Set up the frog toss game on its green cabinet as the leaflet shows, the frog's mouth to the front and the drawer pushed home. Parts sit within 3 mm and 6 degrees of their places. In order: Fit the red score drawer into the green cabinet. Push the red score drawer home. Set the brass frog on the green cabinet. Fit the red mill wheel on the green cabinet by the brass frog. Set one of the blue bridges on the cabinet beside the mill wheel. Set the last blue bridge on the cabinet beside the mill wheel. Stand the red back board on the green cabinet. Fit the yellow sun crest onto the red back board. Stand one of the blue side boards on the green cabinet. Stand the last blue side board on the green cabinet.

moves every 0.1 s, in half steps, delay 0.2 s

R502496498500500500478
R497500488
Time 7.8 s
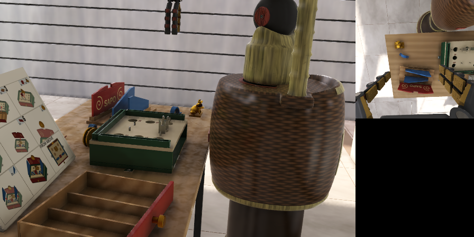C516 R497534657501600500485500401132e552407588

R489508471
R477516450500502500500
R465524431
R457528418500504502500
R455530412500504502500
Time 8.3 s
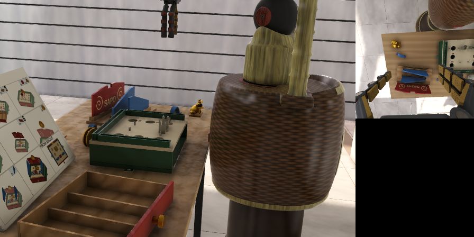C516 R493537649501600500484500401127e551407586

R454532410
R454532410498504502500
R454534410
R454534410498504502500
R452532411
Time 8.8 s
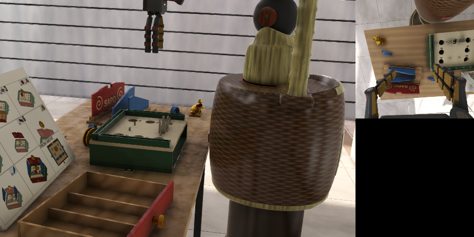C516 R481546626501600501480501402110e547408581

R452532411498502502500
R454534410498504502500
R454532410498504502500
R454532410
R453532413496504502500
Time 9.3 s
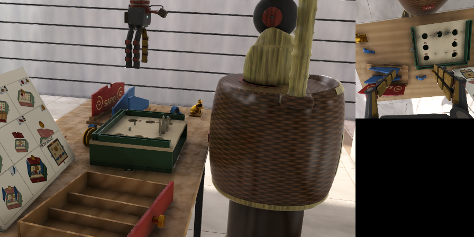C516 R468556602501600501477501403110e538411577

R453534413
R453532413498504502500
R453532413
R453532413498504502500
R455532416
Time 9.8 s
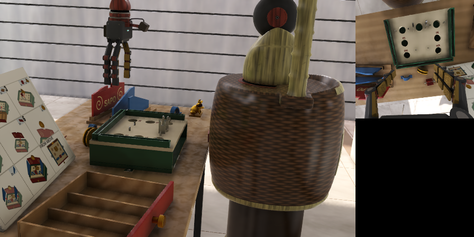C516 R455565578501600501474501403110e525416570

R457530420496502502500
R467524435496502502500
R477516454
R487506475
hold
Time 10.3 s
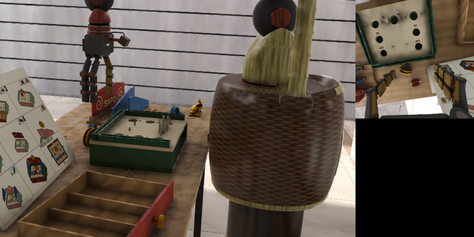C516 R444574557500600501471501404110e513423561

hold
hold
R502498502500502500500
hold
hold
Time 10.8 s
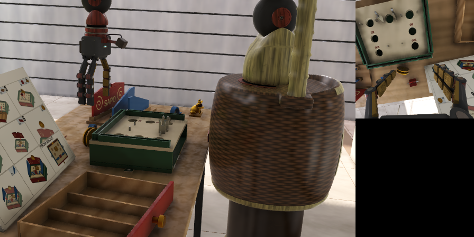C516 R443574556500600500471500404110e511424560

B498503500
B496508500
B493514500
B489520500
B486525500
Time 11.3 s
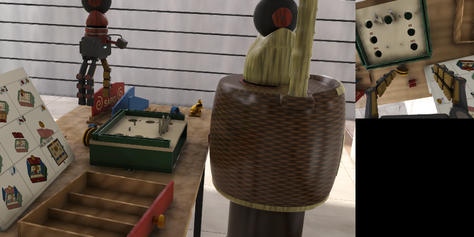C516 R444575554500600500471500404110e512424558

B484529500
B482534500
B480538500
B478541500
B476544500
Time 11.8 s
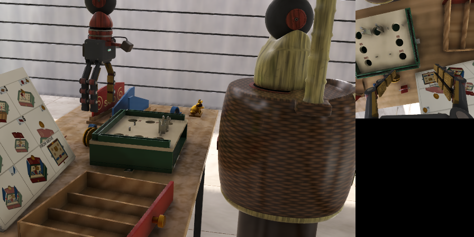C516 R450575537500600500471500404110e517424543

B474547500
B474548500
B473549500
B473550500
B473550500
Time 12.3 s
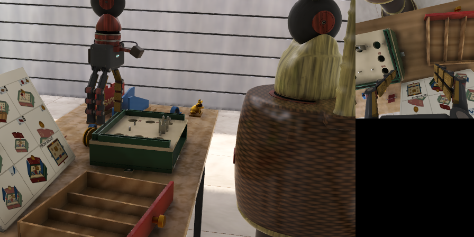C516 R459575510500600500471500404110e526424517

B474548501
B475547501
B476545500
B477542500
B479538500
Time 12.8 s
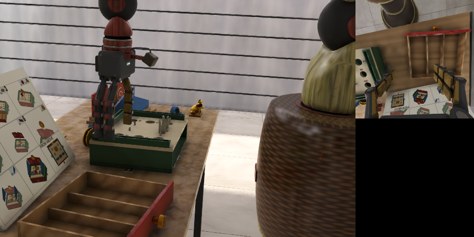C516 R469575482500600500471500404110e536425489

B481535500
B484531500
B486526500
B489520500
B492515500
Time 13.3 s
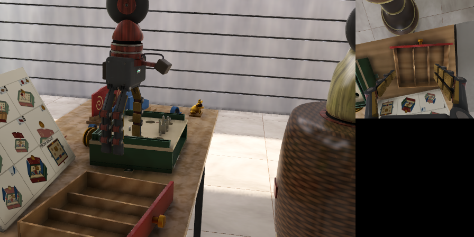C516 R476575462500600501471500404110e543425468

B495510500
hold
hold
hold
hold
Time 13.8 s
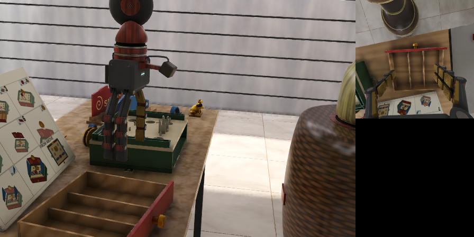C516 R478575455500600500471500404110e546425460

hold
hold
R502506502e492514501
R502520504e492528501
R502538504e490542499
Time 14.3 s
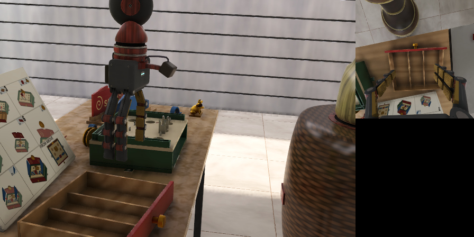C516 R478575455500600500471500404110e546424460

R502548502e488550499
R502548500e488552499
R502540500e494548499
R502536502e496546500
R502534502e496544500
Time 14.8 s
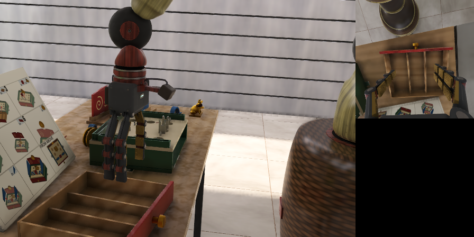C516 R478587456500600500471500404110e545434460

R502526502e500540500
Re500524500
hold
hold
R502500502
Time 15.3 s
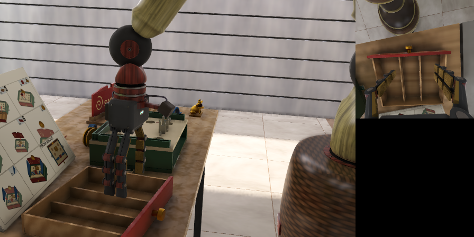C516 R478593456500600500471500404110e546443460

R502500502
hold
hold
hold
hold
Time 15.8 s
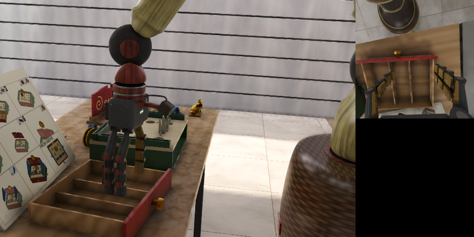C516 R478594456500600500471500404110e546444460

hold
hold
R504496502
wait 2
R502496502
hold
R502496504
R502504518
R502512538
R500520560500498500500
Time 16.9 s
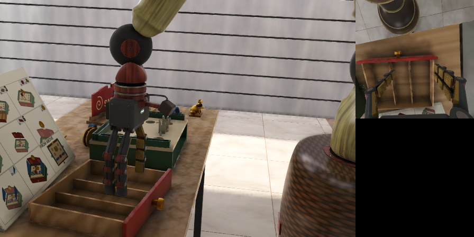C516 R478593456500600500471500404110e546443460

R500526574
R503530562500498500500
R502532540
R502544520
R503558506
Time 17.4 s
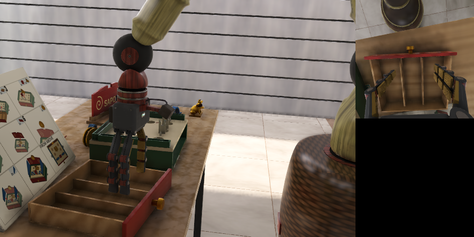C516 R478600470500600500472500404110e542447467

R502554502
R500538502
R502516502
R504502500
hold
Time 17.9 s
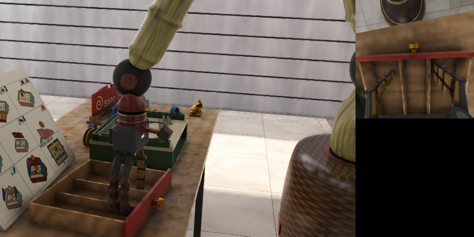C516 R478614473501600500472500404110e534455469

R502496502500500502460
R500498502500500500460
R500498502498500500460
hold
hold
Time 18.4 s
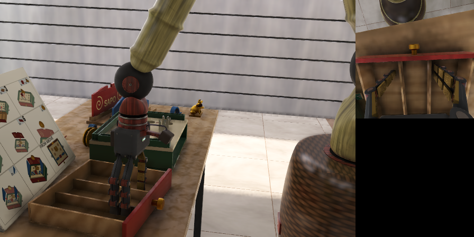C516 R478614472500600500472500404110e534455469

R504496502500500500460
R502496502500500500460
R502496500500500500460
R502498502500500500490
R502498502500500500490
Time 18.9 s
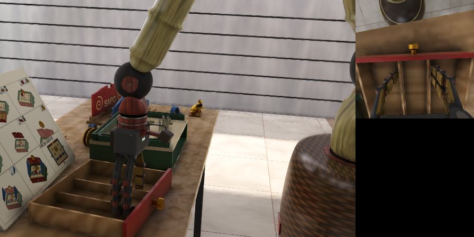C516 R478614472500600500472500404086e534455469

R502498502500500500490
hold
hold
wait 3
R502486502
R502472502
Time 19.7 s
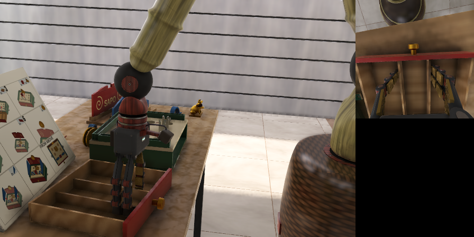C516 R478614472500600499472500404085e534455469

R505444506
R513418513
R525402524
R536402534
R552416551
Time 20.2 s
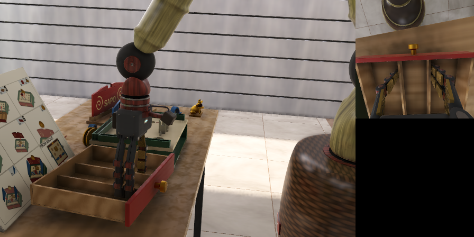C516 R480601474500600500472500404085e541449469

R565436564502498500500
R574456573
R579470578
R581478580
R581482580502498498500
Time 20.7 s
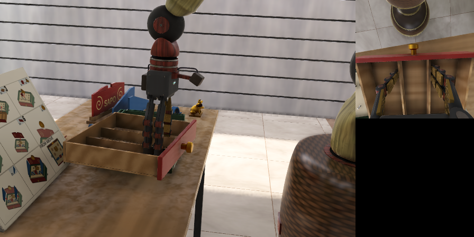C516 R495584489499600499473499404085e561435474

R583486580
R583488580
R583490580
R583494580
R583496580
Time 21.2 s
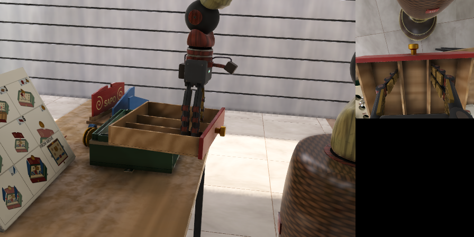C516 R516581510500600499474499403085e575431479

R583500580502498500500
R583504580
R583508578
R581514578504500498500
R578520574
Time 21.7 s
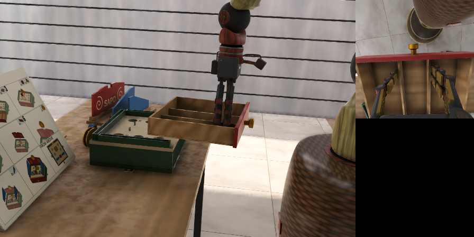C516 R537581532499600498475498403085e584430485

R567526561
R551530549
R531544531
R517564512
R506580503502498500500
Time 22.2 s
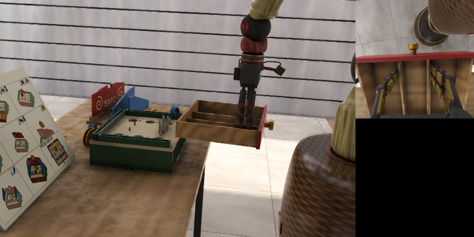C516 R554590549500600499475499403085e585434499

R502582500
R502566498
R502540498
R502516496
R502502496
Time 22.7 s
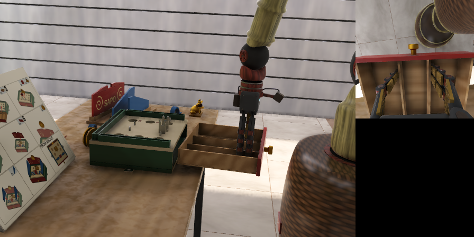C516 R555608550500600499476500403085e579444510

hold
hold
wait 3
R500496496
hold
hold
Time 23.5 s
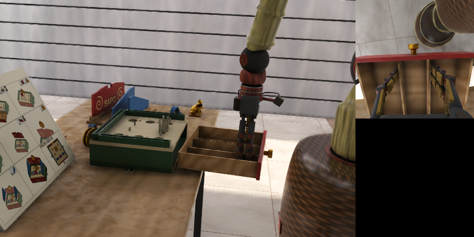C516 R555610549500600500476500403085e578445512

hold
R498494504
R493492509500502502500
R483492510
R474494505
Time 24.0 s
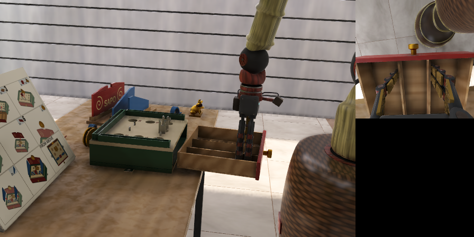C516 R555610550500600500476500403085e577445512

R476496497
R485496492
R489496489
R489494489
R484496498500498502500
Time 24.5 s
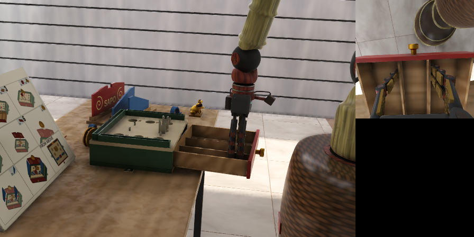C516 R549610550500600500475500403085e574446512

R475496507500494502500
R467498516500490500500
R462498520500488500500
R456498521502490502500
R448496522502492502500
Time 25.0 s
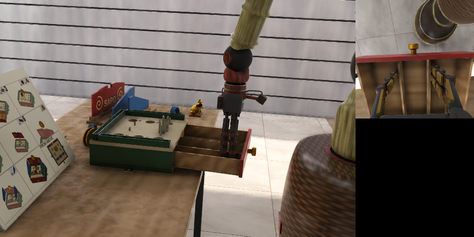C516 R542610552500600499478499402085e572447513

R434496519
R419496517500498502500
R419496513
R427496510
R445498508
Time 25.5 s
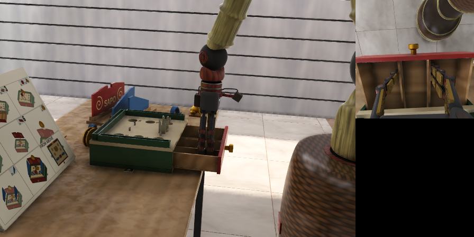C516 R525610558501600500483500401085e563452515

R462496506
R482496502
R496496498
hold
hold
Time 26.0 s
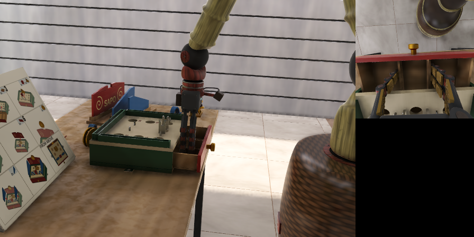C516 R513611560500600499484499401085e556455516

R502496500500500500515
hold
hold
hold
hold
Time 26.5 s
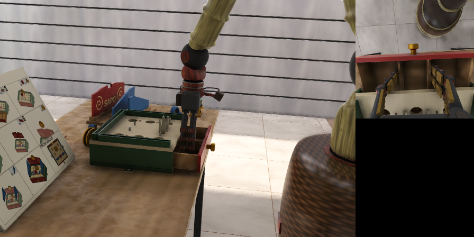C516 R513611560500600499483499401085e556456516

hold
hold
hold
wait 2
R502476498
R502454498
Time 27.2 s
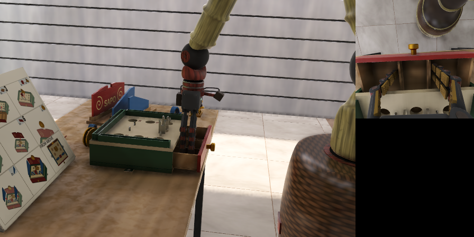C516 R513611560500600499483499401100e556456516

R504434498
R512430495500498500500
R531446493500494500500
R553472490500490500500
R577492488500488498500
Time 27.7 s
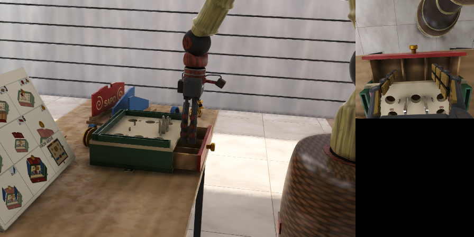C516 R514599559500600500484500401100e561448511

R585500489500486498500
R571516488500488500500
R547532491500492500500
R521550494
R500558498
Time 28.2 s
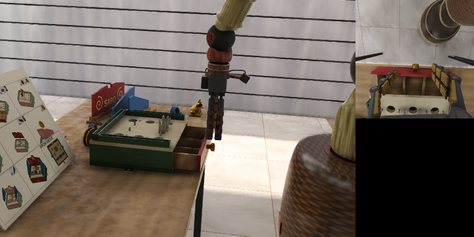C516 R532597557499600500495500400100e571443509

R476542503
R454516507
R444498506
R442496506
R444496506
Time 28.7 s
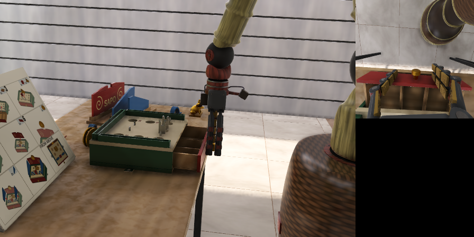C516 R530609558500600499496499400101e565451515

R452496507
R464496504
R474496503
R480496502
R482496502
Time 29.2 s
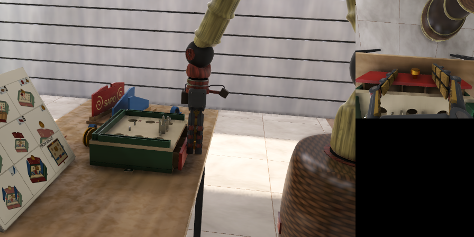C516 R516609560500600500496500400101e558454515

hold
R498498498
hold
hold
hold
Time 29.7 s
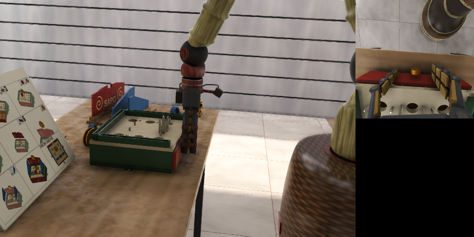C516 R513609560500600499497499400100e556455516

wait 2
R512488497
R523474493
R523448493
R514428497
R515420508500506500500
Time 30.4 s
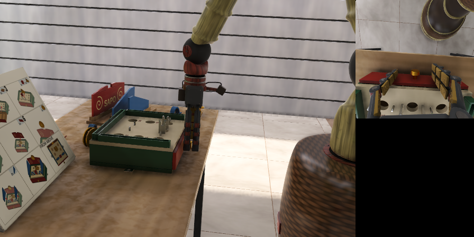C516 R515606560500600500496500400100e558453515

R524426518500512498494
R533440529500516498500
R540454532500518500500
R533466527500516500500
R524478518500512500500
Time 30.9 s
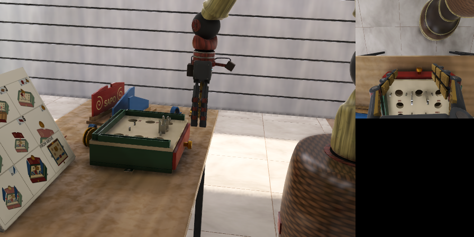C516 R521588564500600500487500401099e567443509

R511488507
R504494500
R502496498
hold
hold
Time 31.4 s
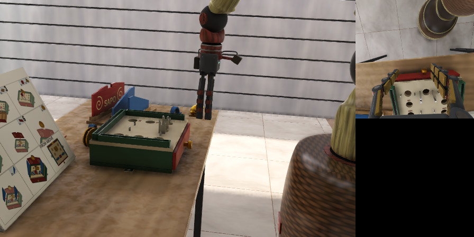C516 R525584568499600500480500402094e571441509

B501496500
B502488500
B504478500
B506470500
B507462500
B508454500
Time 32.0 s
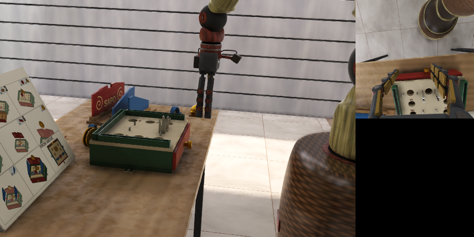C516 R525584572500600500480500402094e571441514

B510448500
B511442500
B511438500
B512434500
B513432499
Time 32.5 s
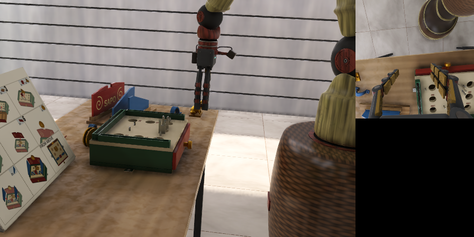C516 R524584602500600500480500402094e570441547

B513431499
B513431500
B513432500
B512435500
B511439500
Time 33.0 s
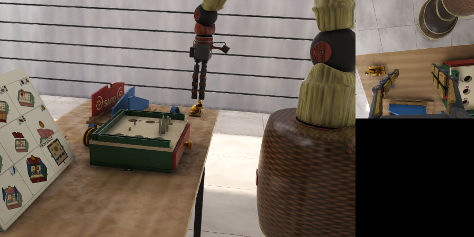C516 R524584636500600500480500402094e570441577

B510443500
B509449500
B508456500
B507463500
B506471500
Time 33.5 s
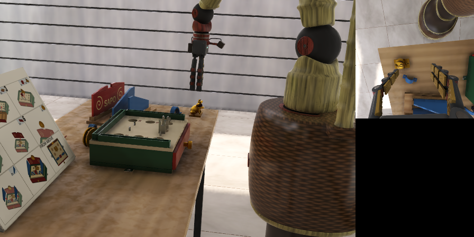C516 R523584669500600500480500402094e569441609

B504480500
B502489500
hold
hold
hold
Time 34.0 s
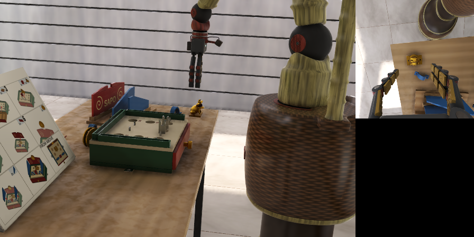C516 R522584683500600500480500402094e569441623

hold
hold
hold
hold
hold
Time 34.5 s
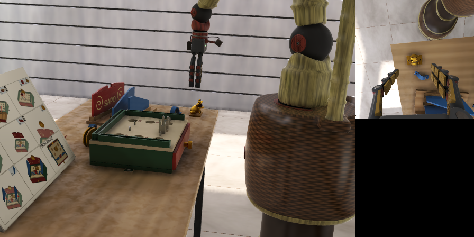C516 R522584683500600500480500402094e569441624

R498522498
R494548499
R494556499
R498542500
R502522498
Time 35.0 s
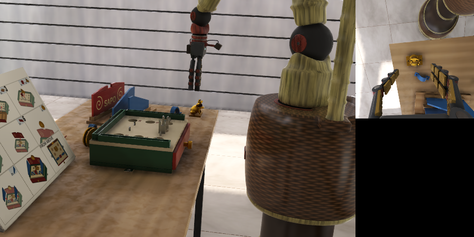C516 R522590683500600500480500402094e566444626

hold
hold
R502496498
hold
hold
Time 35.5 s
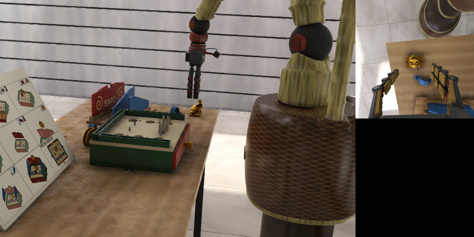C516 R521596683500600500480500402094e564447629

hold
hold
R510518497502496500500
R516542496502494500500
R512566497500496500500
R504572500500498500500
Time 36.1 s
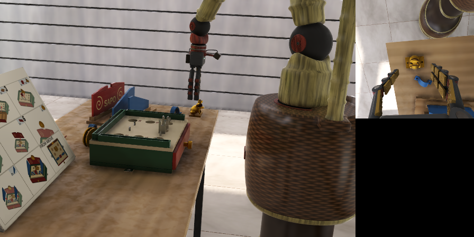C516 R523599683500600500482500402094e564447629

R502564498
R502544498
R502520498
hold
R502496498
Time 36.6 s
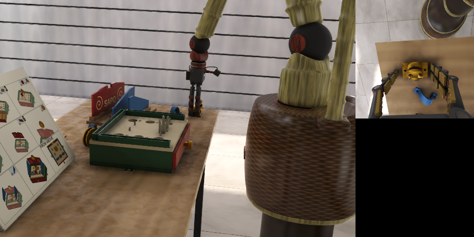C516 R523615683500600500483500401094e559457637

R502496498500500500460
R502498498500500500460
R500496498500500500460
R502496498
hold
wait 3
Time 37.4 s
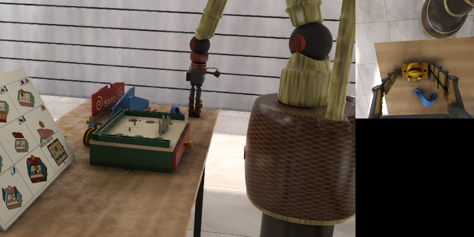C516 R523616682500600500483500401094e558458637

R500496498500500500460
R500496498500500500460
R502498500502500500460
R502500500502500502490
R502500500500500502490
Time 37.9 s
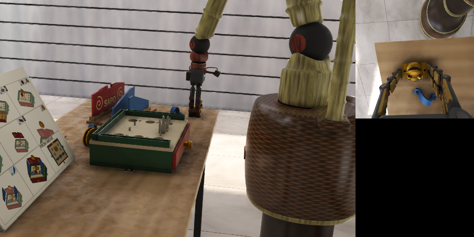C516 R523615682500600500483500401076e558458637

R502500500500500500490
hold
R502500498
hold
hold
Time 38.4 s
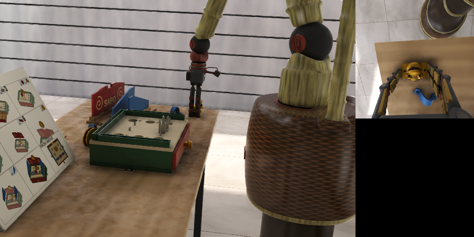C516 R523615683500600500483500401075e558458637

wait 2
R502488498
R502472496
R492450481
R482438460
R469442431
R458454412
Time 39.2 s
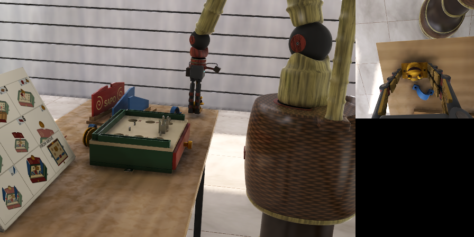C516 R522609680500600500483500401075e560454634

R454462404
R452464405
R454466404498498502500
R454466404
R453464402
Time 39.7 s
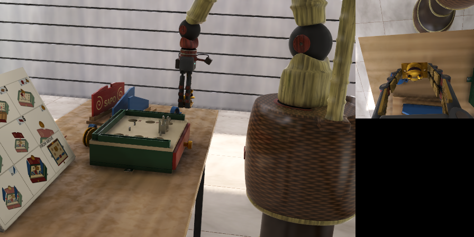C516 R511599657500600501483501401075e558445618

R453464402
R453466402
R451466403
R453470402
R456476404498498500500
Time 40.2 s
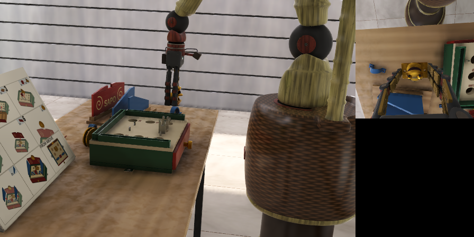C516 R498590631500600501484501401075e558439602

R454482404
R451486403
R449486401
R449486401
R453488400
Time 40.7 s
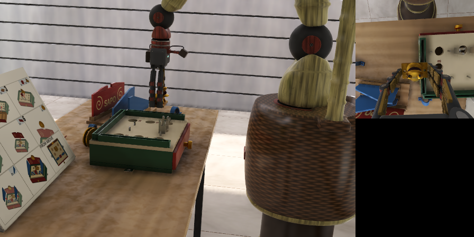C516 R485586605500600501485501401075e554438590

R451490403
R451488403
R454490406
R462500424
R474512444498498500500
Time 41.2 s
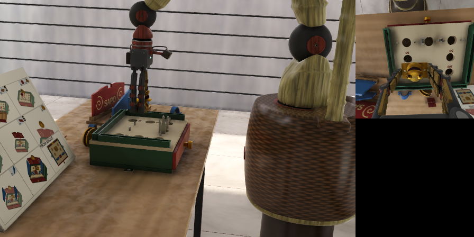C516 R472584578500600501485501401075e548440579

R485520473
R493522493
R502514502
R502502504
hold
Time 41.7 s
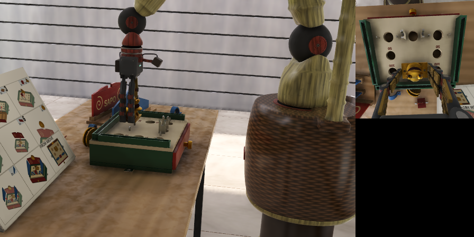C516 R467590568500600501486501401075e541444574

hold
hold
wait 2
R502494504
hold
hold
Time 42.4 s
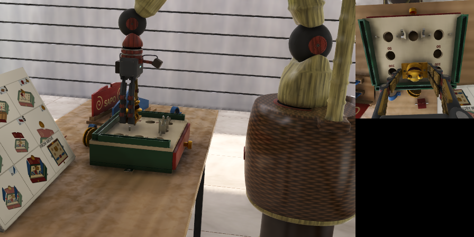C516 R467590568500600501485501401075e541445574

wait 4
R506504501
R510510499498502500500
R510510499
R504504502
R502504502
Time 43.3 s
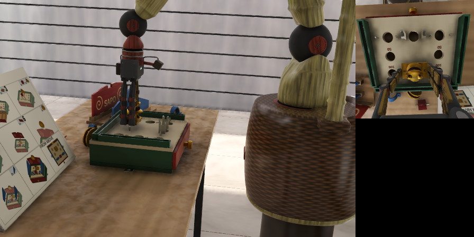C516 R468592568500600500485500401075e540446574

R500508502
R502510502
R502510500
R502506502
R502502502
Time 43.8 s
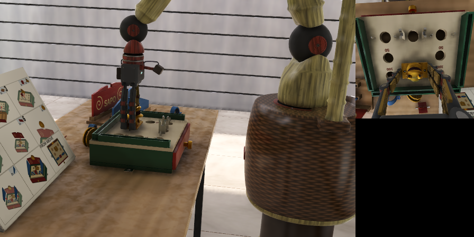C516 R468595568500600500485500401075e539447574

R502498502
hold
hold
R504500502500500500518
hold
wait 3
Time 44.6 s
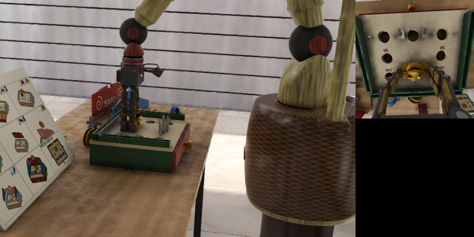C516 R468597568500600500485500401075e538448574

hold
hold
hold
hold
hold
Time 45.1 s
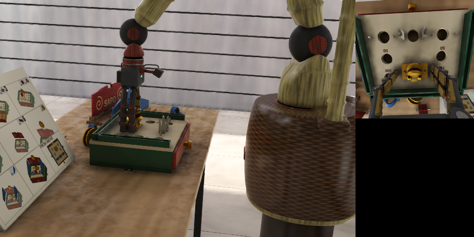C516 R468597568500600500485500401094e538448573

R502478500
R502458500
R502438502
R502430502
R500424502
R500430502500498500500
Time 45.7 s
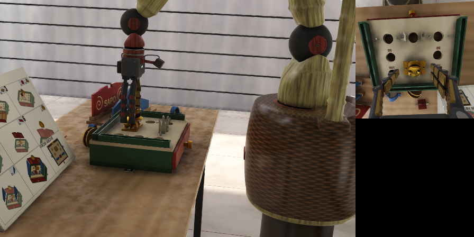C516 R468588568500600500485500401094e542444574

R494444503500494500500
R486462501500488500461
R474482503500478500500
R464496502500468500500
R458506502500464500500
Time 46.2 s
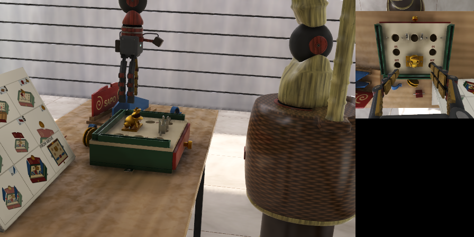C516 R466574568499600500492500400094e549438574

R458510502500462500500
R458512504500462500500
R458512504500464502500
R458512502500464502500
R458512502500462502500
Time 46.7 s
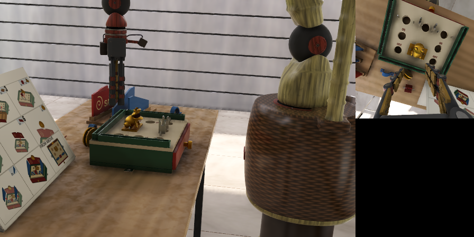C516 R454577568501600500526500403059e540444574

R458514502500462502500
R458514502500462502500
R458512502500464502500
R458512502500464502500
R458512502500462500500
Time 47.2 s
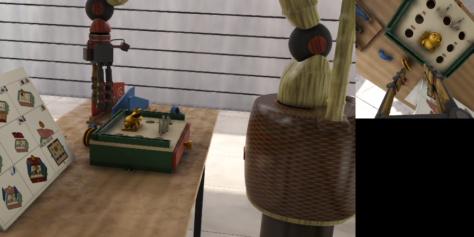C516 R442581568500600500558500418055e530451574

R458512504500462500500
R456512505500464502500
R458512502500464502500
R458512502500462502500
R458512502500462502500
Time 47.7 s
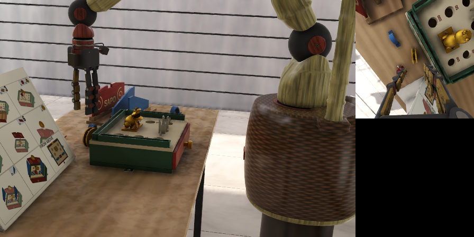C516 R430586569501600500582500443055e521460574

R458514502500464502500
R458514502498464502500
R460514504498464502500
R462516504500466502500
R470520503500472502500
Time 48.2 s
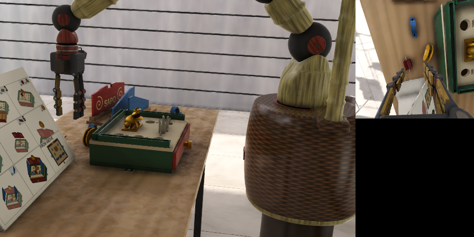C516 R418590569500600500597500475055e512470574

R480524502500480502500
R492526503
R500524502
R502512502500500500500
R502502502
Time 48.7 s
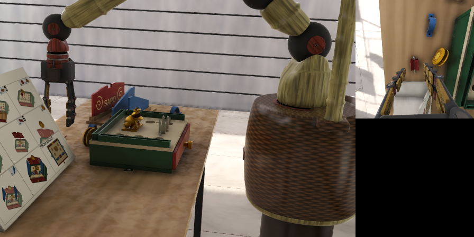C516 R411597569500600500600500493055e506479574

hold
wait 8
R504496500
hold
hold
hold
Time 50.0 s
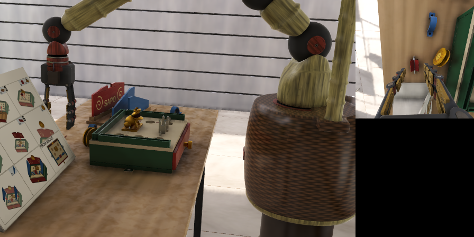C516 R411599569500600500600500493055e505480574

R502514502
R502534502
R502554502
R500558502
R502550502
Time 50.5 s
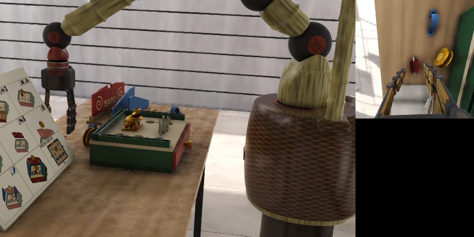C516 R411604569500600500600500493055e504482574

R502532502
R502510500
R504500502
hold
R502496502500498500471
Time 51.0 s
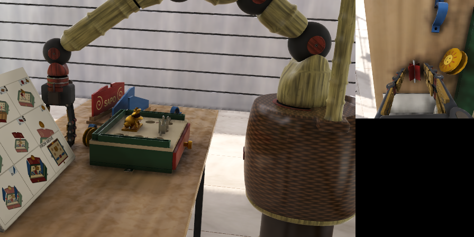C516 R411614569500600500600500493055e502489574

hold
hold
hold
hold
hold
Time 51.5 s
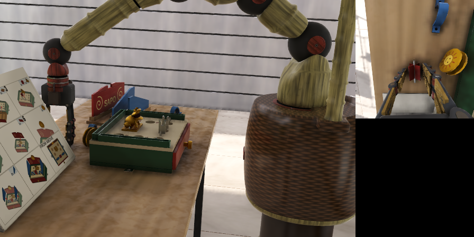C516 R411614569500600500600500494044e502489574

hold
hold
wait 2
R504484502
R504466502
R508442501
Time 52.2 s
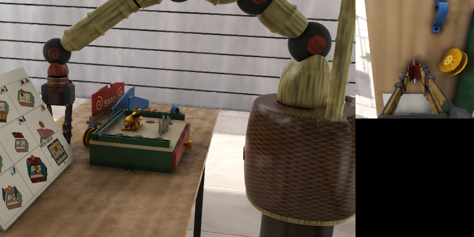C516 R411614569500600500600500494028e502489574

R516424500
R530420499500502500500
R546428497
R568438497500502500500
R584442495500502500500
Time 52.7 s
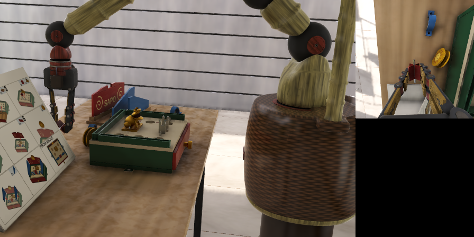C516 R414600569500600500600500494028e507478574

R594446494500504498500
R596450494
R596454494500502498500
R596454494500502498500
R596454494500504498500
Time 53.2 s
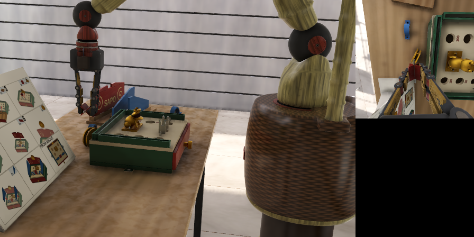C516 R436585568499600500600501491028e524456574

R592458496
R584468497500502498500
R580480496500502498500
R588490495500504498500
R598496494
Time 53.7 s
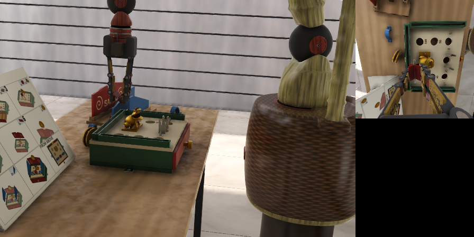C516 R460574566499600500599501489028e545441574

R604502493500502498500
R602510495500504498500
R582520497
R556528498
R528530499
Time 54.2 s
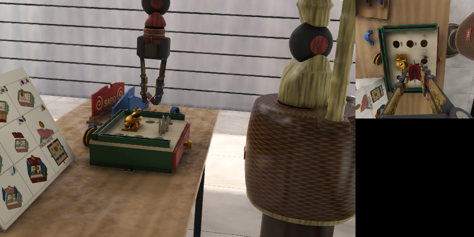C516 R486575565499600500599501486028e562433574

R510528501
R502516502
hold
hold
hold
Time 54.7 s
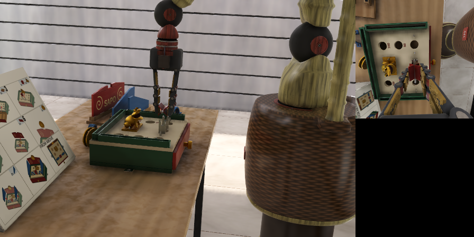C516 R493583564500600500599500485028e562434573

hold
hold
hold
hold
R502504500
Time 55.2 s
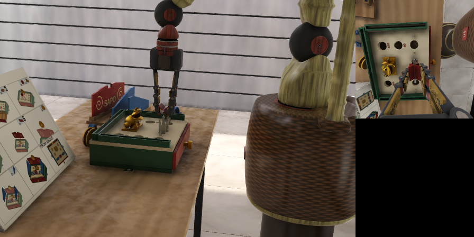C516 R493582564500600500599500485028e562434573

R502514500
R502518500
R502516500
R502510502
R502506502
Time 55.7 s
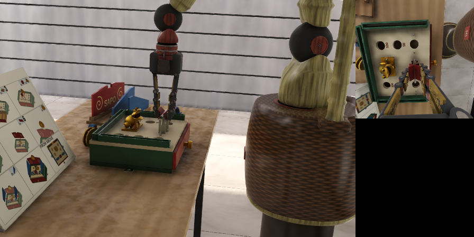C516 R493586564500600500599500485028e560436573

R502506502
R502510502
R502512502
R502510502
R502508500
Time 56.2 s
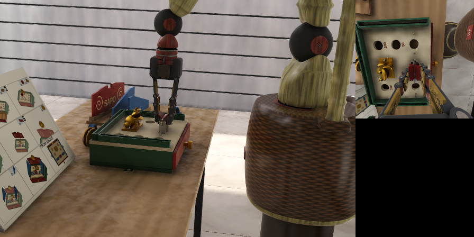C516 R493589564500600500599500485028e558437572

R502504500
R502500502
hold
hold
hold
R502498502500500500520
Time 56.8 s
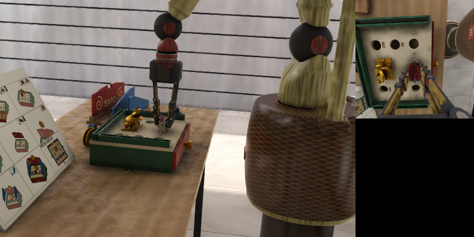C516 R493591564500600500599500485028e556438572

hold
hold
hold
hold
hold
hold
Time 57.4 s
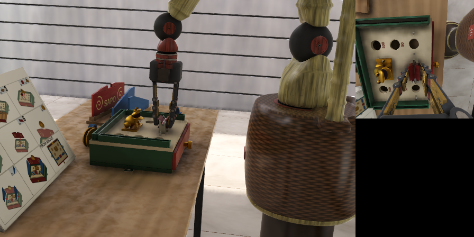C516 R493591564500600500599500485037e556438572

hold
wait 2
R502484500
R502468500
R502452502
R502444504
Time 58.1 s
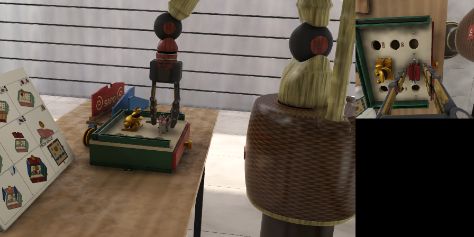C516 R493591564500600500599500485048e557438572

R489440511
R472444521500500500494
R446462538
R423480552500502498500
R412492560
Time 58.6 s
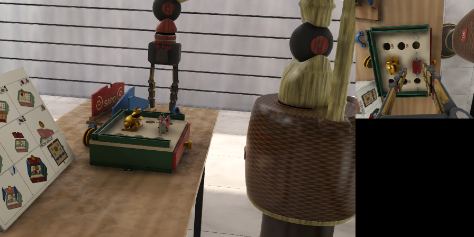C516 R490577566499600500599501485048e564433574

R412496560
R421500555
R431502550500502504500
R433514547
R429526550
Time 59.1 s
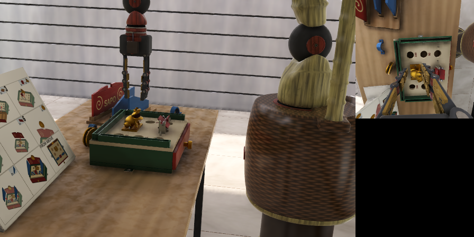C516 R467575580501600500599499485042e549439579

R421536555
R417540555502502502500
R418542557
R421542555
R433544547
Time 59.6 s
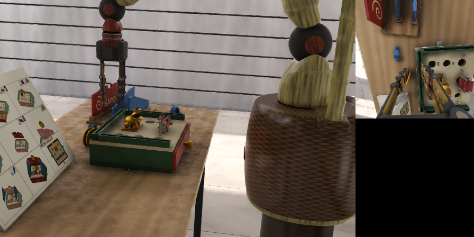C516 R447583593501600499599499483042e531451586

R445544536
R470540521
R491532507
R502516500
R506502499500502502500
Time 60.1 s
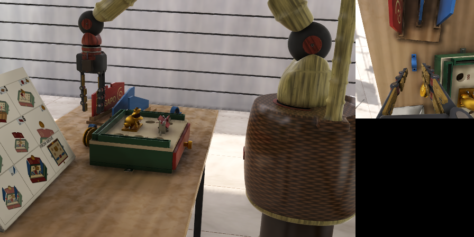C516 R430595604501600500598499483042e517467592

hold
hold
hold
hold
R500498500
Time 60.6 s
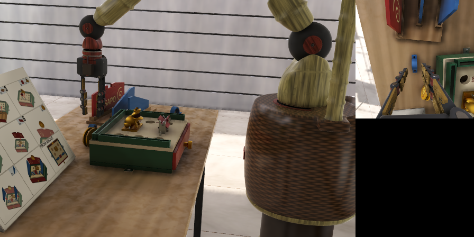C516 R430598604500600500598500482042e516467592

hold
hold
hold
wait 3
R504516502
R504534504
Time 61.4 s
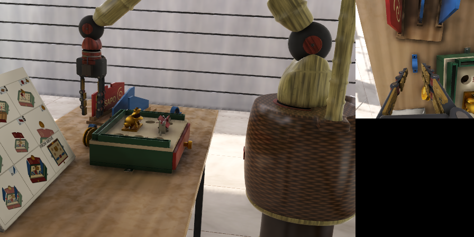C516 R430598604500600500598500482042e516468592

R504552504
R500554504
R502548502
R502530502
hold
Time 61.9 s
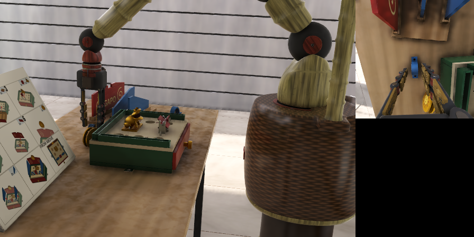C516 R430610604500600500598500482042e513474592

R504500500
hold
R502498502500498500460
R500496502500498500460
R502496502500500500460
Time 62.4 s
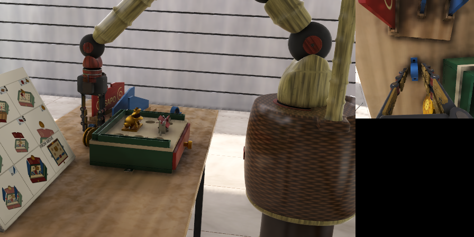C516 R430613604500600500598500482042e511476592

hold
hold
hold
hold
hold
R502496502500500500464
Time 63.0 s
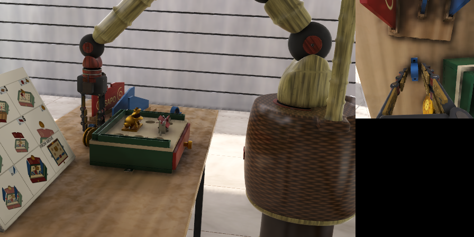C516 R430613604500600500598500482039e511476592

hold
hold
hold
hold
hold
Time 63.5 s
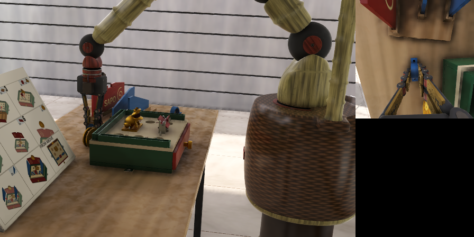C516 R430613605500600500598500482019e511476592

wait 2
R502488500
R504474500
R509450493
R518432484
R533420470
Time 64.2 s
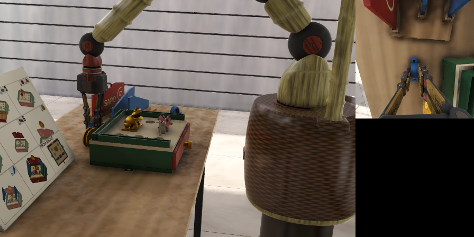C516 R430611604500600500598500482019e512475592

R546418457
R553422448
R556430444498498498500
R562440439
R565446435
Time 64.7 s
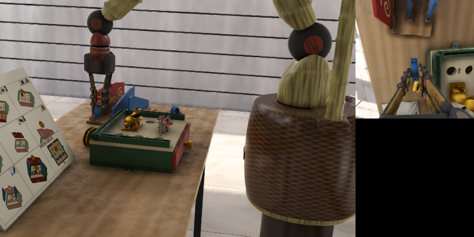C516 R439591595499600501598501482019e524458587

R569450432
R569454430
R569460430500498498500
R571468430
R573482428
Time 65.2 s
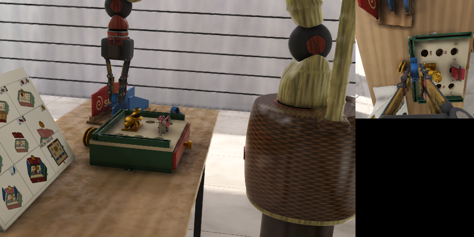C516 R456577578499600500599501483019e541443578

R575494426
R573502428498498498500
R569508430
R567518433
R567530435
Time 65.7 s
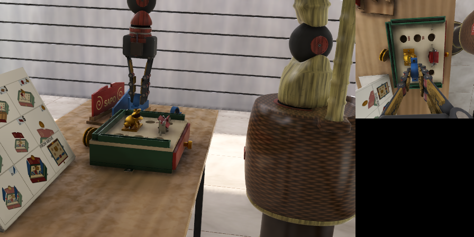C516 R475574558499600501599501485019e555436571

R553542448
R533550468
R517546486
R506532497
R502514502
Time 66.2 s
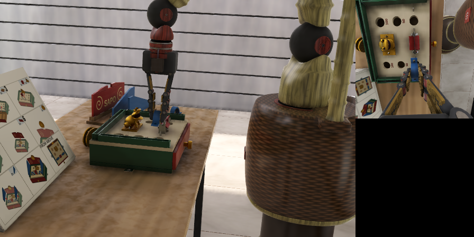C516 R490583543500600501599500485018e558437565

hold
hold
hold
R502498502
hold
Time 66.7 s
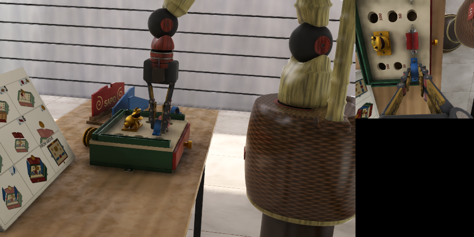C516 R490588543500600500599500485018e556439564

hold
hold
hold
R503502506
R503508510
R503508510
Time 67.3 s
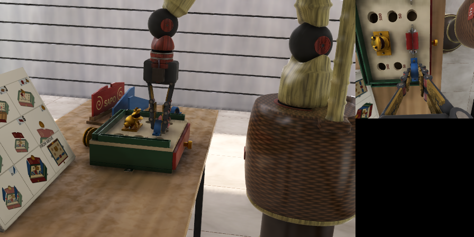C516 R490588543500600500599500485018e556439564

R501506506
R502508502
R502510500
R502510500
R502510502
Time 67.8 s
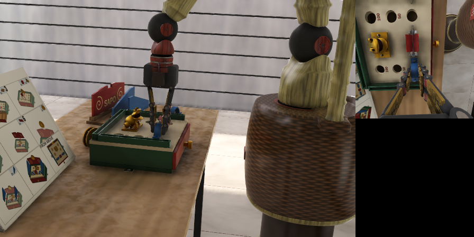C516 R490592544500600500599500485018e554440564

R502510502
R502506502
hold
hold
R502502502500498500518
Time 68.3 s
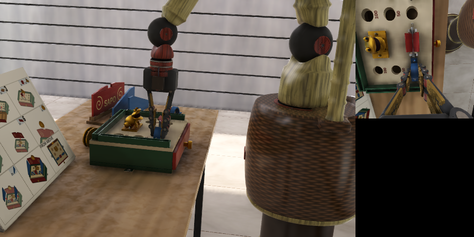C516 R490594544500600500599500485019e552441563

hold
hold
hold
hold
hold
hold
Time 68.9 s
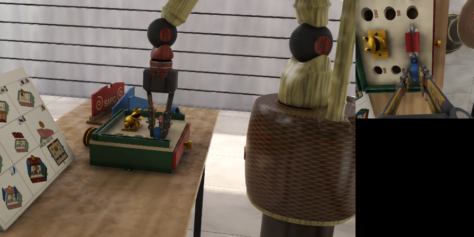C516 R490595544500600500599500486025e551442563

hold
hold
hold
R502482502
R502466502
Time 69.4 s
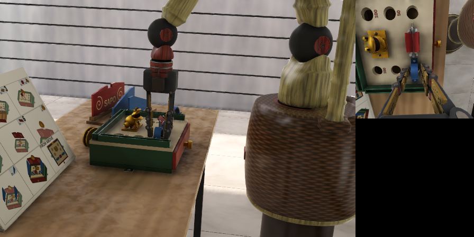C516 R490595544500600500599500486037e552442563

R502448502
R505440506
R504440518500502500500
R506450538500504500505
R509470567500506500500
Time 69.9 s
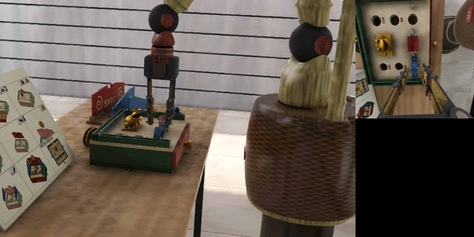C516 R490584545500600500599500486037e558437565

R510484591500508500500
R511494605500510500500
R513496607502510500500
R513498607502510500500
R513498607502510500500
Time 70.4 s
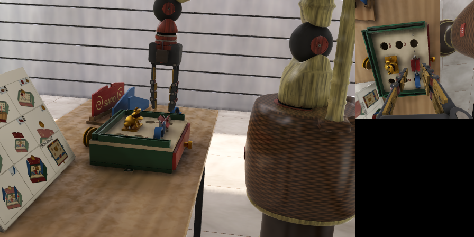C516 R492578566500600499598500479042e565433573

R513498607502510500500
R513498607502510500500
R513500607502510500500
R511502607504510500500
R511504607504510500500
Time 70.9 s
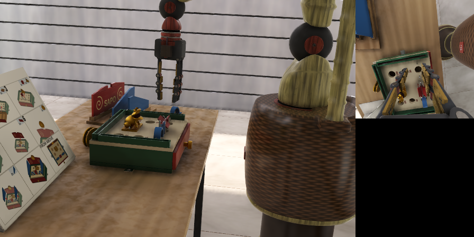C516 R495578594500600498595500470042e567432583

R513508607502510500500
R513512607502510500500
R511514607502510500500
R511516607504510500500
R513518605504510500500
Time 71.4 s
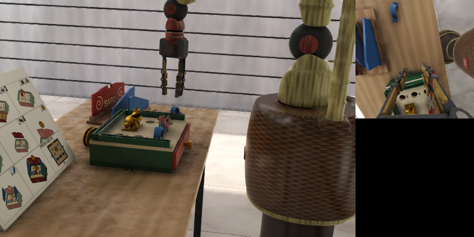C516 R498581623500600499592500461042e564434594

R513518603502510500500
R513518605502510500500
R511518605504510500500
R511518603504508500500
R511518603502508502500
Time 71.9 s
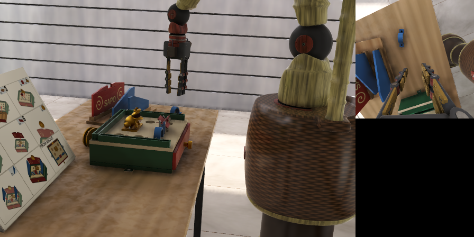C516 R501586651500600499588499453042e560440608

R513520599502510502500
R510526579502508500500
R506530556504506500500
R503532528
R501528508
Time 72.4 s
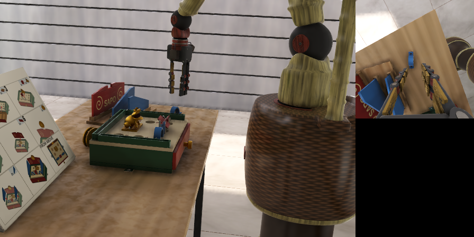C516 R503593675500600498584499446042e557447624

R500516498
hold
R502496498500500500500
R502496498
hold
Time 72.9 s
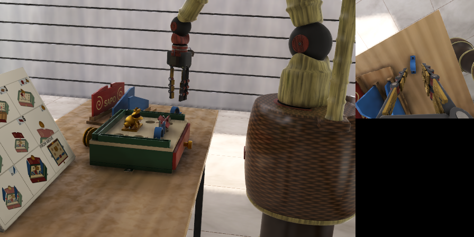C516 R503598678500600500584500445042e554451627

hold
hold
R502496496
R501496494
hold
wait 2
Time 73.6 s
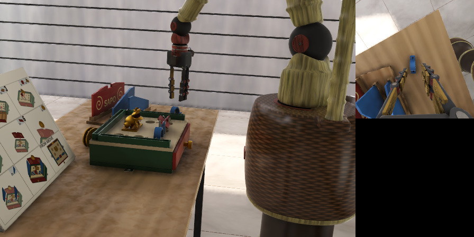C516 R503598677500600500584500445042e554451627

hold
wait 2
R498514500
R492534503
R492552503
R494556503
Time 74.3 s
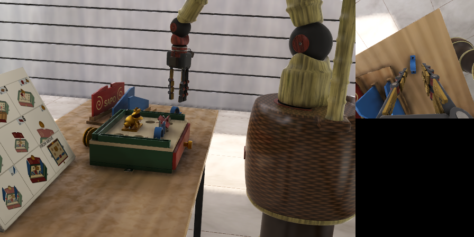C516 R503600678500600500584500445042e554452628

R498546498
R500530498
R502512498
hold
hold
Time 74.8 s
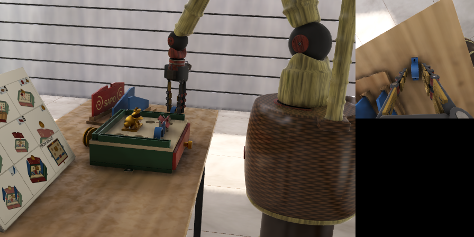C516 R501613678500600500584500445042e548460633

R502496498500498500460
R502498498500498500460
R500498498500500500460
hold
hold
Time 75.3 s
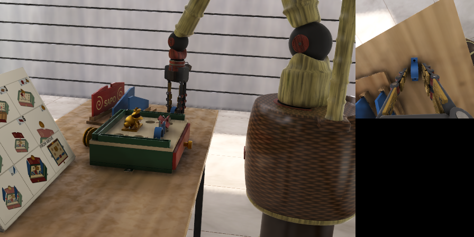C516 R501613678500600500584500446042e548461633

R502496500500500500463
hold
R502496498
hold
hold
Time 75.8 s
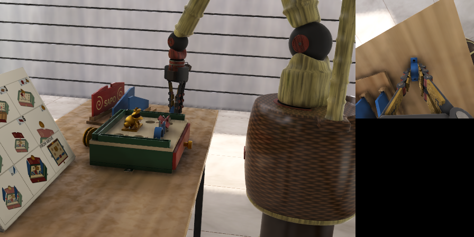C516 R501613678500600499584499446019e548461633

hold
hold
R502486498
R502474496
R500456482502498502500
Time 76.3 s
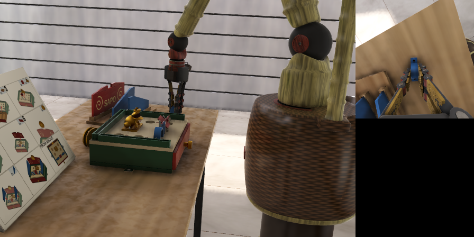C516 R501613678500600499584499446018e548461633

R500446462500496500500
R499446434500492500500
R496456410500488500500
R495464398500486500500
R493466398498486498500
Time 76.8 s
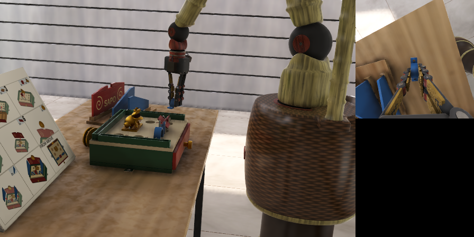C516 R501602668500600500586501450018e552453625

R495466398498488498500
R495466398498488500500
R495466396498486500500
R495466396496486500500
R495466398496486500500
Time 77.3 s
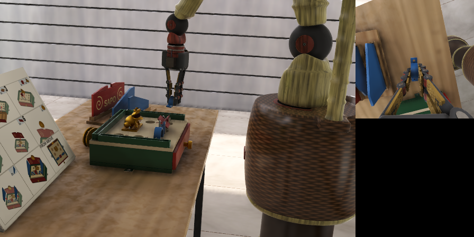C516 R499593641500600501592501460018e556443608

R495468398498486500500
R495470396498486500500
R495470396498488500500
R495472396498488500500
R495474398498486500500
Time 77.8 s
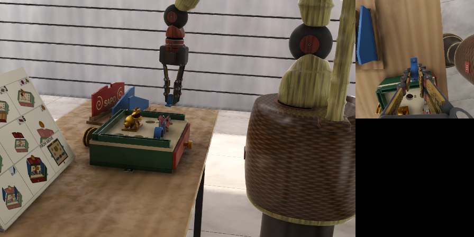C516 R498585613500600501596501473018e562436593

R496480402496486498500
R495486412496488498500
R495508438496492500500
R498526464498496500500
R500534484498498500500
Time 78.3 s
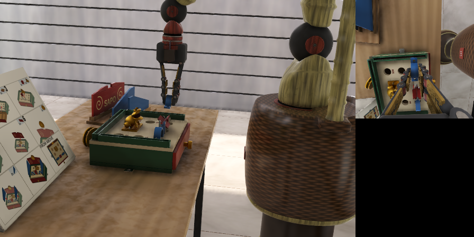C516 R496581588500600501599500484018e566433582

R500528496
R502516502
hold
hold
hold
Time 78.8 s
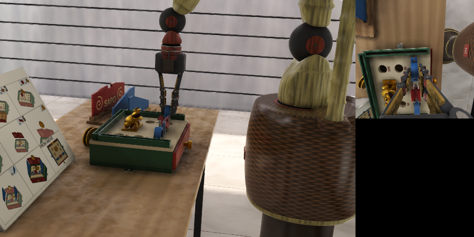C516 R496588585500600500599500485018e561436581

hold
hold
hold
R503496506
hold
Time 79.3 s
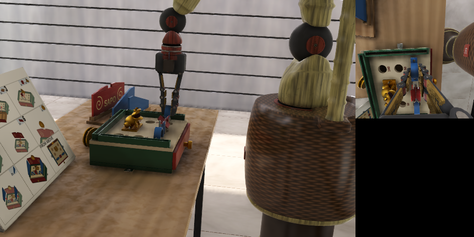C516 R496588585500600500599500485018e561436581

hold
hold
R502498500
hold
hold
hold
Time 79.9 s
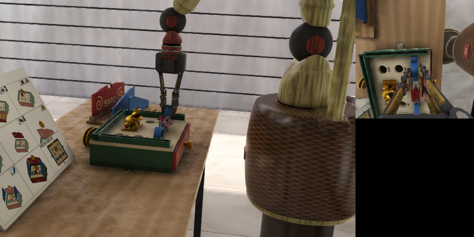C516 R496588585500600500599500485018e561436581

R504504496
R503510490
R503510492
R502506498
R502508502
R502510502
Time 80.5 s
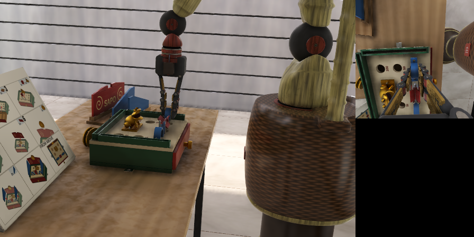C516 R497590583500600500599500485018e559437580

R502512502
R502512502
R502510502
R502504502
hold
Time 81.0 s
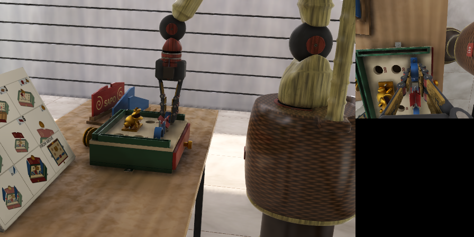C516 R497594583500600500599500485018e557438581

hold
R502502502500500500518
hold
hold
hold
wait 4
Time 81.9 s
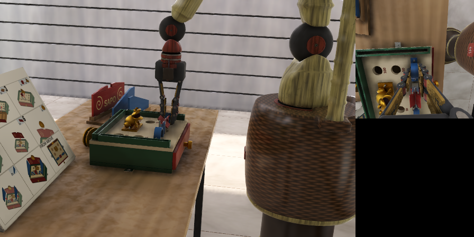C516 R496594583500600500599500485018e556439581

hold
hold
hold
hold
hold
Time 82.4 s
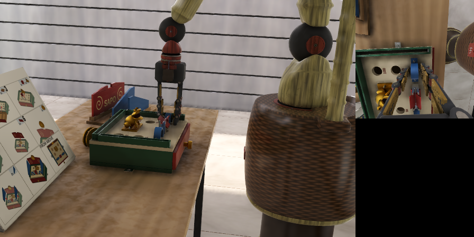C516 R496595583500600500599500485037e556439581

hold
R502482500
R502464500
R502446502
R503438506
R490436519
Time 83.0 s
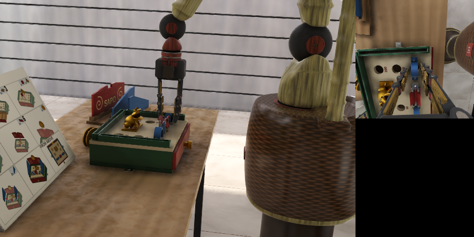C516 R496592583500600500599500485037e559437580

R478444537500500500497
R458458561500502500500
R446472580500504500500
R441480589500506500500
R441480591
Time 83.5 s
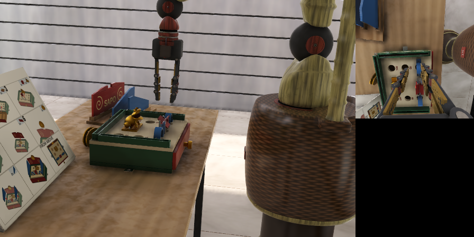C516 R491577590500600500599500484037e565433583

R441480591502504500500
R441480589502506500500
R441484589502506502500
R441488591502504502500
R441492591502504502500
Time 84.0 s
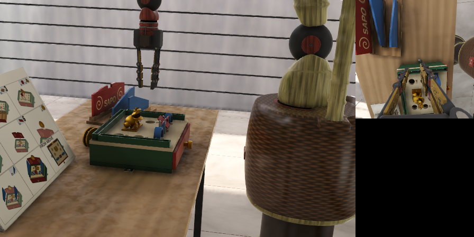C516 R475572614501600499598499480034e553437593

R439494589502504502500
R439496589502504502500
R441498589502506502500
R441500589
R441502589502504502500
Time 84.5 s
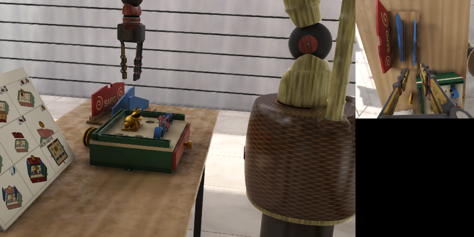C516 R456571641501600499597499475034e538449607

R441502587502506502500
R442504583
R453512567500504502500
R467520548
R484526524
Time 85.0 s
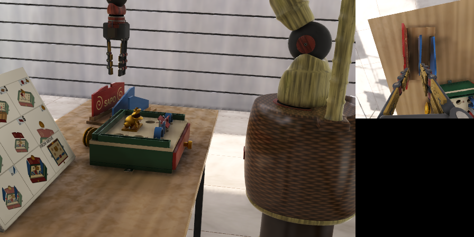C516 R441572662501600500596499472034e527461618

R496524504
R502514496
R502502496
hold
hold
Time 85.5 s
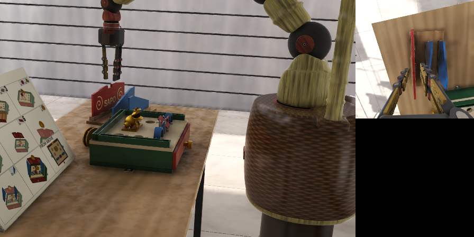C516 R436579669500600499596500470034e523470623

hold
hold
R503494494
hold
hold
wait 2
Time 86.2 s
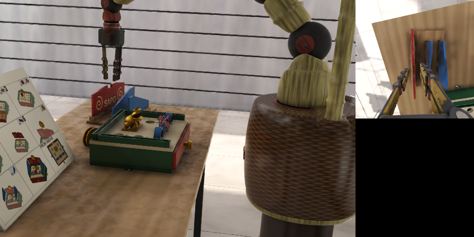C516 R436579669500600500596500471034e523469622

hold
hold
R500512502
R497532506500502500500
R497552506
R498558502
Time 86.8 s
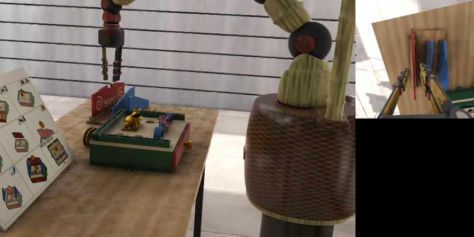C516 R436581669500600499596500470034e522470623

R502560498
R504556498
R504546498
R502530498
R502512498
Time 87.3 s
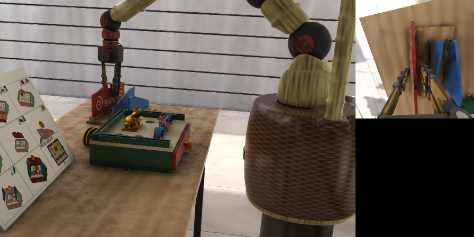C516 R435597670500600499595500470034e518479625

R502500498
hold
R502496498502500500466
hold
hold
hold
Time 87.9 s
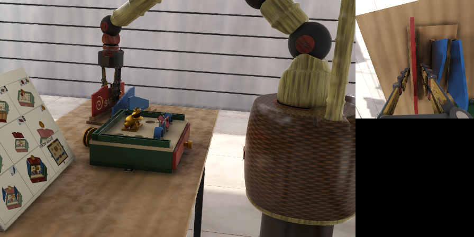C516 R435601670500600500595500470034e517481626

hold
hold
hold
hold
hold
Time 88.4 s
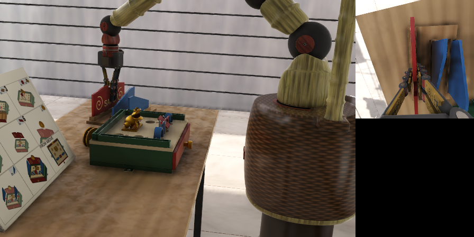C516 R435601670500600500595500470008e517481626

hold
hold
hold
R502486498
R502474498
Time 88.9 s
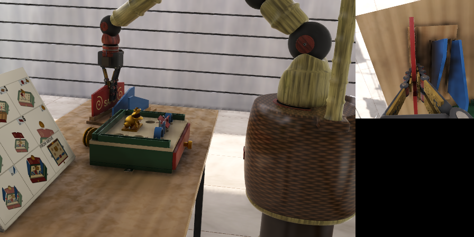C516 R435601670500600500595500470007e517481626

R502460498
R503450494
R506432479
R508416459
R511416436500498500500
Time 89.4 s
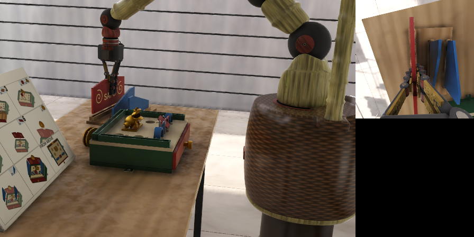C516 R435592669500600500595500470007e519477625

R514428420498496500500
R517444410498494498500
R518456404
R517470398500496498500
R517478394500494500500
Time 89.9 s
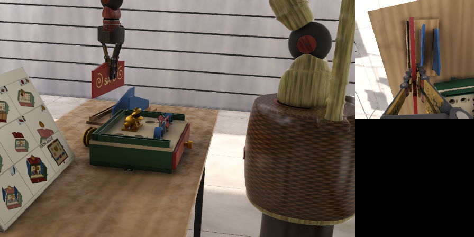C516 R439574650500600500596501473007e526461613

R517488394498494500500
R519492393498496500500
R519496393498496498500
R519496393498494498500
R517494396498494500500
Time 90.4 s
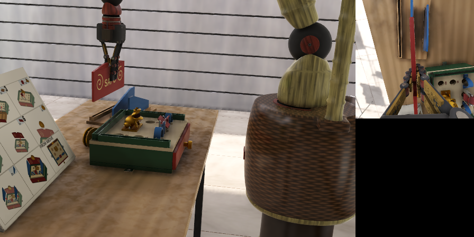C516 R443571622499600501597501477007e533450599

R517494396498496500500
R519494395498496500500
R517494396498494500500
R517494398498494500500
R518498404498496498500
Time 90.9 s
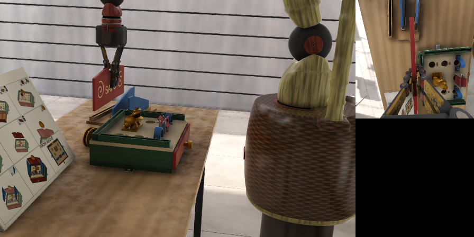C516 R448570594500600501598501481007e537445586

R514506424498496500500
R510516447
R507524473
R503526494
R502514502
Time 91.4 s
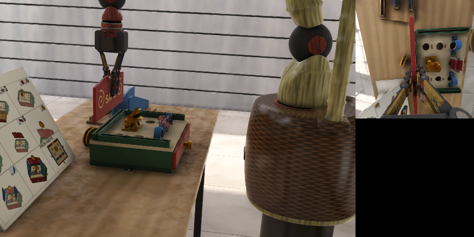C516 R451573573500600500599500485007e539444576

hold
R504494502
hold
hold
hold
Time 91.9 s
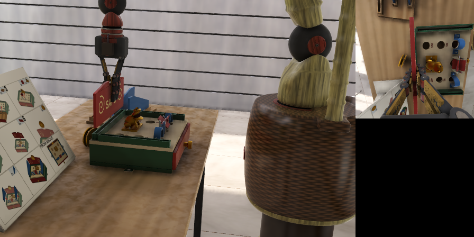C516 R451576572500600500599500485007e538445576

R500496504
R501496506
hold
hold
hold
hold
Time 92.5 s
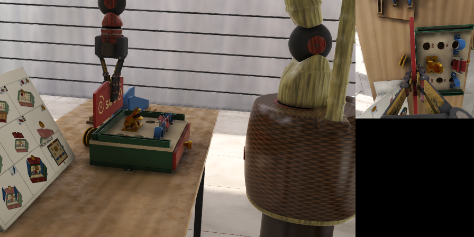C516 R451576573500600500599500485007e538446576

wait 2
R505500506504498500500
R507502509508498499500
R507506507
R504506504
R502508502
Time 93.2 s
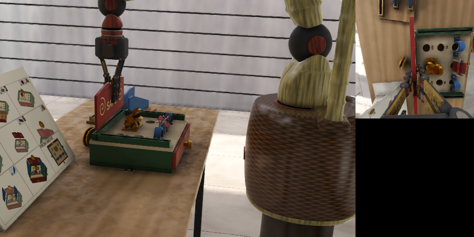C516 R452577574500600503599500486007e537446576

R502508500
R501506494
R501502492
R502502496498500500500
R502504500496500500500
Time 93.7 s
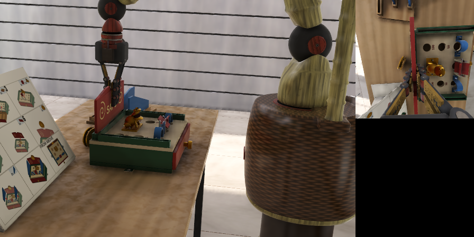C516 R451580573500600503599500485007e536447575

R502510504494500501500
R502512504
R502514504498500500500
R502510504
R502504504
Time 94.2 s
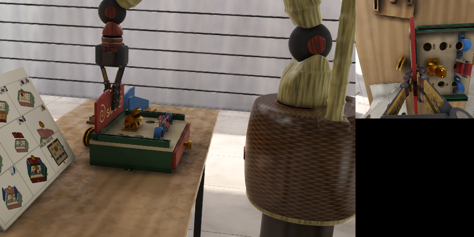C516 R452583573500600501599500485007e535448576

hold
hold
R502498502498500500518
hold
hold
hold
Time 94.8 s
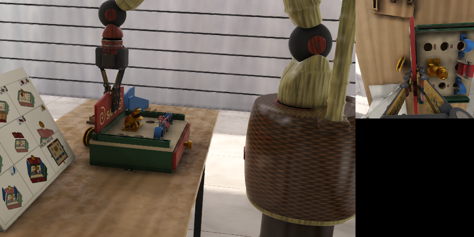C516 R451585574500600500599500485007e534449576

hold
hold
hold
hold
hold
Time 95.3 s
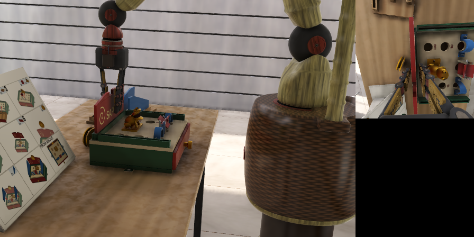C516 R451585574500600500599500485025e534449577

hold
R502480502
R504460502
R502440502
R504430502
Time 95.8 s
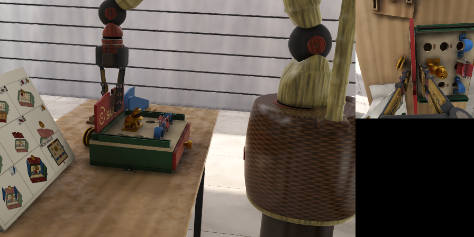C516 R451583574500600500599500485025e535449577

R502426502
R502428502
R496438502500504500500
R488450503500512500517
R474470503500520498500
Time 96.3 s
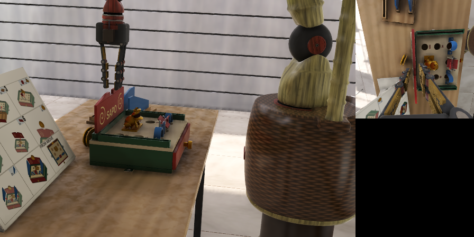C516 R452565574499600500599500485025e542442577

R464490504500528498500
R460502504500532500500
R460506506500534502500
R464514506500532500500
R468528505500528500500
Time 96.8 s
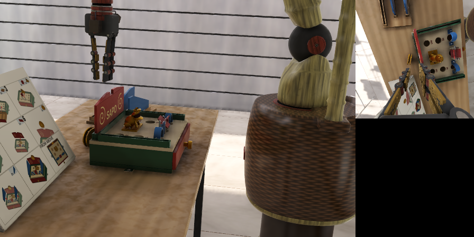C516 R442561574500600500593500463029e538443577

R478550504500520502500
R490570503500510502500
R500586502
R500592502
R502586502
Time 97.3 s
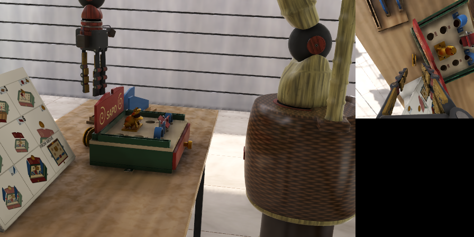C516 R436574575501600500584500446042e529451577

R502574502
R502552500
R504532500
R504512502
hold
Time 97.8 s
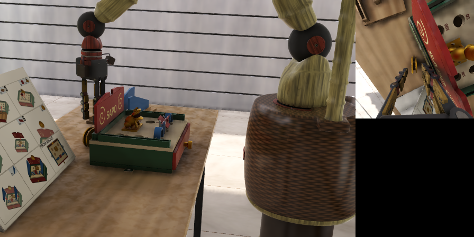C516 R436595575500600500584500446042e521461577

hold
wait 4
R502498502
hold
hold
hold
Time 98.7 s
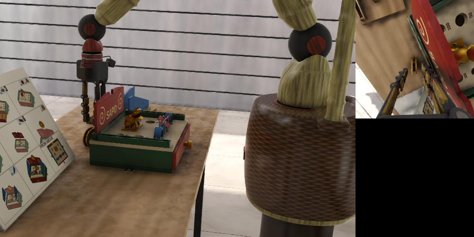C516 R436596575500600500584500446042e520462577

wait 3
R500500500500494500500
R496506498500488500500
R496518496500486500500
R498528498498486500500
R500542500
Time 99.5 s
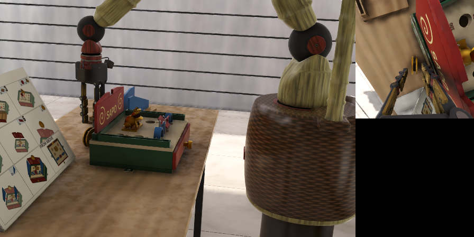C516 R435597575500600500587500451042e520463577

R502550502
R502546502
R502532500
R502514500
hold
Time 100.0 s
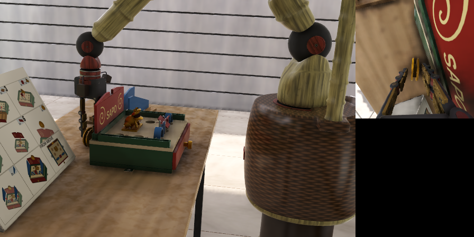C516 R435609574501600500590499455042e515470577

hold
R502498502500500500460
R502498502500500500460
R502496502500500500460
hold
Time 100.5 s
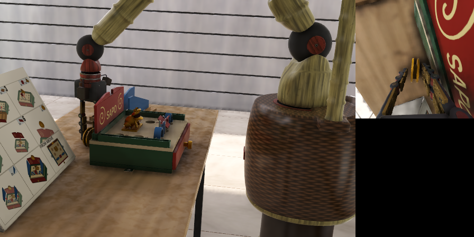C516 R435611574500600500590500455042e514471577

hold
R502498502500500502462
hold
hold
hold
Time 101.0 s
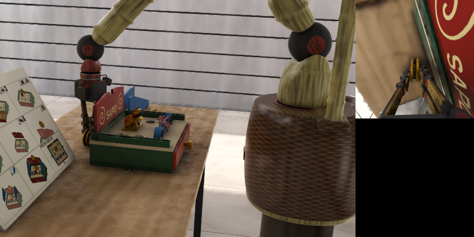C516 R435611574500600500590500455019e514471577

hold
hold
hold
R502480502
R502462502
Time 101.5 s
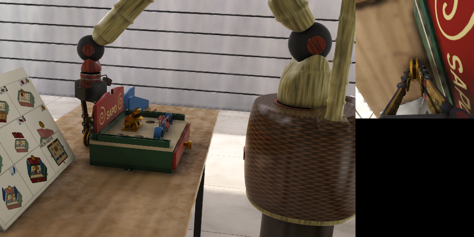C516 R435611574500600500590500455018e514471576

R502442502
R504430500
R504414500500498498500
R506402499
R506394501500498500500
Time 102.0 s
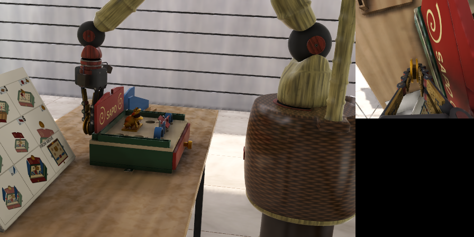C516 R435598574499600500590501456018e518465577

R510392499500496500500
R514394499500494498500
R518400496500492498500
R529414493500484498500
R541426488500478500500
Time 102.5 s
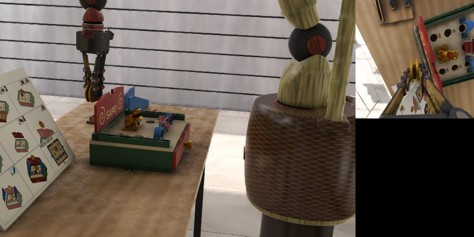C516 R437571574499600500591500459018e529451577

R551446485500474500500
R551462487500472498500
R541486490500478498500
R527504493500484498500
R516518498
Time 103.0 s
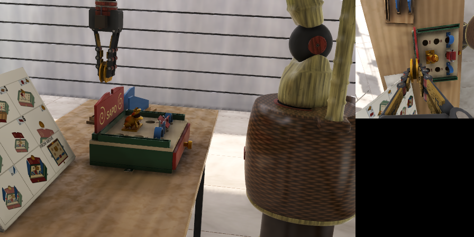C516 R448556570499600500598501480018e542440575

R506522501
R502516502
hold
hold
hold
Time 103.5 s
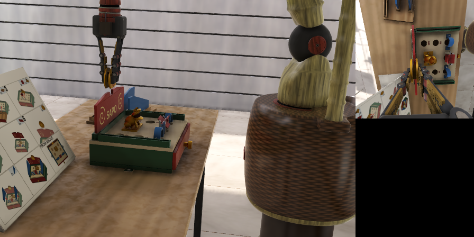C516 R450561569500600500599500484018e543440575

hold
hold
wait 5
R504496500
hold
hold
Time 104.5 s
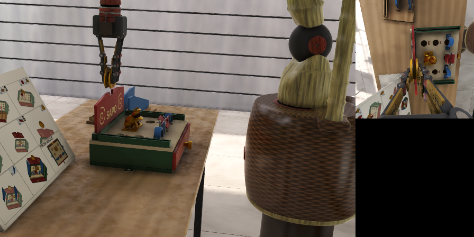C516 R451561569500600500599500484018e543440575

hold
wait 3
R502504504
R503508506500498502500
R502508504
R502504502
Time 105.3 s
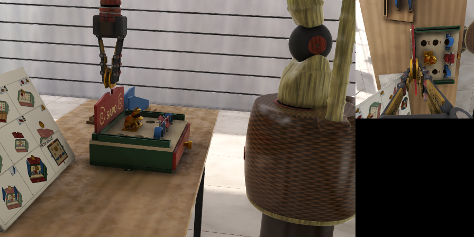C516 R451561569500600500599500484018e543440575

R502508502
R502514502
R502516502
R502514502
R502514502
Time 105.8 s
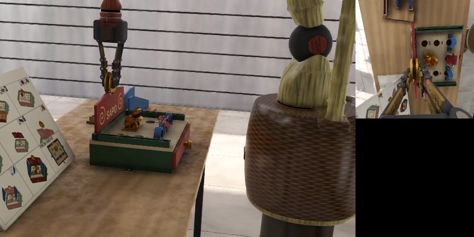C516 R451565569500600500599500485018e542442575

R504516502
R504516502
R502514502
R502510502
R502506502
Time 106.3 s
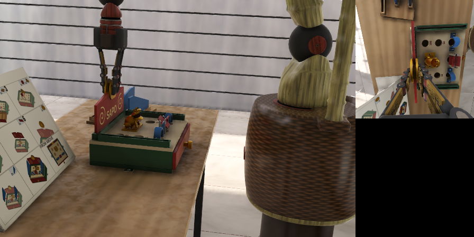C516 R451570569500600500599500485018e540443575

hold
hold
R502502502500500500518
hold
hold
hold
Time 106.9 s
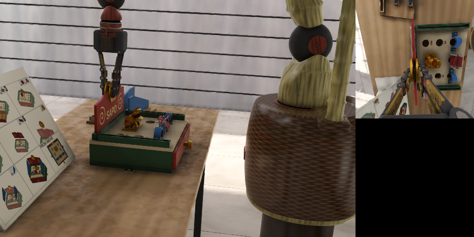C516 R451572570499600500599501485018e539444575

hold
hold
hold
hold
hold
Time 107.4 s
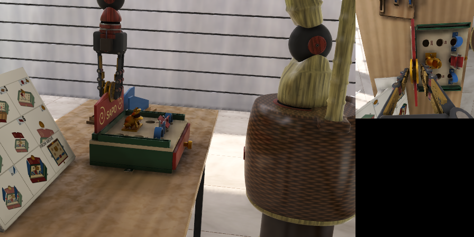C516 R451573570500600500599500485037e539444575

hold
R502474502
R502450502
R504426502
R506420503
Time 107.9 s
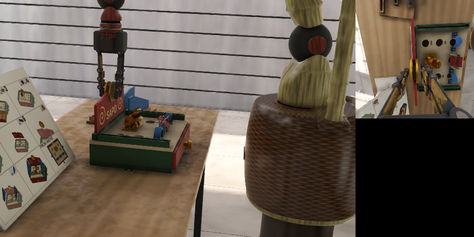C516 R451571570500600500599500485036e540444575

R504430518
R506454538500502498497
R511482565500504498500
R515502589500506500500
R519516603500506500500
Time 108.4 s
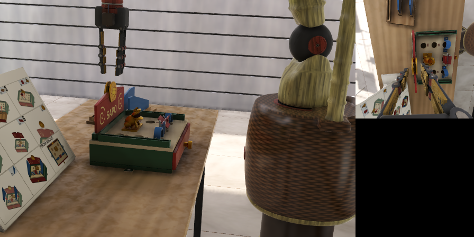C516 R451554573500600500599500485036e546438577

R521520604500506500500
R519524603502506500500
R519528603502504500500
R519530603502504500500
R519530603502506500500
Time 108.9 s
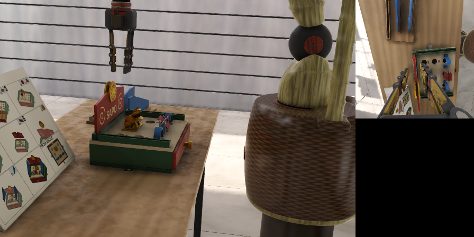C516 R455558599500600499598500479033e547438586

R519530601502506500500
R519532601502506500500
R519532601502506502500
R519532601502506502500
R521532600
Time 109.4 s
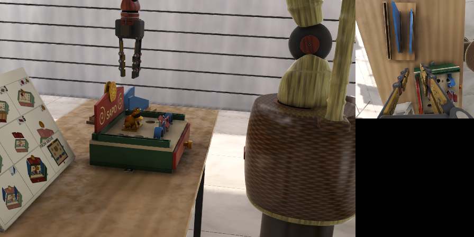C516 R460567626500600499597499475033e544442598

R518532597502504500500
R515536581502506500500
R510538557
R507536529
R503528506
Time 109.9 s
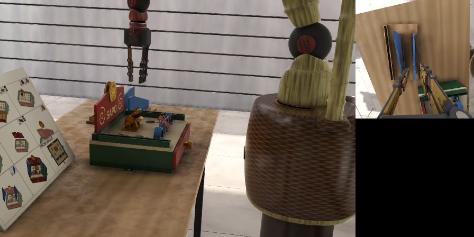C516 R464577652500600499595500470033e541449611

R500514496
hold
R502496498
hold
hold
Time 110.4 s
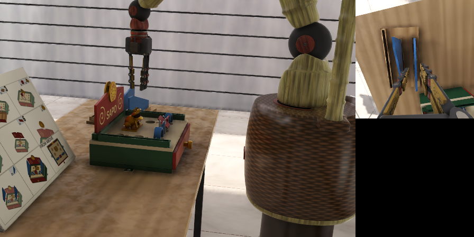C516 R464584656500600500595500470033e539452614

hold
R502496496
R501496494
hold
hold
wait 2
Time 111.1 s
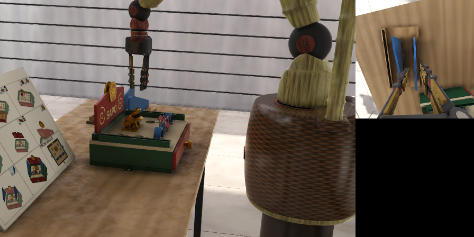C516 R464584655500600500595500470033e539452614

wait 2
R502520496
R504546496
R504568496
R502572498
R502560498
R502542498
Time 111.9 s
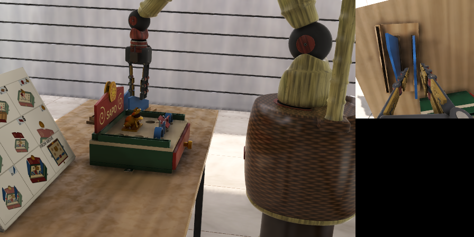C516 R464595655500600500595500470033e536457616

R504520498
hold
hold
R502496498500500500467
hold
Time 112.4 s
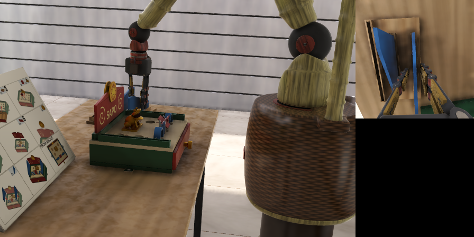C516 R465604655500600500595500470033e532462618

hold
hold
hold
hold
hold
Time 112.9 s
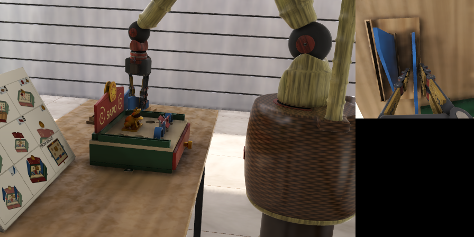C516 R464604655500600500595500470025e532462618

hold
hold
hold
hold
hold
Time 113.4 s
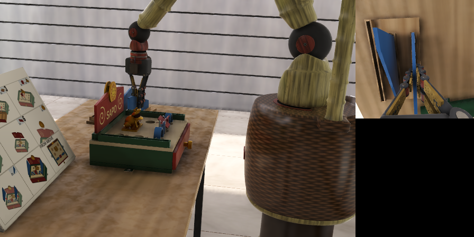C516 R464604655500600500595500470007e532462618

R502470498
R502444496500502502500
R505430489500508502500
R510436479500516500500
R512442465500524498500
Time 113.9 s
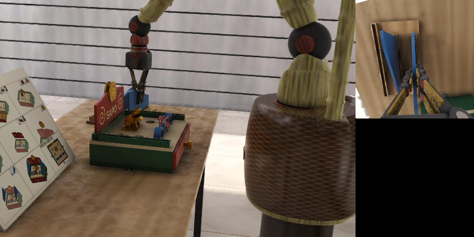C516 R465595654499600500594501467007e536456615

R515448454500532498500
R519452450498538500500
R519454448498538500500
R519454448498538498500
R519456448500538498500
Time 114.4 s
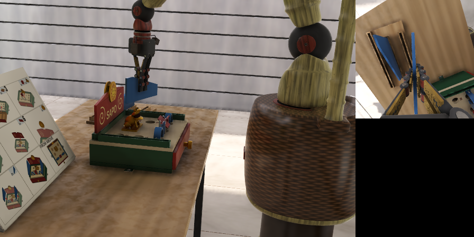C516 R469582643499600500581501441007e544446607

R517456448500538500500
R519456448498538500500
R519456448498538500500
R519456450498538500500
R519456450498538500500
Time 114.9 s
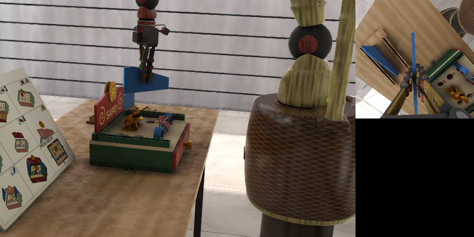C516 R473571630499600500558501418007e551440600

R519456450498538498500
R519456450498538498500
R519458450500538500500
R519460452500538500500
R517464454498536498500
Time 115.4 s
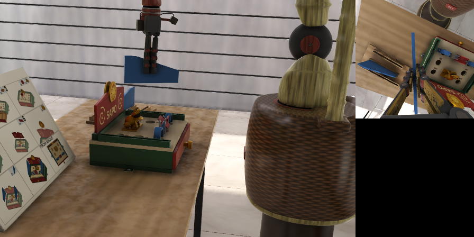C516 R477560616499600500525501403007e561433592

R516472460498530498500
R513486466498526500500
R513500468498526500500
R513516470498524500500
R510548479500516500500
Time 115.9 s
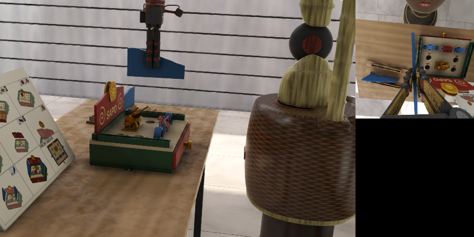C516 R481554605500600500495500400007e568429586

R505576491500508500500
R502592498
R502588502
R502564502
R504538502
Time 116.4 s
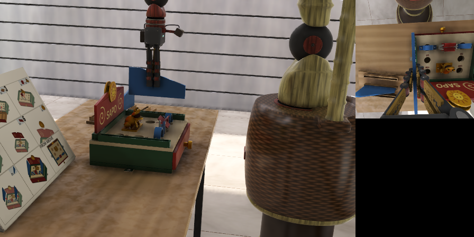C516 R483572601501600500485500401007e562433586

R504516502
hold
hold
hold
hold
R502496502
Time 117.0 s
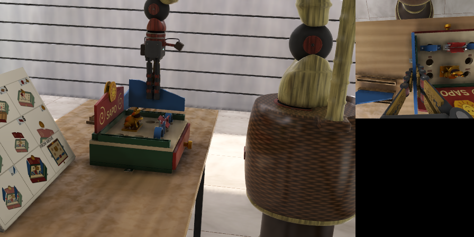C516 R483580601500600500485500401007e556437587

R502496504
hold
hold
hold
hold
hold
R502498502
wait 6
R500496498499500494500
R499496494499500490500
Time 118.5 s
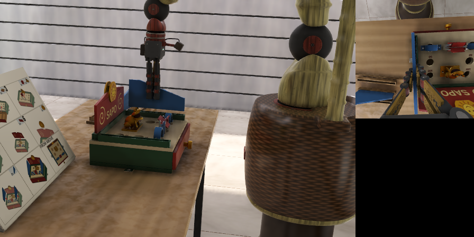C516 R483580602500600500485500401007e556437588

R498502496
R500506500498500498500
R502508502
R502508502
R496506502
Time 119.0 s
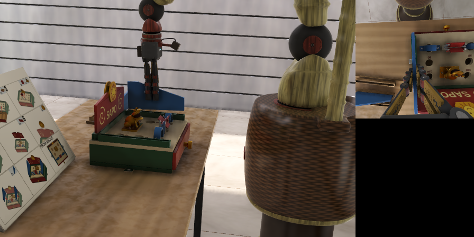C516 R482581601505600500485500401007e553438588

R490502503
R494502503500500504500
R500504502503500508500
R502508500503500510500
R504510500501500508500
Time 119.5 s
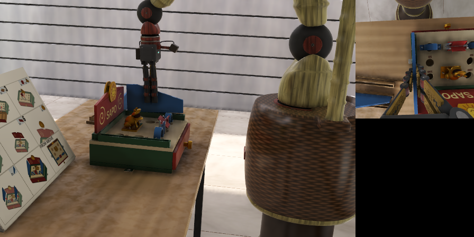C516 R481583601505600499485500401007e551440588

R504514502
R504512502
R502508502
hold
hold
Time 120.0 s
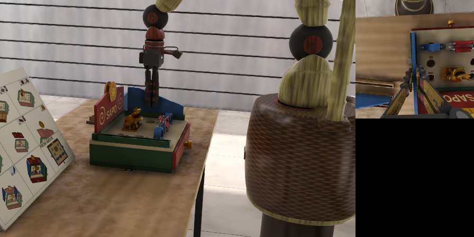C516 R482587601500600500485500401007e552440588

R504496502500500500518
hold
hold
R502496500
hold
hold
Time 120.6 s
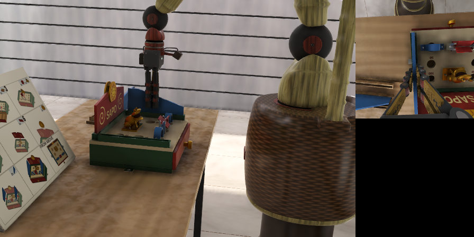C516 R482588601500600500485500401009e551440588

hold
hold
R502498502
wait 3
R502482502
R502464502
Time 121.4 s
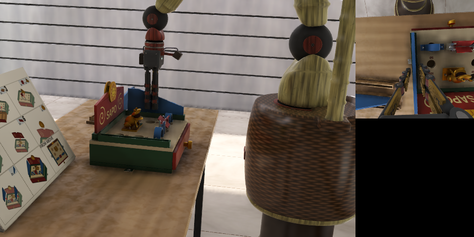C516 R482588601500600500485500401025e551440588

R502444500
R504436500
R502430502
R502434504
R495444511500494500500
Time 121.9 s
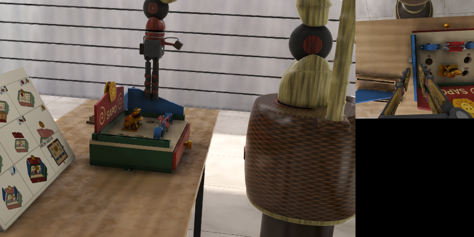C516 R482578601500600500485500401025e558436587

R490458523500486500509
R484474540500476500500
R477488553500468500500
R474498559500464500500
R473502563500462500500
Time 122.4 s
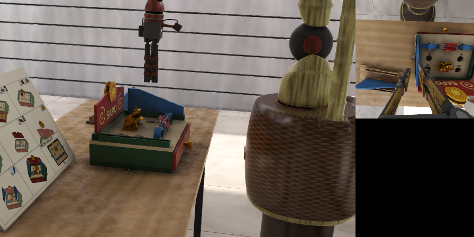C516 R480565605499600500495500400025e562432587

R474504563502462500500
R474504561502462500500
R474504561502462502500
R474506561500462502500
R474510561500462500500
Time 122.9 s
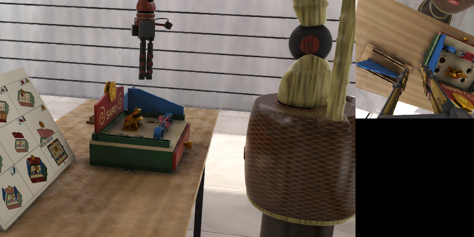C516 R472566622500600500530500405034e554437595

R472510561502460500500
R472510559502460502500
R474510559502462502500
R474514559502462502500
R474516561502462502500
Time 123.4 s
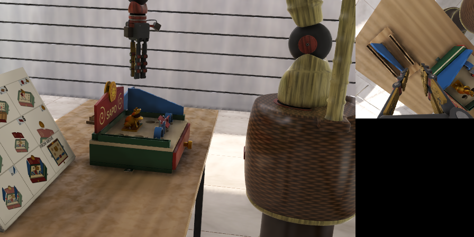C516 R464569638500600499562499422034e545443603

R472516561500462502500
R472516559500462502500
R474518557502462500500
R475518553502464502500
R480520542502472502500
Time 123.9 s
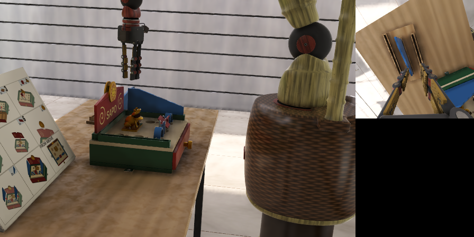C516 R456574655500600499586499449034e537452613

R489526527502480502500
R495528513
R500526502
R502514498
hold
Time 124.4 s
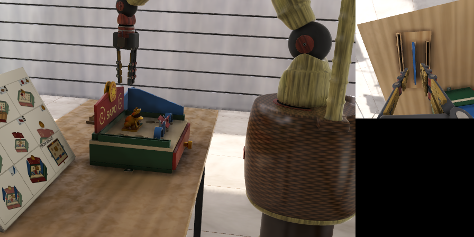C516 R451582665500600499595500470034e531460620

R502496498500500500500
hold
hold
hold
hold
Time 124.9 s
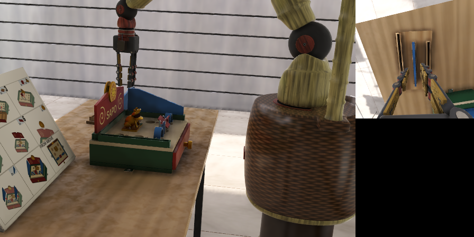C516 R451584665500600500595500469034e531461620

R504494496
hold
R502496496
hold
hold
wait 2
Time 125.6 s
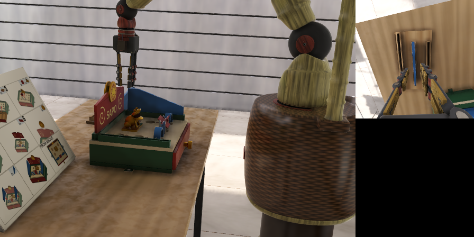C516 R451584665500600500595500469034e531461620

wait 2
R500520498
R500546498
R500568496
R498570498
R504560498
R504542498
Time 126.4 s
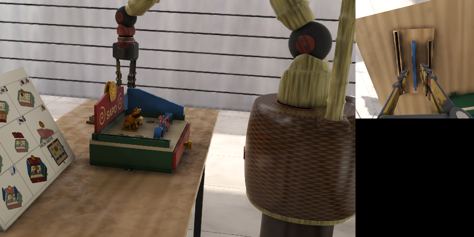C516 R451593664500600500595500469034e528466621

R502518498
R502504498
R502496498
R502496498500498500466
hold
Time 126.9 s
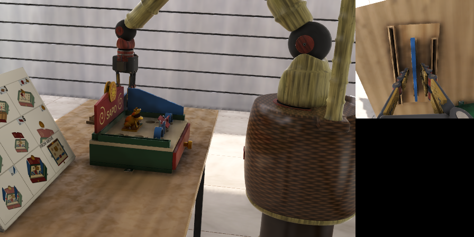C516 R451604664500600500595500469034e525471623

hold
hold
hold
hold
hold
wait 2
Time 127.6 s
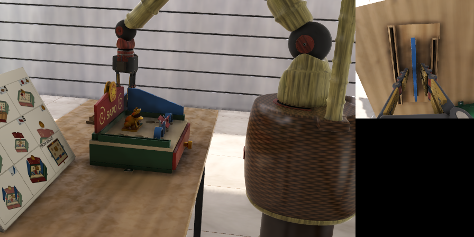C516 R451604664500600499595500470032e525471623

hold
hold
hold
hold
hold
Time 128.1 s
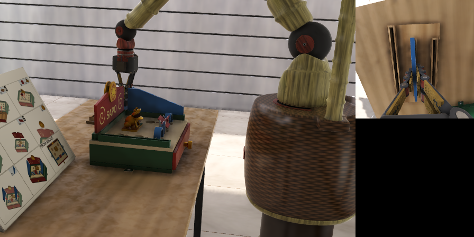C516 R451604664500600499595500470007e525471623

hold
hold
R502470498
R504440496
R504412485500496500500
R507404471500490500500
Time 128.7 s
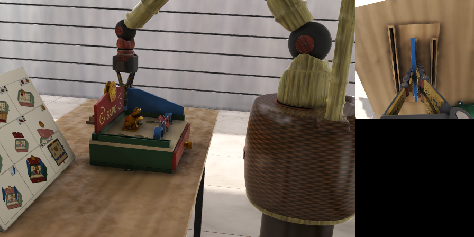C516 R451602664500600499595500470007e526470623

R507400455500484500500
R510402443500480500500
R512402438500478498500
R511404436500478498500
R511412428500474498500
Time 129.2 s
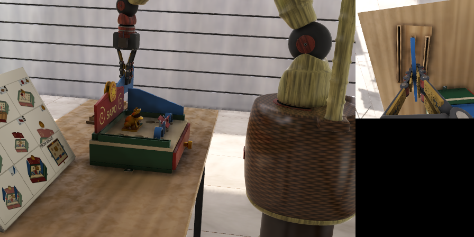C516 R452578656499600500598501480007e534455614

R513422418498470498500
R516434408498466500500
R518448400498464500500
R517464396500462498500
R517478394500462498500
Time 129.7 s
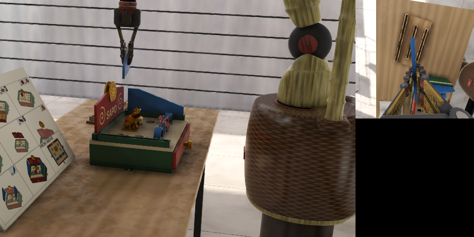C516 R455556636499600500600501506007e545441601

R517486394498462498500
R517486396498462500500
R517486396498460500500
R519486395498460500500
R519488397498462500500
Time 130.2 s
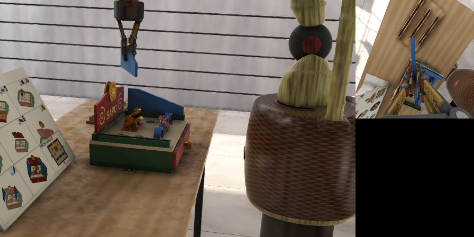C516 R460550608500600501592500540007e553435589

R517488398498462500500
R519490397498462498500
R519490397498462498500
R519492397498460500500
R517494398498460500500
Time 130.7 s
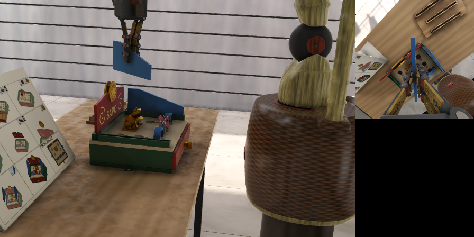C516 R464548580500600501571500570007e559431579

R517500398498462500500
R517504398498462498500
R519512397498462498500
R518518400498462500500
R515530412498466500500
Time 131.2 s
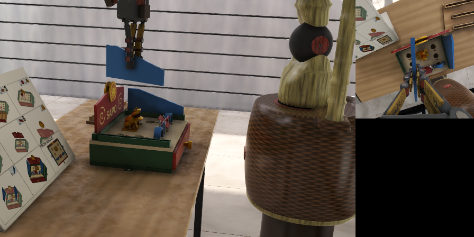C516 R469548552500600501542499591007e561431570

R513542430498474500500
R508566459498484500500
R504584483
R504592498498498500500
R502588502
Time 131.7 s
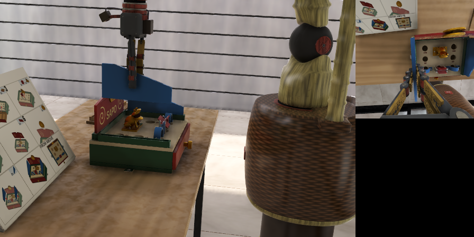C516 R472559531501600501516499599007e557435562

R502566502498500502500
R502542502
R502516504
hold
hold
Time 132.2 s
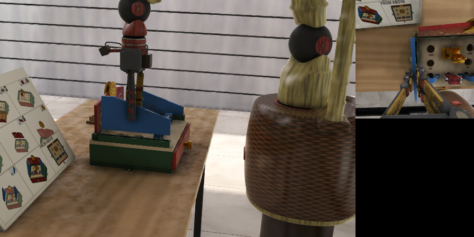C516 R473579530500600500514500599007e548442558

hold
hold
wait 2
R502496504
hold
hold
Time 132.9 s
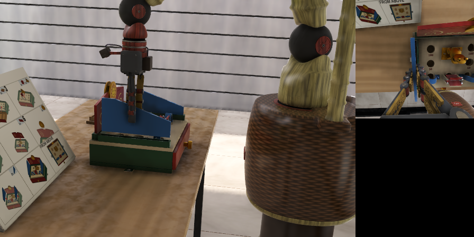C516 R473580530500600500515500599007e548442558

hold
R502498502
hold
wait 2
R499496506499500494500
R495498511497500490500
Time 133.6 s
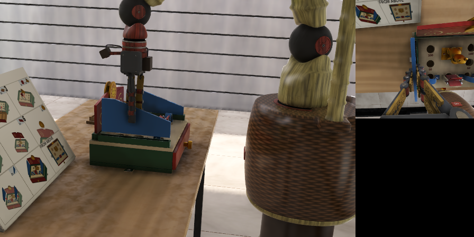C516 R473580531500600500515500599007e548442559

R495504509497500492500
R501508506
R502508504
R502506502
R496504502
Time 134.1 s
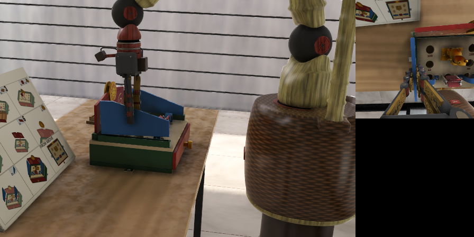C516 R471582532506600499515501599007e544444559

R490502503
R494502503500500504500
R500504502501500508500
R502506502501500510500
R502510502501500508500
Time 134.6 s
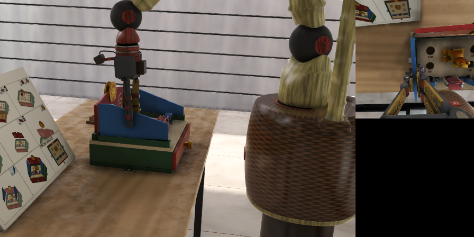C516 R471584532505600499515500599007e543445559

R502514502
R502514500
R502506500
hold
hold
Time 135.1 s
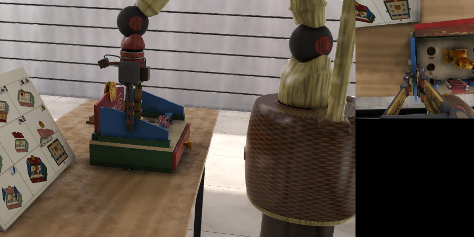C516 R471588532501600500515500599007e543446558

R502498502500500502518
hold
hold
hold
hold
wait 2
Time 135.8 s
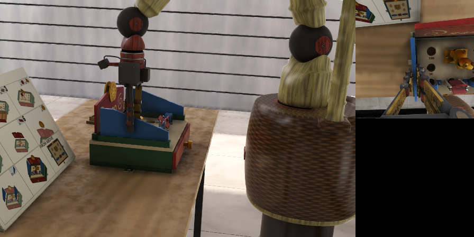C516 R471588532500600500515500599009e543446558

hold
hold
hold
R502478502
R502456502
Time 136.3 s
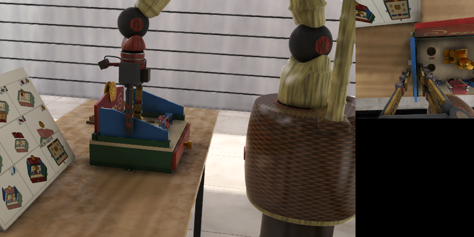C516 R471588532500600500515500599025e544446558

R504430502
R508414503
R517402506
R534404513500500498540
R556418520500500498540
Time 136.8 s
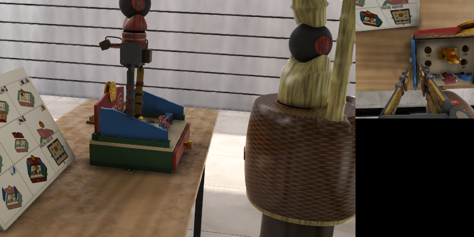C516 R472573532499600500515500599025e550440560

R573432526500500498540
R579444528500500498540
R575452526502500498540
R558464520502500498540
R540476514500500498540
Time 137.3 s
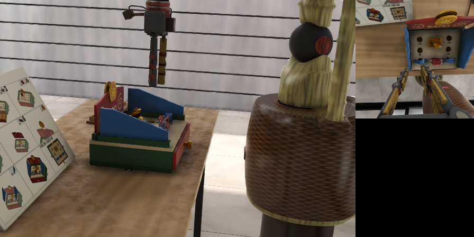C516 R488554538500600499515501599040e571429567

R519488508500500498540
R506494503500500498540
R502498502500500500540
R502498502500500500540
R504496502500500500540
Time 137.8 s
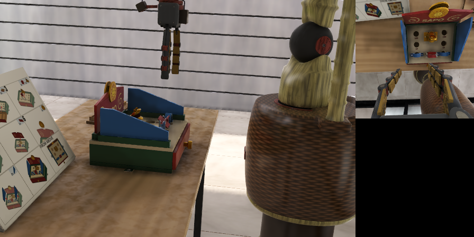C516 R495550540500600499515501599085e580426570

R502496502500500500534
hold
hold
hold
hold
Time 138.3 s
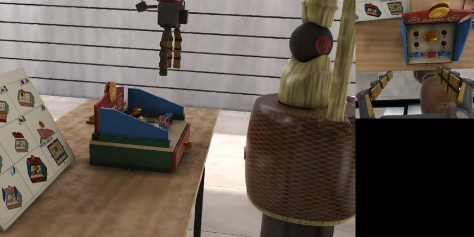C516 R495550540500600500515500599131e580426570

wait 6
R504498502
hold
R502498502
hold
hold
hold
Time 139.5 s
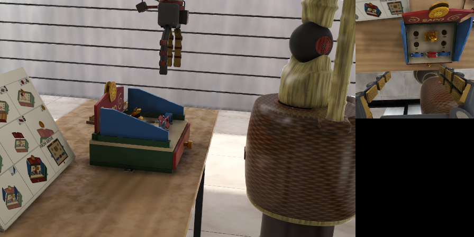C516 R495550540500600500515500599132e580426570

hold
hold
hold
hold
hold
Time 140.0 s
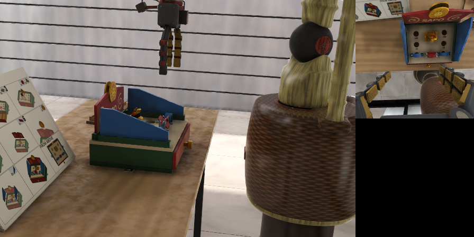C516 R495550540500600500515500599132e580426570

done
